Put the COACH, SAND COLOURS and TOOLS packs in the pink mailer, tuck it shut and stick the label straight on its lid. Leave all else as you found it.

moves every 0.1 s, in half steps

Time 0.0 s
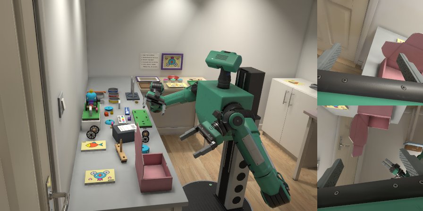C521 R500645609494537407593536509110e506683731 L535630480415544472464489593110e634680479

R502498502 L502498502
R502496502 L502494502
R502488502e500490500 L502486502e500488500
R502476502e502478500 L502476502e500478500
R502466502e502468500 L502466502e500468502
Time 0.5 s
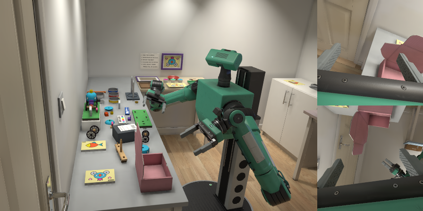C521 R500642609494537407593535509110e506680731 L535626479415545472464489593110e634678479

R502458502e500460500 L502458502e500458500
R500450502e496454498 L502448502e500450496
R500446502e494452496 L502444504e498444492
R502450502e496456498 L502450504e500452496
R502456502e500460500 L502458502e500458500
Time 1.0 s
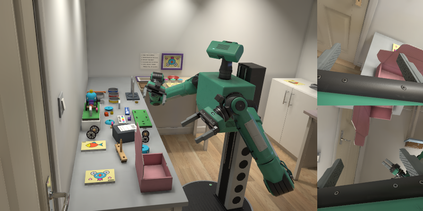C521 R500628609494537407593535509110e505668731 L535613480415545472464489593110e634665478

R502458502e502462500 L502458502e500460500
R502458502e502460500 L502456502e500458500
R502456504e502458502 L502456502e500456500
R502456504e500458502 L502456502e500456500
R502456502e500460500 L502454502e500456498
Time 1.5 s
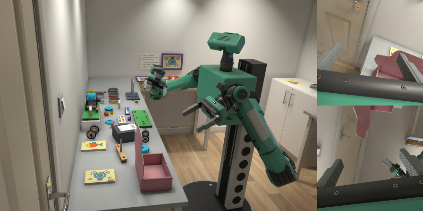C521 R500618609494537407593536509110e505656731 L535602479415545472464489593110e634653478

R502456502e500460498 L502454502e500456498
R502458502e500460500 L502456502e500458500
R502460502e502460500 L502458502e500460500
R502458502e500458500 L502456504e500458500
R502456502e500458500 L502456504e500456500
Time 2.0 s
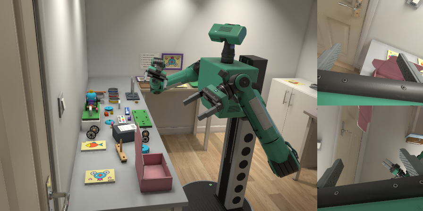C521 R500606609494537407593535509110e505645731 L535591479415545472464489593110e634641478

R502456502e500458500 L502456502e500456500
R502458502e500460500 L502458502e500458500
R502458504e502462500 L502458502e500460500
R502464504e506464502 L502464502e502464504
R502476502e508472504 L502474504e502476506
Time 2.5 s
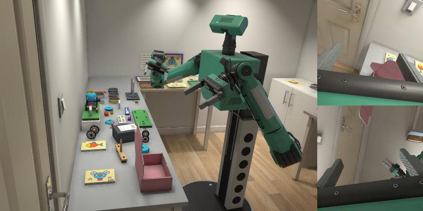C521 R500595609494538407593535509110e506634731 L535579479415545472464489593110e634631479

R502488502e504486502 L502486504e500486504
hold
hold
hold
hold
hold
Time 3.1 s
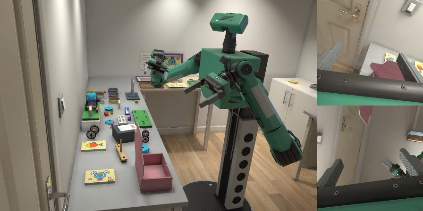C521 R500594609494538407593535509110e506632731 L535578479415545472464489593110e634629479

R504496502
R506496498498498496500
R514494492494496488500e498498496
R524490487492494478500e494494496
R534486481491492468500e492494492
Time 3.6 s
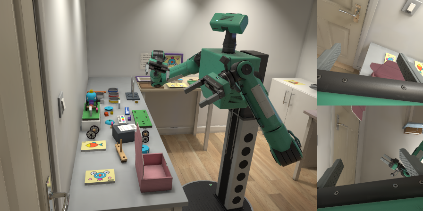C521 R504593606502534406596524511110e506631731 L535578480415545472464489593110e634629479

R541482475489490458500e490496488
R547478471487488448500e490498486
R551472469487488438500e488496484
R553466467489486428500e484490482
R549460467492484418500e482490480
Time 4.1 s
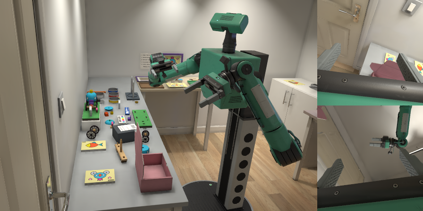C521 R516585597527514405592468522110e502629727 L535578479415545472464489593110e634629479

R541454469494486408500e482490478
R529450469496486400500e482488478
R511448464500486392500e481484476
R489450462504488386500e481484474
R463456457506492382500e481482474
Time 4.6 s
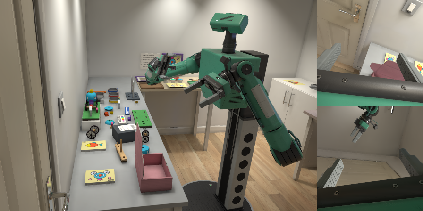C521 R518572586534478409518406529110e497625720 L535578479415545472464489593110e634629479

R435466453509498378500e481478474
R407482450511504376500e481474474
R381500450511512376500e479468476
R359522453509520378500e476460478
R335552459511530372500e476456478
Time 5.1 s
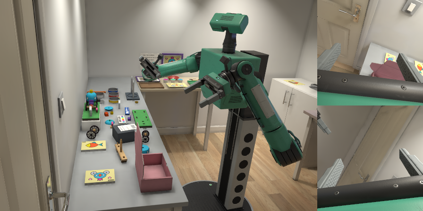C521 R486573572488469406421445528110e491617713 L535578479415545472464489593110e634629479

R336572477508538380500e480458480
R346594497510546390500e482456482
R354610517510552396500e482452482
R369622537510558402500e482450482
R389626558512564410500e484450482
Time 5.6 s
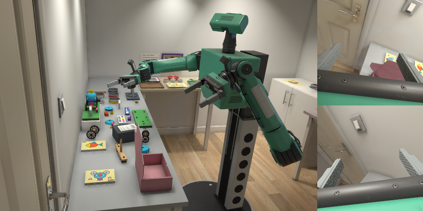C521 R447603575435517426430527567110e486605708 L535578479415545472464489593110e634629479

R412624576514568418500e486450480
R434614593514572426500e488452482
R456602603513572436500e490456482
R474586609517572444500e492460484
R490568610519570452500e492458480
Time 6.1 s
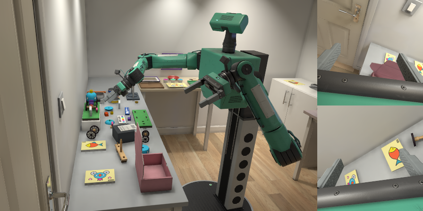C521 R433630598428564474503539592110e484593704 L535578479415545472464489593110e634629479

R504552606519566460500e494460486
R512534598519560468500e496470488
R518520590519556472500e496470486
R522510580518550478500e496470488
R523502570518542482500e496478490
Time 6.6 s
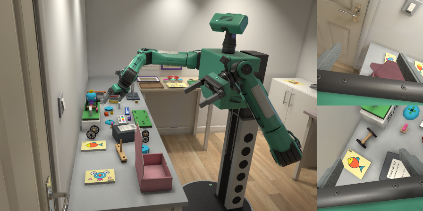C521 R438640625452584526564513576110e483584701 L535578479415545472464489593110e634629479

R523496556514534486500e500480490
R521494544512528490500e498488490
R515492534510520492500e500490492
R510494522506514494500e498492492
R506498512
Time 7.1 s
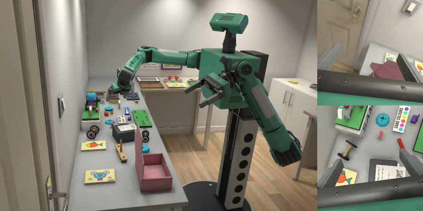C521 R442638634467584543579500561110e482580701 L535578479415545472464489593110e634630479

hold
hold
hold
hold
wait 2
R504496504
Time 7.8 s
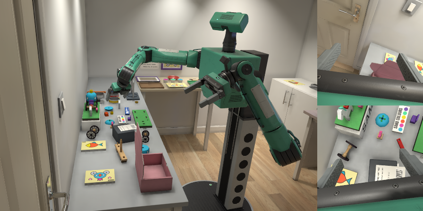C521 R442639635467584543579500562110e482580701 L535578479415545472464489593110e634629480

hold
hold
hold
B501502501
B503509503
B508520506
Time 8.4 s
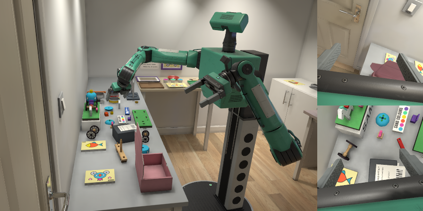C521 R442639633466584542579500562110e482580699 L536578478415544472463489592110e635629478

R502498496 B512531510
B516541513
B519549516
B521555518
B522558519
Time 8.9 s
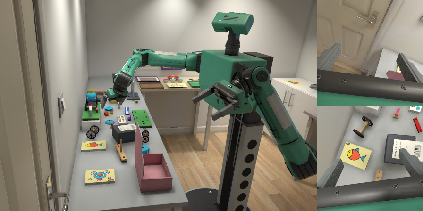C521 R440639598464584541575500566110e477580666 L542578449417545467458489590110e641629454

B522559519
B521557519
B520552517
B518546515
R500500508500500500500 B514537512
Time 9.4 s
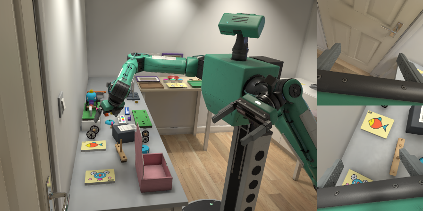C521 R440638554462584538571500571110e472580625 L552579411419545462453488587110e650629425

B510527509
B506515505
hold
hold
hold
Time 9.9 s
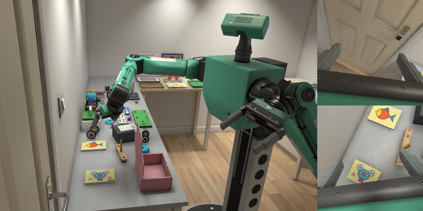C521 R441639544461584538569500572110e472580615 L555578403420544460451489587110e653629417

hold
hold
hold
hold
hold
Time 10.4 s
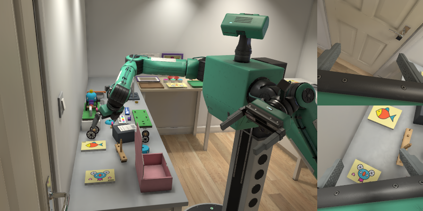C521 R441639543461584538569500572110e472580614 L555578402420545460451489586110e653629417

hold
hold
R496526488498488496500
R491554472498474492500
R487572464496454486500
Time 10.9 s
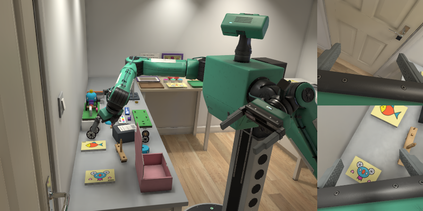C521 R440645540460585534562498578110e472583613 L555578403420545460451489586110e653629417

R487578458494436480500e500530502
R487580456494430478500e502532506 Le500498500
R491580456492428478500e502540502
R499580458492430478500e504540502
R507580462494436480500
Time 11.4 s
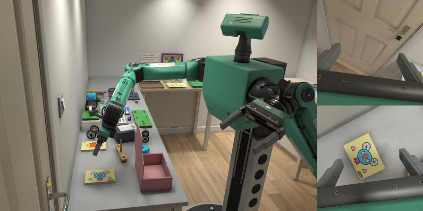C521 R437667528467594504503497600110e472593614 L555578403420545460451489586110e653629417

R511562470494456488500
R512546480496478494500
R508522492498492498500
hold
hold
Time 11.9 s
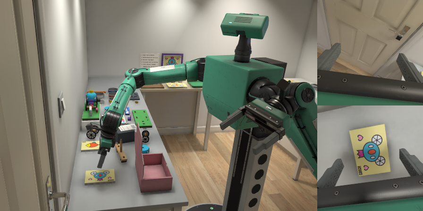C521 R439678523473596495481500598110e473599613 L555578403420545460451489586110e653629417

R500526502
R498554500
R498568498e508536480
R498564498e508530480
R500556500498500500500e508530484
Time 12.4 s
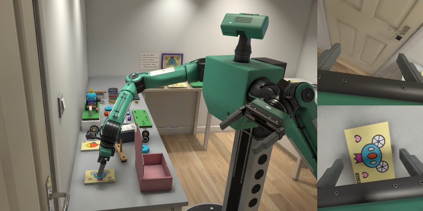C521 R438692522473596495481500598110e475606609 L555578403420545460451489586110e653629417

R500544502e508528488
R500536504e506522486
R500530502500500500496
R500518502
R502506500500500500496
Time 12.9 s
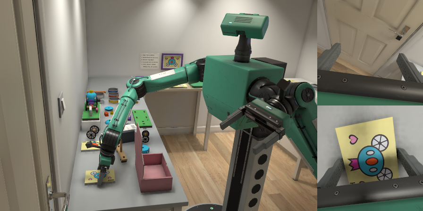C521 R438701522473596495481500598106e476611607 L555578403420545460451489586110e653629417

R502498502
R502498502500500500496
hold
R500498502498500500496
hold
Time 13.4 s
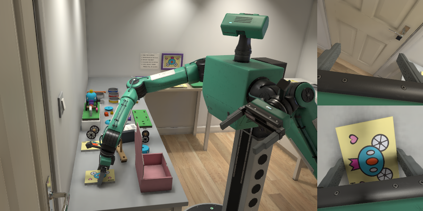C521 R438701522473596494481500598099e476611607 L555578403420545460451489586110e653629417

R502498502500500500496
R502498502
R502492502500500500506
R500462504
R500428508
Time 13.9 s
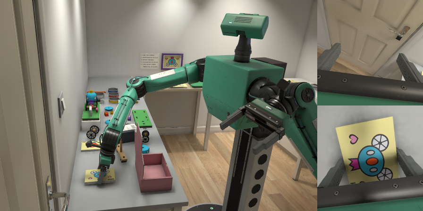C521 R438698522473596495481500598098e476610608 L555578403420545460451489586110e653629417

R500408524500496500500e485448536
R501408544500492500500e487444556
R499420568500488500500e492452578
R498436588500484498500e500462592
R500446596500482498500e508464600
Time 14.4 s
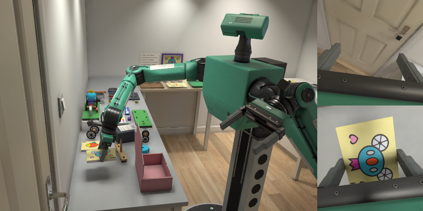C521 R438678533473596492474500596098e474596627 L555578403420545460451489586110e653629417

R502450598500482500500
R510458600502478500500
R518462600502476500500
R532472599500472500500
R544482597500468498500
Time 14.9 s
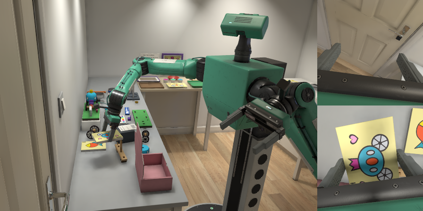C521 R442665563476596486451500587098e481589656 L555578403420545460451489587110e653630417

R554490593500464498500e552484597
R560496587500462500500e556488589
R564500581500462500500e560494583
R568502575500464498500e560494573
R575504560500464498500
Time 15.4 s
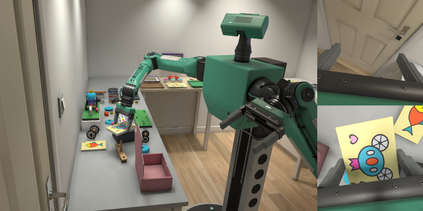C521 R458664586482596479424500565098e498586682 L555578403420545460451489587110e653629417

R579506540500462500500
R586508518502462500500
R592510500502464500500
R596512484500464500500
R599514472498462500500
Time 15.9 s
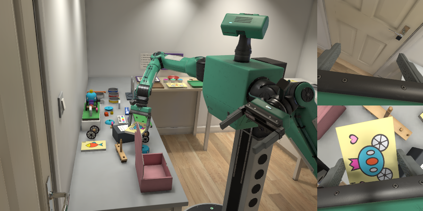C521 R479667590489596475407500537098e507587690 L555578403420545460451489586110e653629417

R597514458500462498500e471510473
R589514446500464498500e453514453
R570516427500466500500e434518427
R552516411500468500500
R528514401500472500500
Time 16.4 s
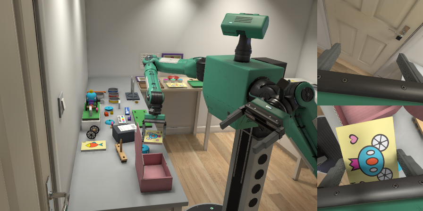C521 R503672572500596473400500501098e492592674 L555578403420545460451489586110e653629417

R510512396498478500500
R502512394498482500500e440516383
R500510396500484500500
R498506396500486500500
R498504400498492502500
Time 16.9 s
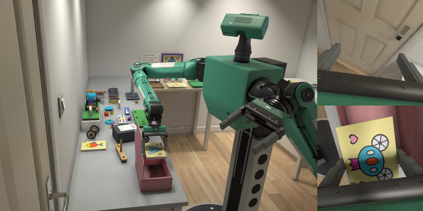C521 R504676542505596473402501483098e477597642 L555578403420545460451489586110e653629417

R498504418498496502500
R499502440
R501498470
R500498494
hold
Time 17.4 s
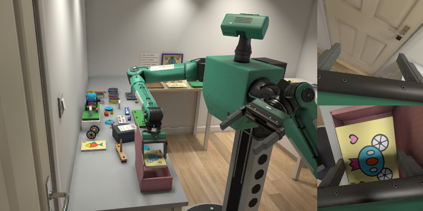C521 R503676527505596473402500481098e474600628 L555578403420545460451489586110e653629417

hold
R500526502e500506494
R500556502
R498568502
R498568504
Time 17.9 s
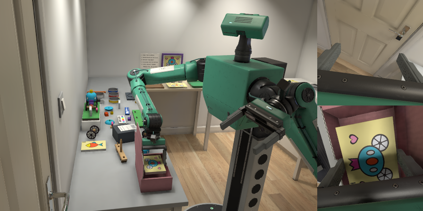C521 R503687527505596473402500481098e475604627 L555578403420545460451489586110e653629417

R498560504
R500548502
R500536502
R500524502
R502512502
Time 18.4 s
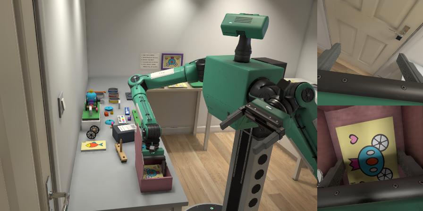C521 R502700528505596473402500481098e477612625 L555578403420545460451489586110e653629417

R500502502500500500510
R500500502500500500508
hold
hold
hold
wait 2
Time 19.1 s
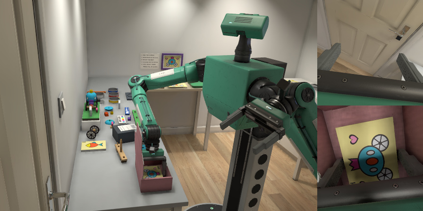C521 R502700528505596473402500481106e477612625 L555578403420545460451489586110e653629417

R500464502e492474504
R500428504
R504408512
R507406526
R509426558502506500500
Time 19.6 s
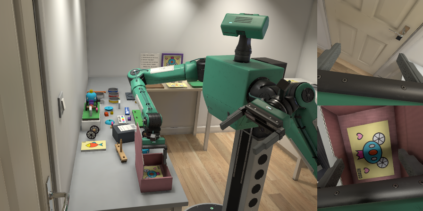C521 R503682530505596473402500481106e475602630 L555578403420545460451489586110e653629417

R514452588506514498464e508462576
R516476604510532496500
R516490610516550494500
R518498612520560494500
R518502612520564494500
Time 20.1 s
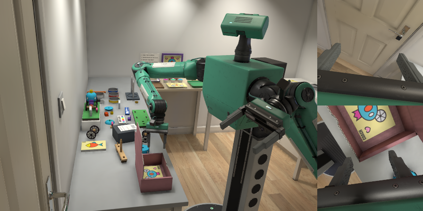C521 R507675557500599483401503516070e480597652 L555578403420544460451489587110e653629417

R516504612520564494500e534496573
R514504612520564496500e536490573
R512504612518564500500
R510504612518564504500
R506500612518564506500
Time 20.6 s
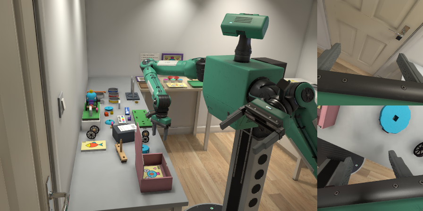C521 R510677588497600502429497571070e493596674 L555578403420545460451489587110e653629417

R500500614518566508500
R494500612518564510500
R490498610518564512500
R482496610516562516500
R474494609514562518500
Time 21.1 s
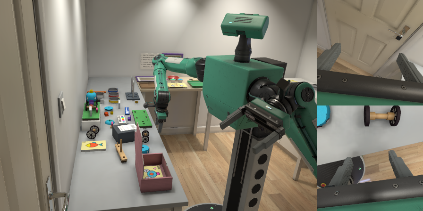C521 R508676619493598521485478596070e512591694 L555578403420545460451489587110e653629417

R466494605514562520500
R456492601515562524500
R446494595515560526500
R438498591513560526500
R430502585511558530500
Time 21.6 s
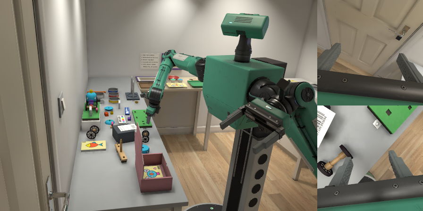C521 R497675644489592538540469586070e528585704 L555578403420545460451489586110e653629417

R422504576511556534500
R417508570511554536500
R413512562511554536500
R411516556511552536500
R409518552509550536500e453512475
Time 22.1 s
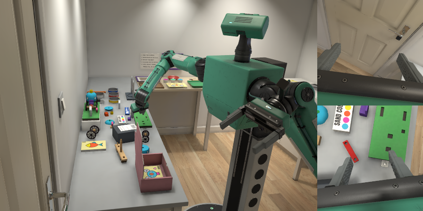C521 R472678666486582556589486543070e524587702 L555578403420545460451489586110e653629417

R409520546507538530500
R411518540506524520500
R427518530504512510500
R446514521
R472506509500500502500
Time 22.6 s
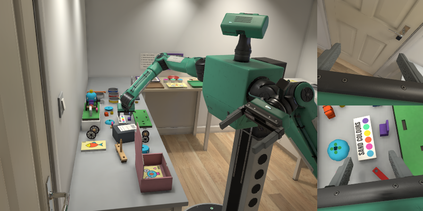C521 R450683676486577563598499522070e514590695 L555578403420545460451489587110e653629417

R494500502
hold
hold
hold
hold
R502500498
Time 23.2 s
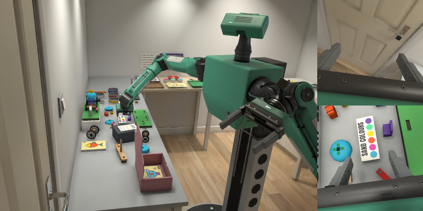C521 R449684676486577563598500522070e513590695 L555578403420545460451489586110e653629417

hold
R502498498
hold
hold
hold
R494516524498500500496
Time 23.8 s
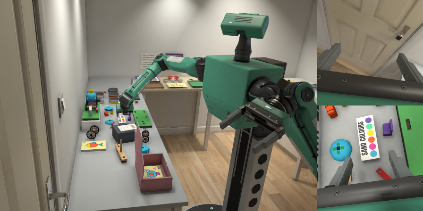C521 R449684677486577563597500522070e513590695 L555578403420545460451489586110e653629417

R487534548494498498500
R485544560494498498496
R483546562494500500500
R487542550496500500500
R491534536496500500500e492504494
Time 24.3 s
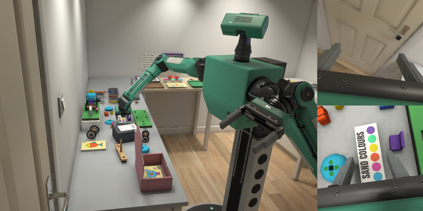C521 R445695691487579559597500523062e513592695 L555578403420545460451489587110e653629417

R495528526e488502492
R496522520500500500496
R498512512
R502504506500500500496
hold
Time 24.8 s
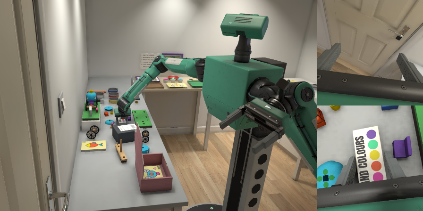C521 R444701695487580558597500522054e511593693 L555578403420545460451489586110e653629417

R502498500500500500496
hold
R502498500500500500496
R502498500
hold
R504480496500496502500
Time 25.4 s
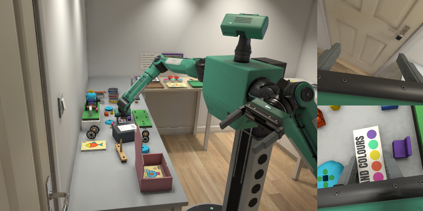C521 R444700695487580558597500523049e511593693 L555578403420545460451489586110e653629417

R508446488500492502496
R517424470500484500500
R529424445500470500500
R540436425500456500500
R544450413500448500500
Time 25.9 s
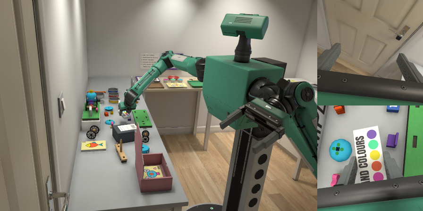C521 R449684684473580553589500545049e523587702 L555578403420545460451489586110e653629417

R546462407500444500500
R546468403500442500500
R548472401500442500500
R550476401500442500500
R552478399498440500500
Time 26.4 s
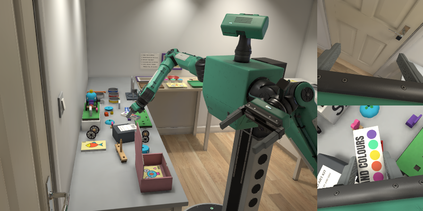C521 R463675654447580529548500588049e532584706 L555578403420545460451489586110e653629417

R552482399498440500500
R554486397498442500500
R554488397500442502500
R554490395500440502500
R556494397500442500500
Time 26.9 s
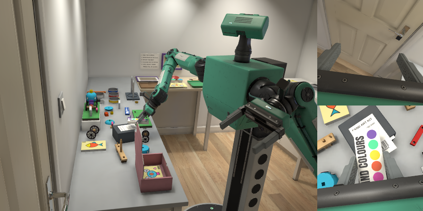C521 R477672625440580496493500600049e532583706 L555578403420545460451489586110e653629417

R556496397498442500500
R556500397498442500500
R558502397500440500500
R558504397500440500500e447524469
R556506397500442500500e437524461
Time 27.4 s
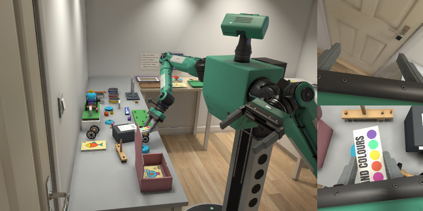C521 R491673599450580467445500584049e522589701 L555578403420545460451489586110e653629417

R552504395500442500500e429526451
R550506395500442500500e427528446
R544502395500440500500e425526434
R538500395500440500500e420516422
R530500393500442500500e412502410
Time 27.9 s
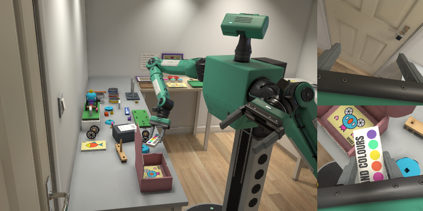C521 R504674566478580444407500536049e501596684 L555578403420545460451489586110e653629417

R520498392500442500500e410486392
R510496394500442500500e412462384
R502496396500446500500
R496500398500456500500
R492504410500468500500
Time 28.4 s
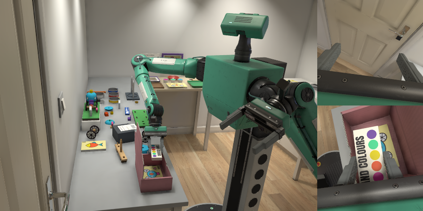C521 R505674539506580440400500491049e478587650 L555578403420545460451489586110e653629417

R491504430500480502500
R495502456500490502500
R498500484
hold
hold
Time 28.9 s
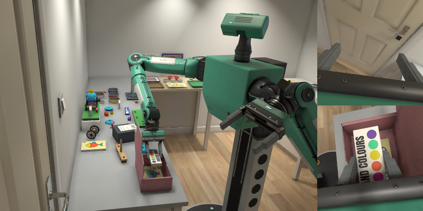C521 R504675528511580441402500481049e474582635 L555578403420545460451489586110e653629417

hold
hold
hold
R502498504
R502498506
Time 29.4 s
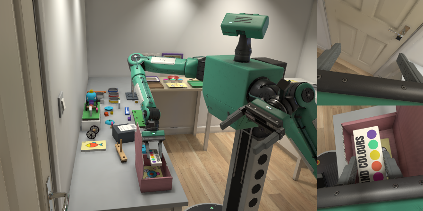C521 R504675528511580441402500481049e474582635 L555578403420545460451489586110e653629417

hold
hold
R500498502
R500502500
R498520492500498500500
R496540486
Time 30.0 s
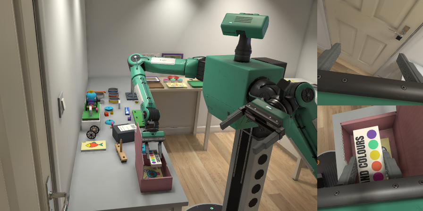C521 R503677527512580441402500481049e474583634 L555578403420545460451489586110e653629417

R496556488
R496562496
R498556502498500500500
R500544504
R500532502
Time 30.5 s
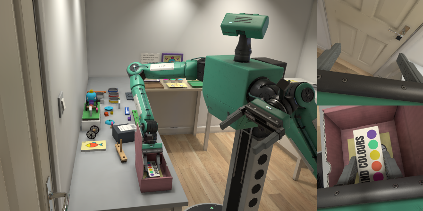C521 R502692525512580441402500480049e474596631 L555578403420545460451489586110e653629417

R502522502
R502510502
R502502502500500500515
R500498502
R500500502
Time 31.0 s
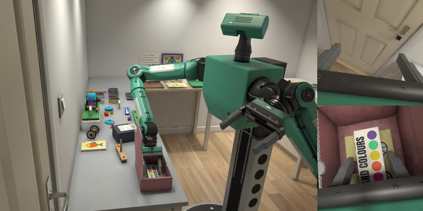C521 R502696525512580441402500480064e474598630 L555578403420545460451489586110e653629417

hold
hold
hold
R502464502e494466498
R502430506500502500500e492436502
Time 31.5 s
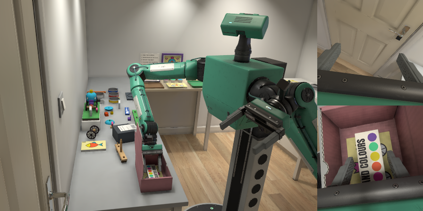C521 R502691525512580441402500480064e474596630 L555578403420545460451489586110e653629417

R514416522506510496500e498438524
R527422541510518492500e505456546
R543442563516530486500
R552466581520538482490
R556486591522542480500
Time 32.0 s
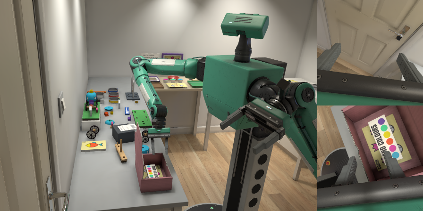C521 R512676541507586450401512507054e476588644 L555578403420544460451489587110e653629417

R550496595524544481500e521510558
R540502601524544481500
R526506605524542483500
R510508608524544483500
R496508610524546487500e548490583
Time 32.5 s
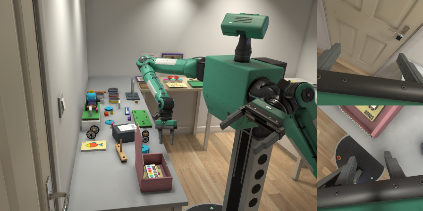C521 R519677569505595468417522551054e486590664 L555578403420545460451489587110e653629417

R486508608522546490500e560494591
R478508606522546492500e570500593
R470508605522548494500
R464506605522548496500
R460506603522548496500
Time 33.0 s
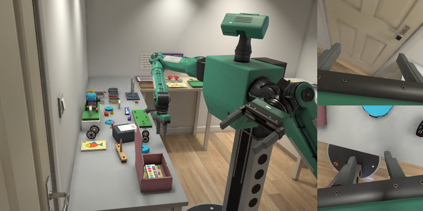C521 R512679598501599487449512585054e505588689 L555578403420545460451489587110e653629417

R460506601522546496500
R456506599522548498500
R454506599520548502500
R454506599520548504500
R452506597520548508500
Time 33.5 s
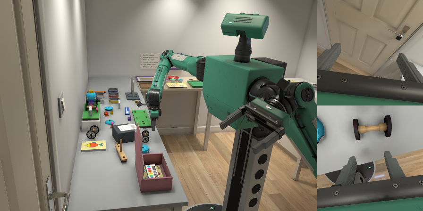C521 R500680626499600506494494600054e523585702 L555578403420545460451489587110e653629417

R450504597520546510500
R450504597520546512500
R450504597518548512500
R452504597518546514500
R452504597520546514500
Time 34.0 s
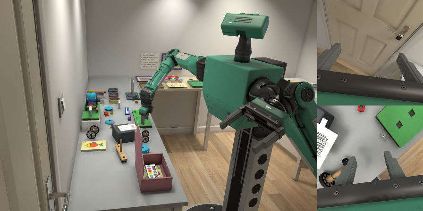C521 R487682650495597523534480592054e533584706 L555578403420545460451489586110e653629417

R452502597520546514500e514502504
R452502595518544518500e514504502
R452502597518544522500e510502502
R452502597515544524500e506498500
R452502595515542526500e502502498
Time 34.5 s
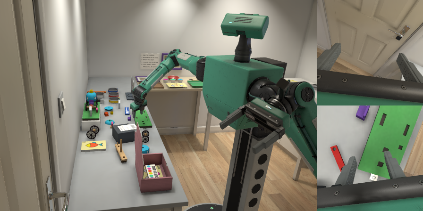C521 R472683680492590543577478560054e536584708 L555578403420545460451489587110e653629417

R452500597517542528500
R452500597515540528500
R452500595515538526500
R454500595515536526500
R456500595512530522500
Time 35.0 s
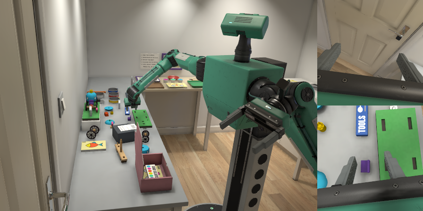C521 R459684707491580559597493525054e533585706 L555578403420545460451489587110e653629417

R458500589510522516500
R467500571508516512500
R475500551504510508500
R487498526502504504500
R498498508
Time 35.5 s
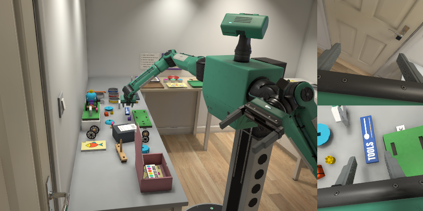C521 R452684722491577564599500514054e528585704 L555578403420545460451489586110e653629417

hold
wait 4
R502496498
hold
R502498498
hold
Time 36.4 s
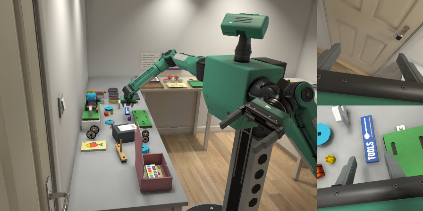C521 R452684722491577564599500514054e528585704 L555578403420545460451489586110e653629417

hold
R500516524500500500496
R495534548
R493544558500500500496
R493544558
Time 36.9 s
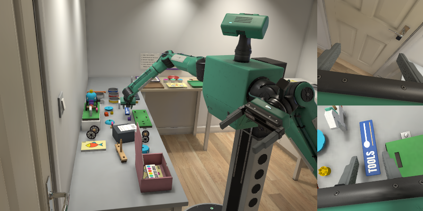C521 R451690730491577564599500514046e524586702 L555578403420545460451489587110e653629417

R495538548
R497532536
R499528526
R500524520500500500496
R500512512
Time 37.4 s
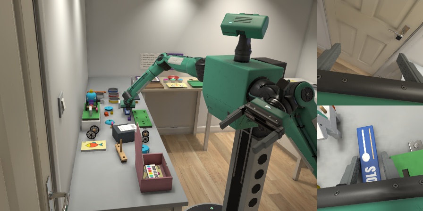C521 R450700740491576564599500514042e517590698 L555578403420545460451489587110e653629417

R500504504500500500496
hold
R502500502500500500496
hold
R502500502500500500496
hold
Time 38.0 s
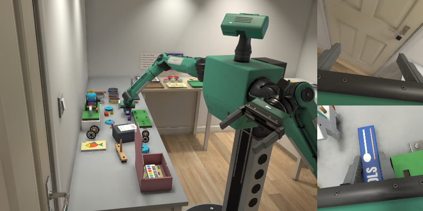C521 R450700740492577564599499514033e517590697 L555578403420545460451489586110e653629417

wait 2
R502494500500500502496
R502466494500498502500
R504436482500492500500
R509430454500480500500
R511438430500470500500
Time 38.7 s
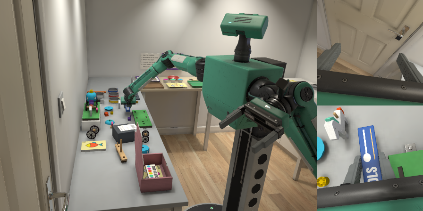C521 R450690736487577563598500521033e527586704 L555578403420545460451489586110e653629417

R512448418500464500500
R514456414500464500500
R514464412500464500500
R514470410500462500500
R514474410498462500500
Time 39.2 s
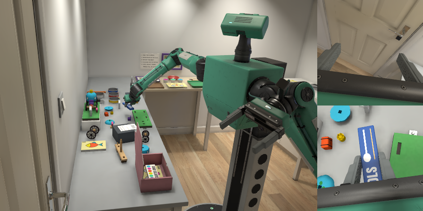C521 R453679712466577555585499553033e541582710 L555578403420545460451489586110e653629417

R514478408498464500500
R514482408500464500500
R514484406500464502500
R514484406500464502500
R516484406500464500500
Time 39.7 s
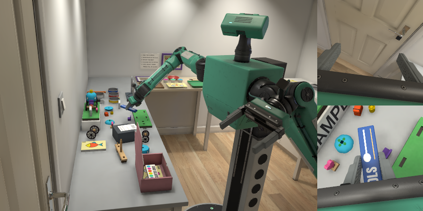C521 R457674686449576540561500579033e545580711 L555578403420545460451489586110e653629417

R516486406498464500500
R518486406498464500500
R520488406500462500500
R522492406500462500500
R522494406500464500500
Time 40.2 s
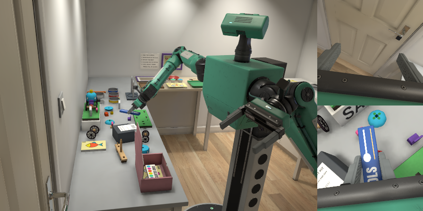C521 R461671660439577519530500595033e544580710 L555578403420545460451489586110e653629417

R524494406500464500500
R524496408498464500500
R526498409498464500500
R530498409500464500500
R532498411500462500500
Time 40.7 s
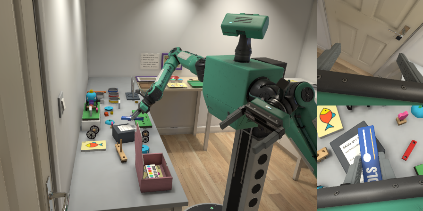C521 R468670634436577497496500600033e536582708 L555578403420545460451489586110e653629417

R534498415500462500500
R538500417498464500500
R540500419498464500500
R544500421500464500500
R546502423500464500500
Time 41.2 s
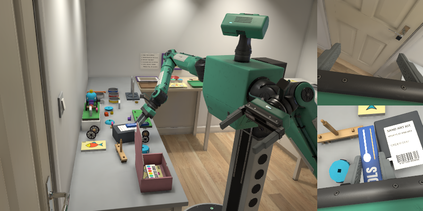C521 R477671611441577475461500592033e528585704 L555578403420545460451489586110e653629417

R548502425500464500500
R550502427500462500500e458514477
R549502429498462500500
R545502429498464500500
R545504429500464500500
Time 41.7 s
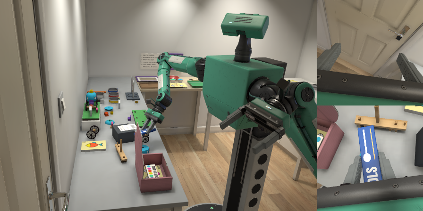C521 R489672592452577458434500575033e517590697 L555578403420545460451489586110e653629417

R539502429500464500500
R537500429500464500500
R535500431500464500500e445510455
R531500433500464500500e443504449
R527500431500464500500
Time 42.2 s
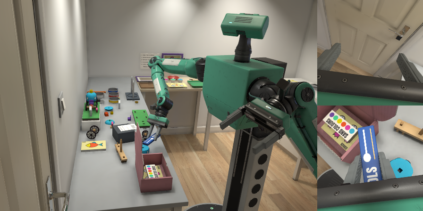C521 R499673572469577444413500548033e502594685 L555578403420545460451489586110e653629417

R527502431500462500500
R523502430500462500500
R517502428500464500500
R512502424500464500500e438478413
R508504420500464500500e436466399
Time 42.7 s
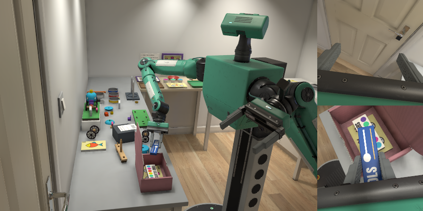C521 R505674549493577436401500511033e486593665 L555578403420545460451489586110e653629417

R500506418500464500500
R494506418500466500500
R493504432500472500500
R497502452500478500500
R498500478
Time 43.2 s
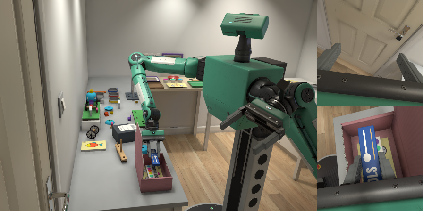C521 R503675528512577437402500482033e474580636 L555578403420545460451489586110e653629417

hold
R502498504
hold
hold
hold
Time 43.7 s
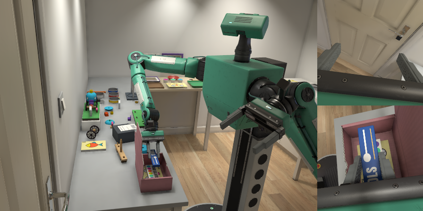C521 R503675528512577437402500482033e474580635 L555578403420545460451489586110e653629417

hold
hold
hold
R498528500500498500500
R496558496
R496562496
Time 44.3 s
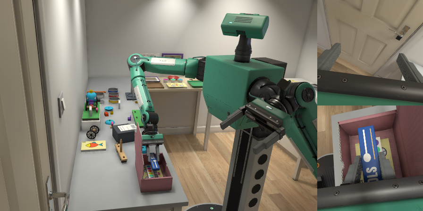C521 R503682527513577437402501481033e473585633 L555578403420545460451489586110e653629417

R496552496498500502500
R498540500
R500526502
R500512502
R502504502500500500515
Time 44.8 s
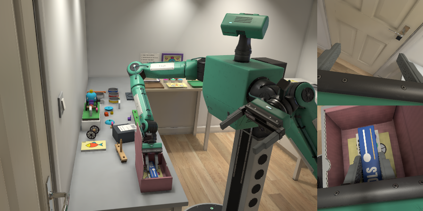C521 R502692526512576437402500481033e474594632 L555578403420545460451489586110e653629417

hold
R502500502
hold
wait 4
R500496502 L502494504
R500484502e498478490 L502484504e502484498
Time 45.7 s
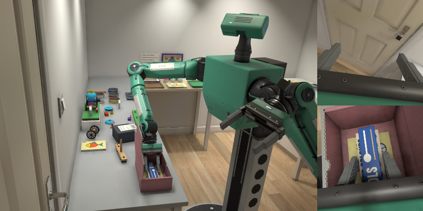C521 R502692526512576437402500481048e474594632 L555578403420545460451489586110e653629417

R502470502e498464492 L502470502e502470500
R502458502e498456494 L502456502e500456498
R502448504e498450496 L502446504e498448494
R502448502e498450496 L502448504e500448494
R500458502e498456496 L502456504e500456498
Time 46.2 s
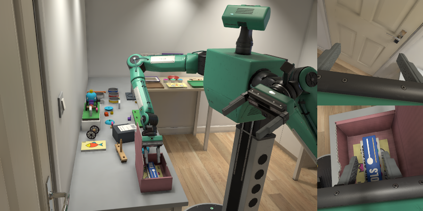C521 R502680526512576437402500481048e474582632 L555566403420545460451489586110e653618416

R500462502e500460496 L500460504e500460500
R500458502e500458496 L500456504e500458500
R502456502e500456496 L502456504e500456500
R502456504e500456496 L502456504e500456498
R502458502e500458496 L502458502e500458498
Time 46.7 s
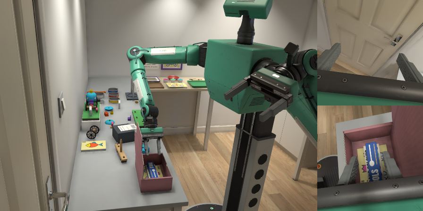C521 R502669526512576437402500481048e474571632 L555555403420545460451489586110e653606416

R502462502e500462496 L502460502e500460500
R502470502e500468496 L502468504e500470506
R500484502e500480496 L502482504e500482508
Re500496496
hold
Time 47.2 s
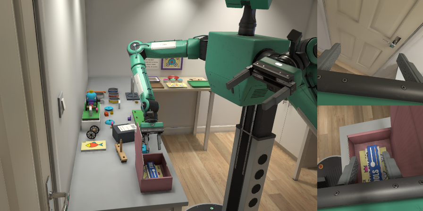C521 R502663526512576437402500481048e474565631 L555549403420545460451489586110e653600418

hold
hold
L502496504
L500496506
L496498510500504500500
L488500518502510502500
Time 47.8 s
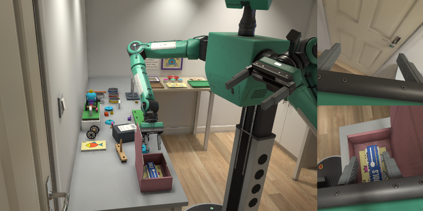C521 R502663526512576437402500481048e474565631 L555549403419545461452489587110e653600417

L475500525504514504500
L465500535506520506500
L459500547508526508500
L453500557510530510500
L449498569514536512500
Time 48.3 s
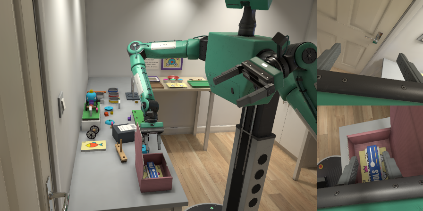C521 R502663526512576437402500481048e474565631 L544550414411541482472480594110e650601417

L446494579516540514500e478506498
L444488587520542518500e478504498
L446484595524544520500e472506497
L452476601528544523500e466508495
L456466603533544525500e462508495
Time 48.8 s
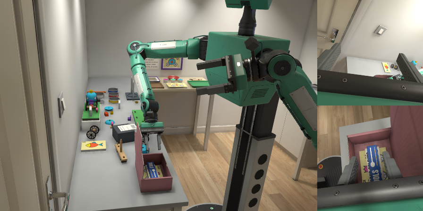C521 R502663526512576437402500481048e474565632 L529547437407525526514460591110e642603416

L460458599541544527500e460508497
L464450591545542525500e456506495
L466444581552538523500e450506495
L465442567558532521500e448506497
L461444551562526517500e450502497
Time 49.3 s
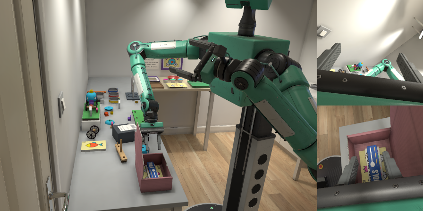C521 R502663526512576437402500481048e474565632 L518534460422484560554434553110e631604414

L451450535566520509500e446500497
L440464519568514501500e442498499
L424484504566508491500e442496499
R502498502 L410504494566500481500e440492499
L400524484565494471500e440488497
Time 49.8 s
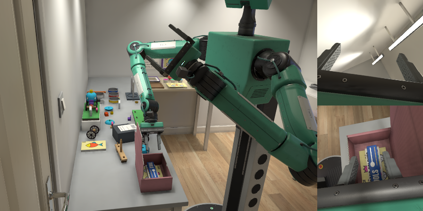C521 R502663526512576437402500481048e474565632 L502527463427452549557418503110e616602413

L396540476559490463500
L401550474549488459500
L410554476539484457500e450468493
L424556480529484455500e452468495
L438560489521486452500e456464493
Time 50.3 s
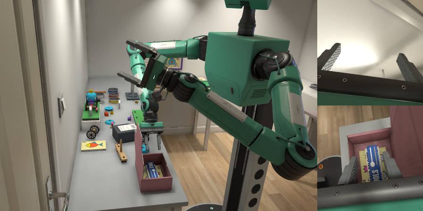C521 R502663526512576437402500481048e474565632 L473542456406469517523410464110e602596412

L448566497513488448500e460460491
L460572507507492446500e460458493
R502498502 L474580513505496444500e464458493
L486590518503500440500e466458495
L500594520501504440500
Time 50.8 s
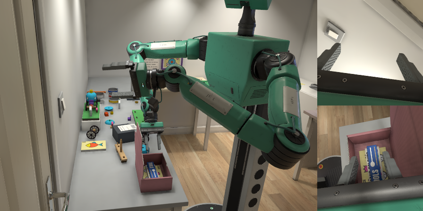C521 R502663526512576437402500481048e474565632 L463561457401514509484411457110e592586410

L512594522503506440500
L524590520503506440500
L536582521503508442500e476464498
L544574523503512446500e480464498
L550564521503514448500e480466500
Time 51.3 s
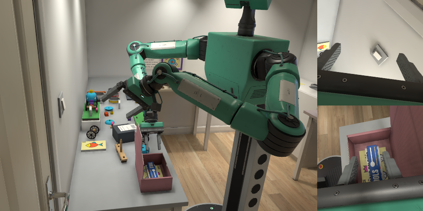C521 R502663526512576437402500481048e474565632 L469588463428567517433438458110e587576409

L556552519503514452500e484468500
L558540517503514456500e486472500
L558530517503514458500e484474502
L554522515503512462500e482476504
L550514513503512468500e484478504
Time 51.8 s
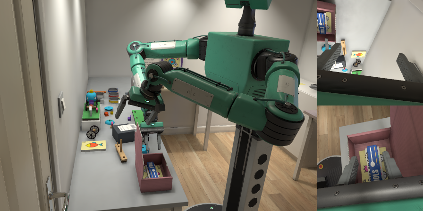C521 R502663526512576437402500481048e474565632 L482599467460588526411469466110e584568409

L546510511505512472500e488478502
L540504509505510474500e490482502
L536500507504510480500e490490504
L530500507502508484500e494492502
L522498504502506488500e492490502
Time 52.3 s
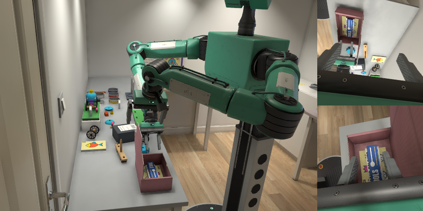C521 R502663526512576437402500481048e474565632 L494601469486594532403494476110e583563409

L514496504502504492500
L508498504
hold
hold
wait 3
L504496502
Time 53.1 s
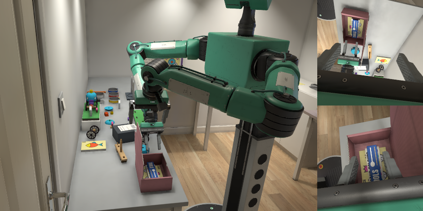C521 R502663526512576437402500481048e474565632 L496601470490594533403498478110e583562409

hold
hold
hold
R504474524500500500486 L500522512500500500460
R505448548 L500548524500500498460
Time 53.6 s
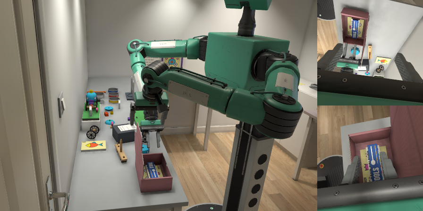C521 R502661528512576437402500481038e474563634 L496602470490594533403498478102e582563409

R499436566502500500500 L499566534498500498460
R492432574506500502500 L497572536498500500460
R478434576518502504500e514378520 L495576538500500502472
R466440577530504507500e518368500 L495578536
R452450579536504509500e522382502 L497580534
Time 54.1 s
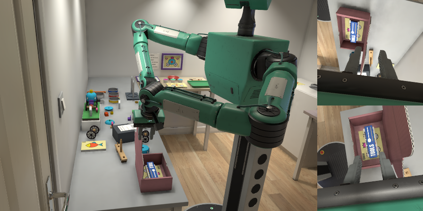C521 R496642550508586449402499482034e478535645 L494625481491594533403498478034e578573413

R442462577536502509500e524424518 L497578534
R431486565530502507500e517486538 L497574534
R425510550520502504500e509538542 L497570534
R441532527510500500500e499558530 L495556526
R466538507504500500500e492556506 L498538518
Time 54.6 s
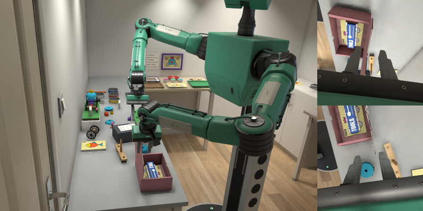C521 R479643563505594466401499483034e482533655 L493644489491594533403498478034e574583418

R488524498e492532496 L502520506
R500506498e496512496 L504504500500500500500
hold
hold
hold
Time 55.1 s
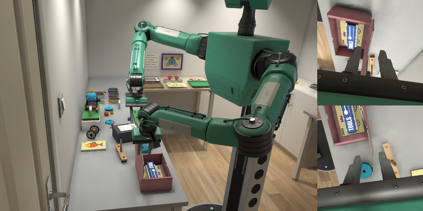C521 R479645563504594466401498483034e482538655 L493646489491594533403499478034e573584419

hold
L500498498
hold
L502498498
hold
R502498500
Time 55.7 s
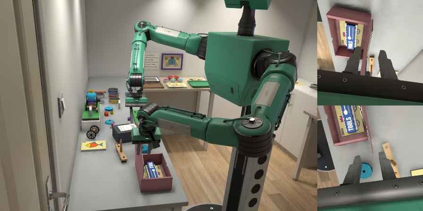C521 R478645562504594466401498483034e482538655 L492646489491594533403499478034e573584418

hold
R502508494500500500493 L502510502500500500493
R504526484500498500500e488536484 L502528506
R504540478500498500493e486554484 L502542508500502498493
R504544476500498500500e486558480 L502546510502504498500
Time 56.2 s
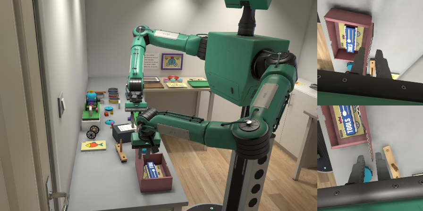C521 R478652559505594466402499482021e480544653 L492653490493594533402500479021e573586420

R502540478498498500494e490556482 L502544510502504498495
R504536480e494552488 L502538508e494516510
R504524486500498502494e498546494 L504526506500502500494
R502510494e500528498 L502510502
R502502500500500500497e502516504 L502504500500500500497
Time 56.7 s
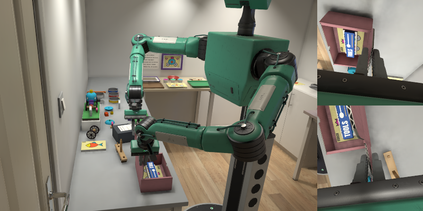C521 R478659555505594467402498481009e479556651 L492660492494594534402501481009e571590422

Re500506500
R502498500500500500497 L502498500500500500497
hold
hold
R506498500498512502504 L506498502500488500504
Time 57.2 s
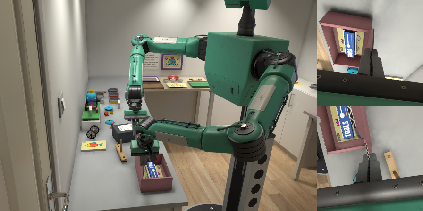C521 R479659555506594466402499481002e479556651 L492660492494594534402501481002e571590423

R508498500498524502500 L510498502500476500500
R512498498498530502500 L512498504500470500500
R512498498498534502500 L512498504500466500500
R514496498498536502500 L512498506500464500500
R514498498498536500500 L512498506500464500500
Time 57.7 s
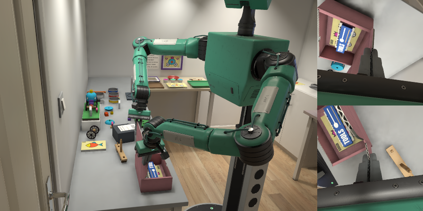C521 R481659556493594466401498513002e480560654 L495660492482594530413499451002e576591420

R512498496496536502500e502520500 L512498506500462500500
R512498496496536502500 L512500508500462500500
R514498494498536502500 L512500508500464500500
R514498494496536502500 L512500508500464500500
R512498492496536502500 L510500510500464502500
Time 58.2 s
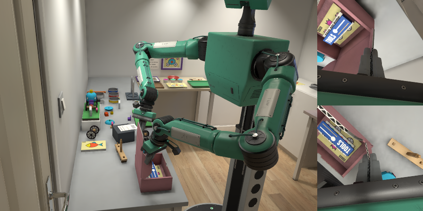C521 R484659555481593469411497546002e481567654 L497660494471593522436498424002e580595420

R512498492496536502500 L510500510500464502500e502514506
R512498492496534502500 L510498512502464500500e500514508
R512498492496534502500 L510500512502464500500e500520512
R512500492496534502500 L510500512502464502500e498522514
R512500490496534502500 L508500512502464502500e498524516
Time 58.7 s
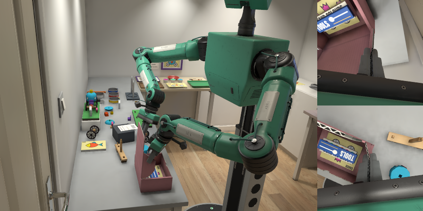C521 R486660554471592475429497571002e481575651 L499660496464592512463497407002e581600422

R510498490496536502500 L508500512502466500500
R510498490496536502500e497524470 L506500512502466500500
R510500490496534502500e497524470 L506500514502464502500
R510500490496534502500e497524470 L506500514502464502500
R510500490496534502500 L506502514502466504500
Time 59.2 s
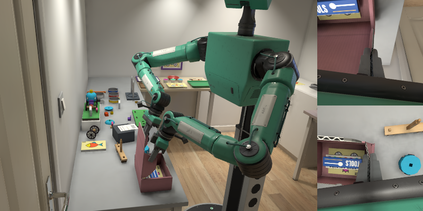C521 R488660551461591486461498592002e481582644 L500661499459591498500498400002e580607427

R510500490494534504500 L506500514504466504500
R512500490494534506500 L508502514504466508500
R514502490494532508500 L510504514502468512500
R520506494492524518500e507534468 L518508512500476520500
R526510499489514526500e511538472 L524512512497484528500
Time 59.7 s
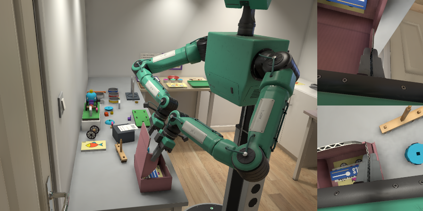C521 R491661550448585493488501599002e482591635 L502662502449585486529501404002e582616433

R530514501489508532500e513542472 L530516511495492534500
R532516501491504534500 L530518511495498534500
R530518503491500534500 L530522509493500534500e546522501
R528522503493498534500 L528524509493502536500e544522503
R526524503493496536500 L526526509491502536500e544524507
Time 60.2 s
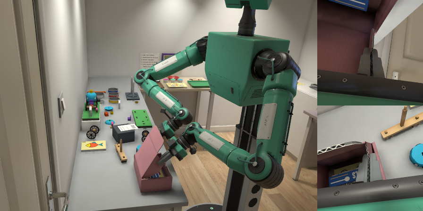C521 R498667551423562489490505599002e487603628 L509668503424562479531505405002e594623435

R524524502493496536500 L524526508491504534500
R522524502495496534500e530548477 L522528508491506534500
R520526502497496534500e538554489 L522530508491506532500
R518524502497494532500e540552497 L518526506489506528500
R514520502499494526500e536542503 L514522508490506524500
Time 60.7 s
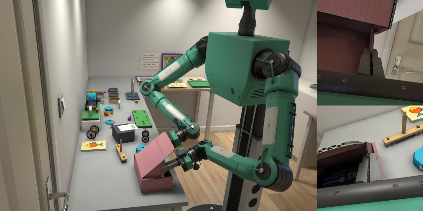C521 R503674552408535484485505599002e495617623 L514674504409535477526505404002e604629438

R510510500500496516500e522526500 L510514506
R504502498500498506500 L506506506498502504500
hold
hold
L502500506500504498514
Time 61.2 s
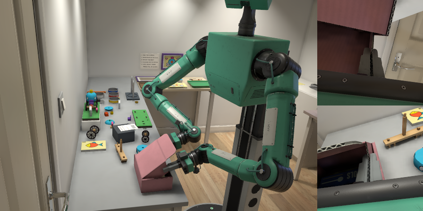C521 R504675552406531483484505599002e498620624 L514676504408530477526504403002e605630439

hold
hold
hold
L506498502500500500504
L528490507
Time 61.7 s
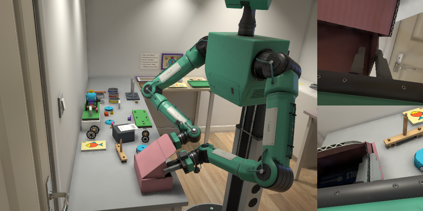C521 R504675552407531483483505598002e498620624 L516675505408531478525504403021e606630439

L552482507500500500540
L560474489500502500540e535480471
L551468465502506498540e535458447
L529472447508518490540e534430423
R502500500 L507478440512528484523e530408411
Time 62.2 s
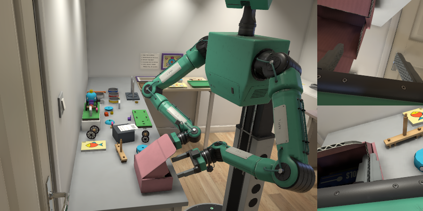C521 R504675552407531483483504598002e498620624 L527669497408537488516507401104e615621428

L489482446514532482500e520402418
L477482456516532482500e509406434
L465484469516532482500e495416448
L456486481514532482500e477428462
L448488493514532480500
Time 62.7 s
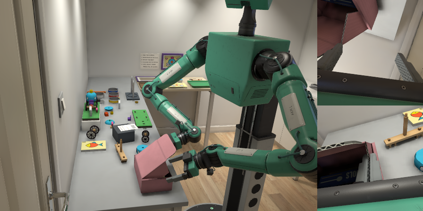C521 R504675552406531483483504598002e498620623 L518665487417551521488522403104e616598411

L444490507516532480500
L444494519516532482500
L449498531516532482500
L455502541514532482500
L459506547514532480500
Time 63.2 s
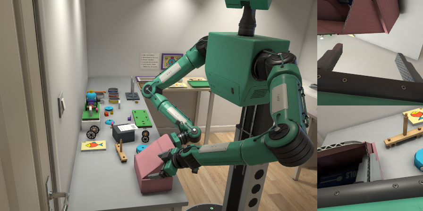C521 R504675552407531483483504599002e498620623 L505664493435558550468538414104e594584409

L465508553514532480500
L469510557514532482500
L469516563514530482500
L469520569512526484500
L473524561506518490500
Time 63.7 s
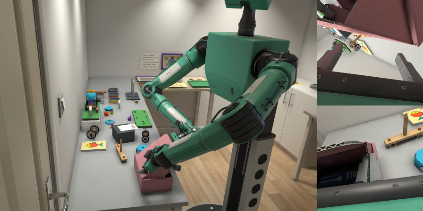C521 R504675552407531483483504598002e498620623 L494668509463557573453556432104e564575422

L481522546502508496500
L491512526
hold
hold
hold
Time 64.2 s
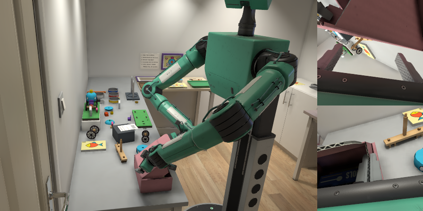C521 R504675552406531483483504599002e498620623 L491672516466557575452558434104e558577427

R502498500500500500490 L496514512500498500500e498522510
L490528522500498498500e492536522
L488532524e485534528
L490528524502498498500e485528526
L502520518e494522516
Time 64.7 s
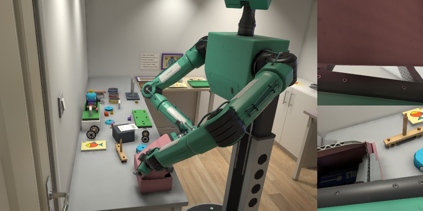C521 R504675552407532483484504599002e498620623 L489678520466557575454559434104e556584432

R502498502498500502518 L512510510
L512504502
hold
hold
R504498500
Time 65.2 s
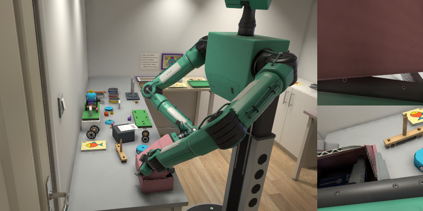C521 R504675552406531483483504599020e498620623 L490680521466557575454560434104e557586432

R528490505e520518514
R554480509500500498520e539536529
R568468509502500494500e545538531
R570458501504498486500e545536531
R558452489508494476500e541528531
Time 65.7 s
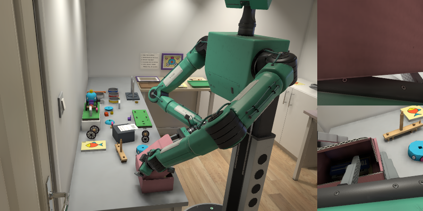C521 R517668553409537483483504598040e508628630 L490680522466557575454559434104e557586432

R544446479511492468500e535524525
R535442471511492464500e536524513
R531442467511492464500e538530497
R525442461511492464500e542534481
R521444456513492464500e569548467
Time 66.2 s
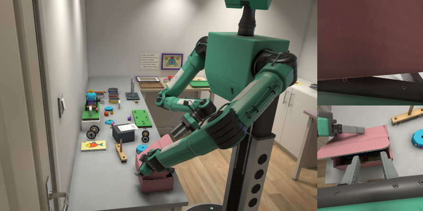C521 R527653545428567482476500597040e519636631 L490680522466557575454560434104e557586432

R519450448511490464500e625570455
R513458442511492466500e689582432
R505470442511494468500e712564398
R501482440511494468500e703530370
R497496442509494474500e647502379
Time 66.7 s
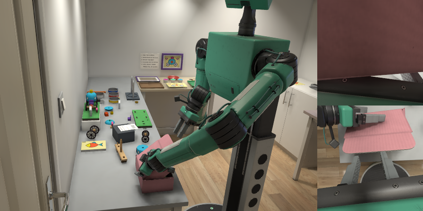C521 R530644527460590486468500595040e566652608 L490680521466557575454560434104e557586432

R491508450506496484500e568490413
R491510468502498494500
R496504490500500498500
hold
hold
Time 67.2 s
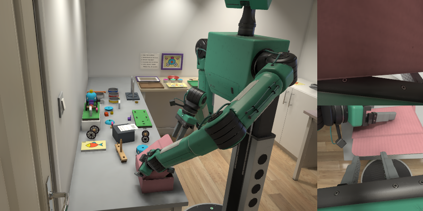C521 R528645521465593488467500594040e575651596 L490680522466557575454560434104e557586432

R502512500500498502500 L502498502
R502526500
R502534502500496502500
R504538502
R510538504500496500500
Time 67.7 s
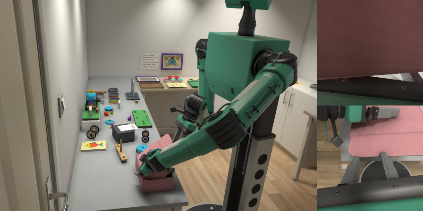C521 R529654521464593487465499593040e577652601 L490680521466557575454560434104e557586432

R518536506498498502500
R518536506494500512500
R516536506492500522500
R514534506489500530500
R512534504487500532500
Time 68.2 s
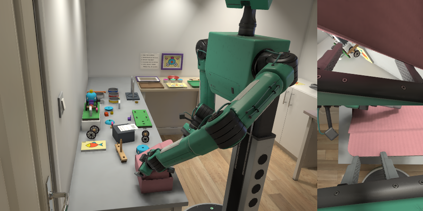C521 R533663522451586482464499593040e581652614 L490680521466557575454559434104e557586432

R506532502485500532500
R502530502485500534500
R498530500487498532500e487498546
R492530498489498526500e481498536
R484532496492498516500e482498520
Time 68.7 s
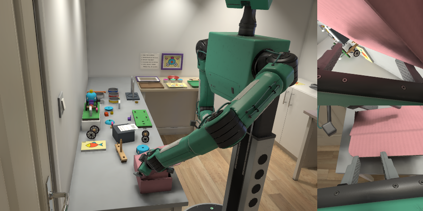C521 R535672523429565473464499593040e582651628 L489680521466557574453558433106e556586432

R476538494e480500508
R468540493e474502499 L512502508500500500500
R460536491 L514502508500498504500
R460526491 L512502508500498508500
R460516491 L510502506500498508500
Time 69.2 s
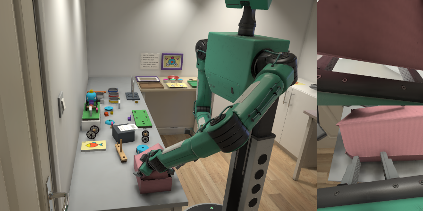C521 R527681521428564473464500593040e577652628 L490680521462556573449554432105e559588431

R462510491 L510502506500500506500
R468504491
R478498494
hold
hold
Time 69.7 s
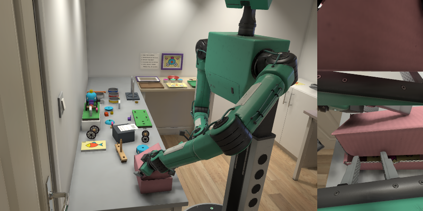C521 R522682520429564472464500593040e574652626 L490680521461556573448552432104e561590430

R498498502
L506502504500498500500
L506504506498498508500
R500498500 L508506506496500518500
R502498502 L510508506493500526500
R504498502 L510510506491500530500
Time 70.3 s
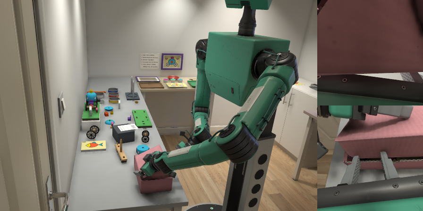C521 R522683520429564472464500593040e574652627 L491681522453553571442543430104e568597429

R512490504 L510512504489500532500
R518480508 L508514504489500534500
R524474510e506500506 L506514504489500534500
R530470511 L506514502489500534506
R530468511 L504514502491498530500
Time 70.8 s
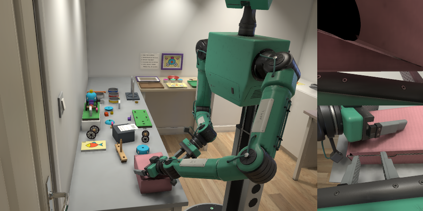C521 R528678522429564472463500593040e577652629 L492683522438541567432515428110e587617432

R528468511 L502512500491498528500
R524472508 L500510500492498524500
R518478508 L500512498492498518500
R510488504
L500518496492498504500
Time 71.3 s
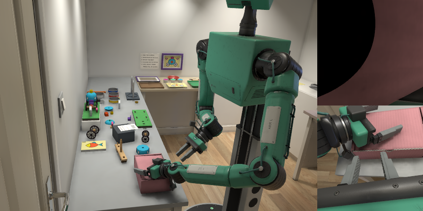C521 R534671523428564472463500593040e581651630 L492683523431531566431501427110e599628439

hold
hold
hold
hold
R498498504
hold
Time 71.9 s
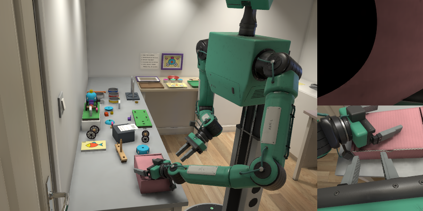C521 R533671524428564472463500593040e581651630 L492683523431530566431502427110e600629439

hold
hold
R487498534506496504497 L500508498
R473498565514490510497e467488565 L500500496
R464498585518486514500e452480585 L500490496
R462498593522484516500e450472593 L500480498492500502500
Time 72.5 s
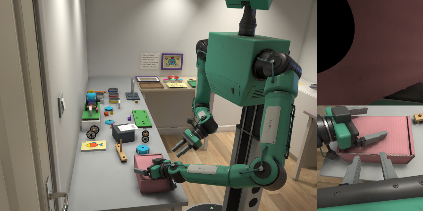C521 R528671535426562473458489590037e574649642 L492682522431532564432500427110e599628438

R462498593524482516500e450466595 L504472494494502500500
R464498589526480517500e448458593 L506470486494502498500
R464498589526480519500e448452591 L510474480494502494500
R462498589526482519500e450444589 L510482476492504492460
R462498589526482519500e452436587 L513488474492504492460
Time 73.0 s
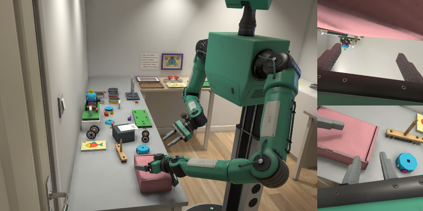C521 R518671558422556472447464577037e561636668 L494676518433538564431498428108e594616428

R462498589526480519500e452430583 L513490472492504492460
R464500589526480519500e454424579 L515492472492506492460
R464498589524482518500e456418573 L515492470490506492460
R464498587524482516500 L513492470490504492462
R464498587526482517500 L513492470492504492500
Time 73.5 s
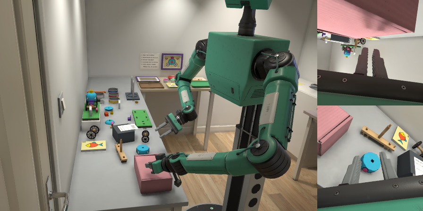C521 R506670585418549469442437552037e548614689 L497674510439549563427498431000e587600419

R464498589526480519500 L515492470492504492500
R466498587526480519500 L515492470492504492500
R464498587526482519500 L515492470492504492500
R464500587526482519500 L515492470492504492500
R466500585524480516500 L513494472492504492500
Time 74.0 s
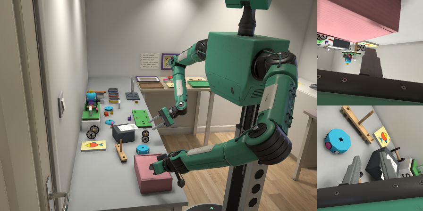C521 R496669609417543465448418523037e540590702 L501672501445558561425499434000e582586414

R466498587524480516500 L513494472492504492500
R466498587526482519500 L512492476494504494500
R464498587526482519500 L512492478494504494500
R464498587524482516500 L510496480494502494500
R466498587522484514500 L508496482496502496500
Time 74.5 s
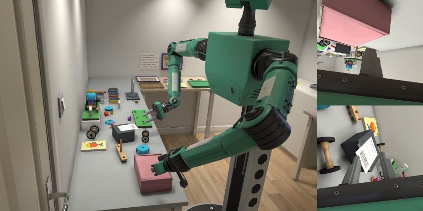C521 R485669634417538459461408494037e534570705 L503670495451565559423500436000e578574413

R472500573518488512500 L508496486496502496500
R479498554512492508500 L506496490
R489498528506496504500
L504498498
hold
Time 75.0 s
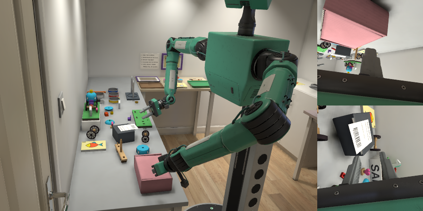C521 R480669646418537456467407482037e532563706 L504670493453567558423500437000e577570412

hold
R502498500
hold
R500510490498498504500
R497534472492492508500
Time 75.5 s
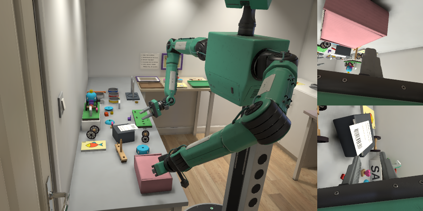C521 R480670645418536456468407483037e533565706 L504670493453567558423500437000e577570412

R491548462490490512495
R485548462490490512500
R477538466492492508500e508566484
R471524471e496544484
R467512475
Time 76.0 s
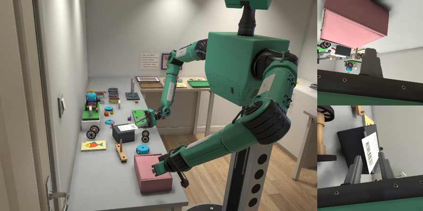C521 R473682635419526447477403488032e536584702 L504670493453567558423500437000e577570412

R468506479500500500500
R476504488500500500468
R488500494
hold
hold
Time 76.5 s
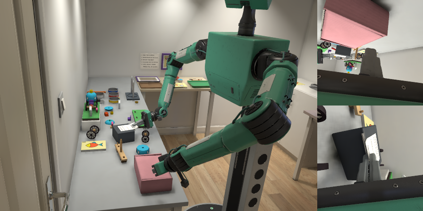C521 R469683633419526447477403488000e536588701 L504670493453567558423500437000e577570412

hold
hold
hold
R508470502
R516442504
R526432495
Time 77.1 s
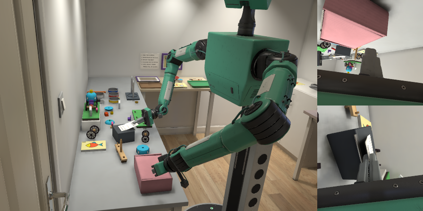C521 R470677634419526447477403488000e535582703 L504670493453567558423500437000e577570412

R529436473498502504500
R529454441498504506500
R532474415498504506500
R532486405498506506500
R534490401498506506500
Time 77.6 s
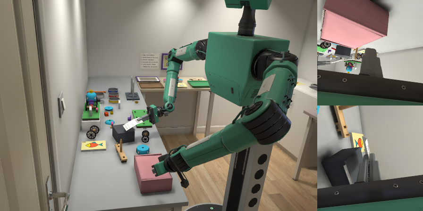C521 R478667616416522450480402490000e536584702 L504670493453567558423500437000e577570412

R536494401498504508500
R536496403496504508500e519588464
R536498403496506506500e519590456
R536498403498506506500e523592450
R536500403498506506500e525592443
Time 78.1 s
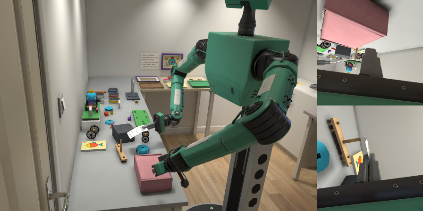C521 R487667589412516454486401493000e542609692 L504670493453567558423500437000e577570412

R538502403498506506500
R540502405498504506500
R540504405498504506500
R540508407498506506500
R540508407498506506500e528570413
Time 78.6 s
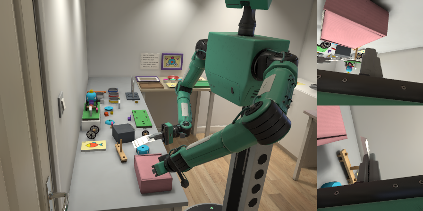C521 R497669562409510459491401496000e552632672 L504670493453567558423500437000e577570412

R540508407498504506500e524562410
R540508407498504506500e528556407
R540510407498504504500e530548405
R540512411498502502500e526540409
R534510427498502502500e520528426
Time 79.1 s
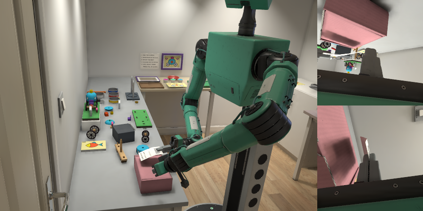C521 R508672536407505463495400498000e559647646 L504670493453566558423500437000e577570412

R523506448
R513502474
hold
hold
hold
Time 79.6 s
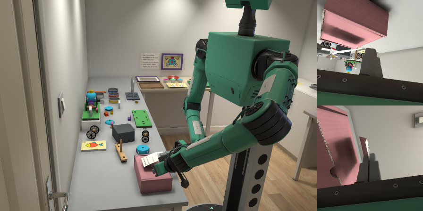C521 R511673529407505463496400498000e561649639 L504670493453566558423500437000e577570412

R502500502
hold
R498510502 L494502516498502500500
R492528502 L483508542
R492536502 L475514567500504500500
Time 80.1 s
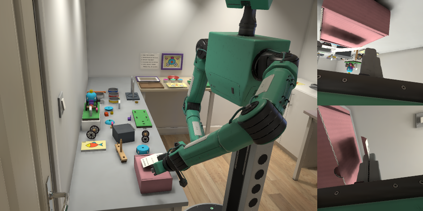C521 R510676529407505463496400498000e561649638 L502671496453567558422500438000e573571415

R496532502 L468518581500504500500
R498520502 L464516585498504500500
R500508502 L466516585498504500500
L470518577500504500500
L477520562500504500500
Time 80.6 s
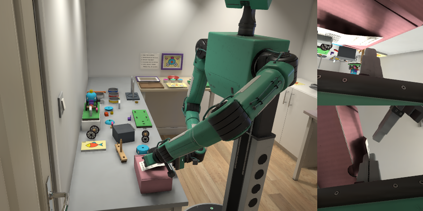C521 R509681529407505463496400498000e561650637 L493676518456567560419500441000e556578429

L487522540
L496526518
R502498500 L500526506
L502522500
L500512498
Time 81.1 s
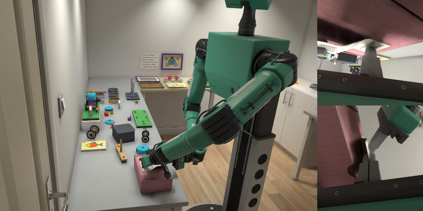C521 R509681529407505463496400498000e561649637 L491683524457567560419500442000e553584435

R502498500500498500500 L504510498
hold
hold
R502498500
R502498500498500500512
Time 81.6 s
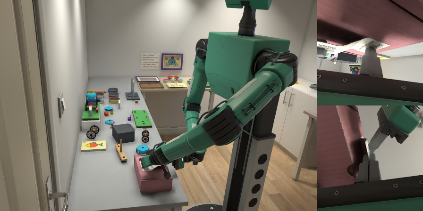C521 R509681529407505463496400498000e561649637 L491683524456566561419500442000e554585434

hold
hold
hold
R514498504
R538496509
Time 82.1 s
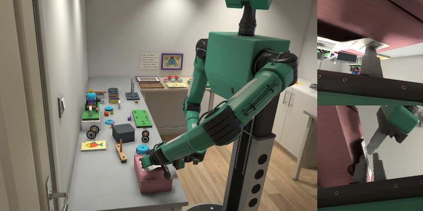C521 R511681529407505463495400498012e561649637 L491683524456566561419500442000e554585434

R556498513500502498500
R558502515502504496500
R546516513504508490500
R528538507506514480500
R514546502506516476500
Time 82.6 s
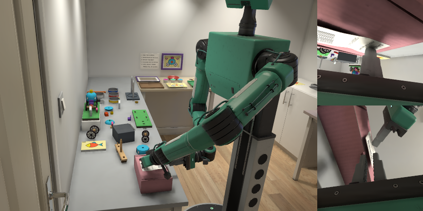C521 R523685532406514469487401496012e571650637 L491683524456567560419499442000e554585434

R504542500506516480500
R494530500504512486500e508504476
R482514498502506492500
R480504498 L508510502
R492500500500500498500 L520510504
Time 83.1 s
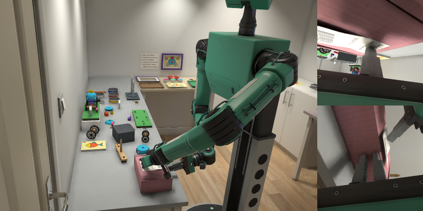C521 R521692532406526478475403494012e574651632 L491683524456566561419500442000e554585434

L530510507
R498500500 L532510507
L532510507
L530510507e502502498
L532512507
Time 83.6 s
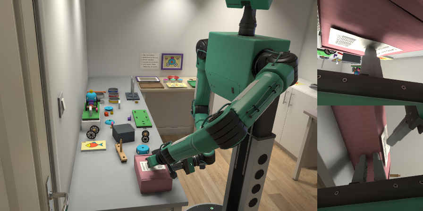C521 R521692532406526478475403494012e574651632 L498683526456566560419499442000e557586432

L532512507
L532512507
L532512507
L532510507
L532510507
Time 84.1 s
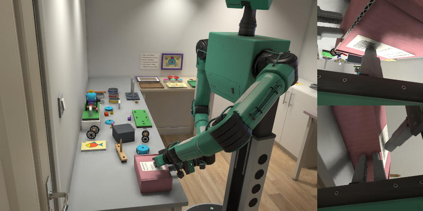C521 R521692532406526478475403494012e574651632 L506683528456566561419500442000e560588430

L530510507
L528510507
L522510504
L512508502
hold
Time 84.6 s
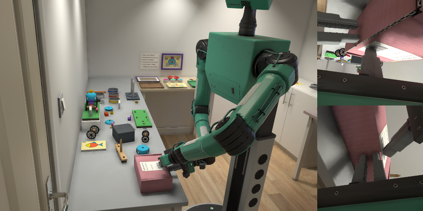C521 R521692532406526478475403494012e574651632 L512683529456567560419500442000e562590429

L502508500
hold
L502496496498500498540
L502472492498500498540
R510498506 L506450476500500500540
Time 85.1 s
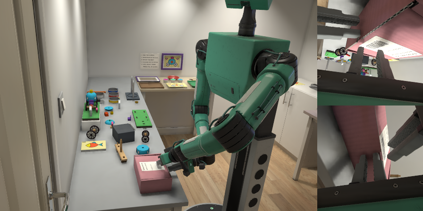C521 R521692531406526478475403494012e574651632 L512681528457567560419500442025e561587428

R534494515 L519446450500500500535
R545484529500500500540 L531450431
R539468547500500500540 L538454421
R525454563500500500540 L534462427
R517448570 L523470444
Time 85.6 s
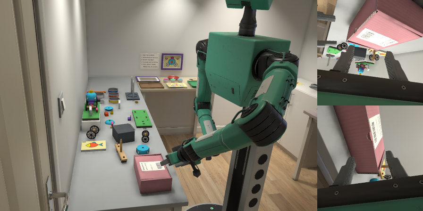C521 R530684543406527478474404494060e579648643 L520667508457567560419500442060e575572414

R511452564 L515482468
R507462550 L506492488
R505476532e495488528
R504490514e494496510
Re496500498
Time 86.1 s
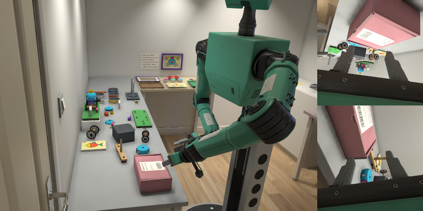C521 R531677552406526478474404494060e579644655 L521666505457567560419500442060e579569411

hold
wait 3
L502498504
hold
hold
hold
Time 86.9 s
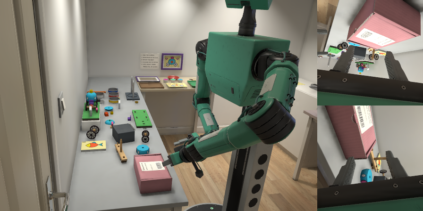C521 R531677552406526478475403494060e578644654 L521666506457567560419500442060e579569411

L472508519500500500460
L441516535500500500460
L421522546498500500460
L415524550498500500469
L413524552
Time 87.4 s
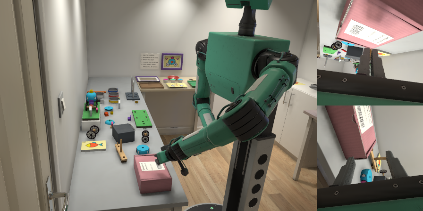C521 R531677552406526478474404494060e578644654 L508670513457567560419500442004e564573422

L415522550
L429526541
L447530531
R502498500 L474534517
L494536504
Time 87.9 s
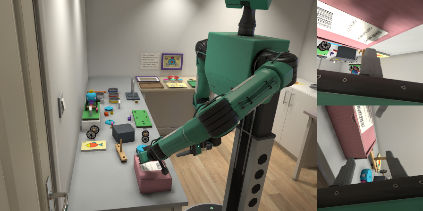C521 R531677552406526478474404494060e578644654 L488679524457568560419500442000e551580435

L502530500
L502520500
L502512498500500500500
hold
hold
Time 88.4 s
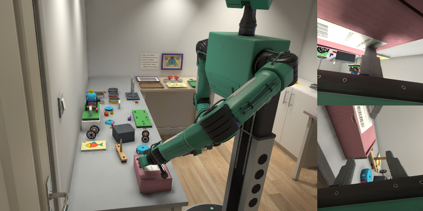C521 R532677552406526478475403494060e578644654 L488682524457567561418500442000e552584436

hold
hold
hold
L508486496
L512460488
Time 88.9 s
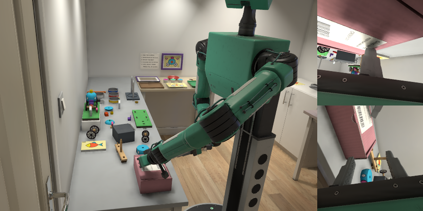C521 R531677552406526478475403494060e578644654 L488682524457567560419500442000e552583435

L523442468
L543446445498500500540
L555450429500500500540
L556454425500500500540
L547466435500500500540
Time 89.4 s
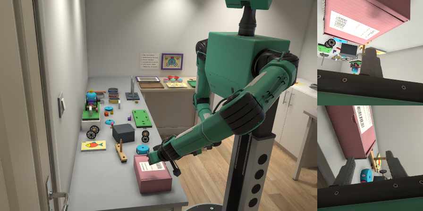C521 R531677552406526478475403494060e578644654 L500667507456567560419500441000e563568421

L533474455500502500540
L518486476500502500540
L506494496500500500540
L500500502500500500535
hold
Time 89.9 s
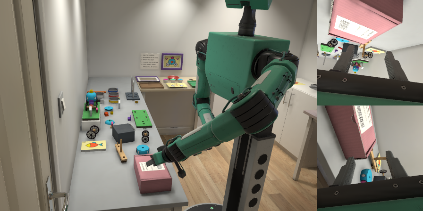C521 R531677552406526478475403494060e578644654 L503665502457567560419500442060e569565416

hold
hold
hold
hold
hold
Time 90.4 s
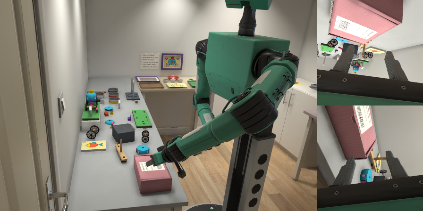C521 R531677552406526478475403494060e578644654 L503665502457567560418500442060e569565416

hold
hold
hold
hold
hold
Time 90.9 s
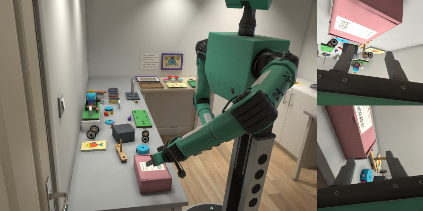C521 R531677552406526478475403494060e578644654 L503665502457567560419500442060e569565416

done
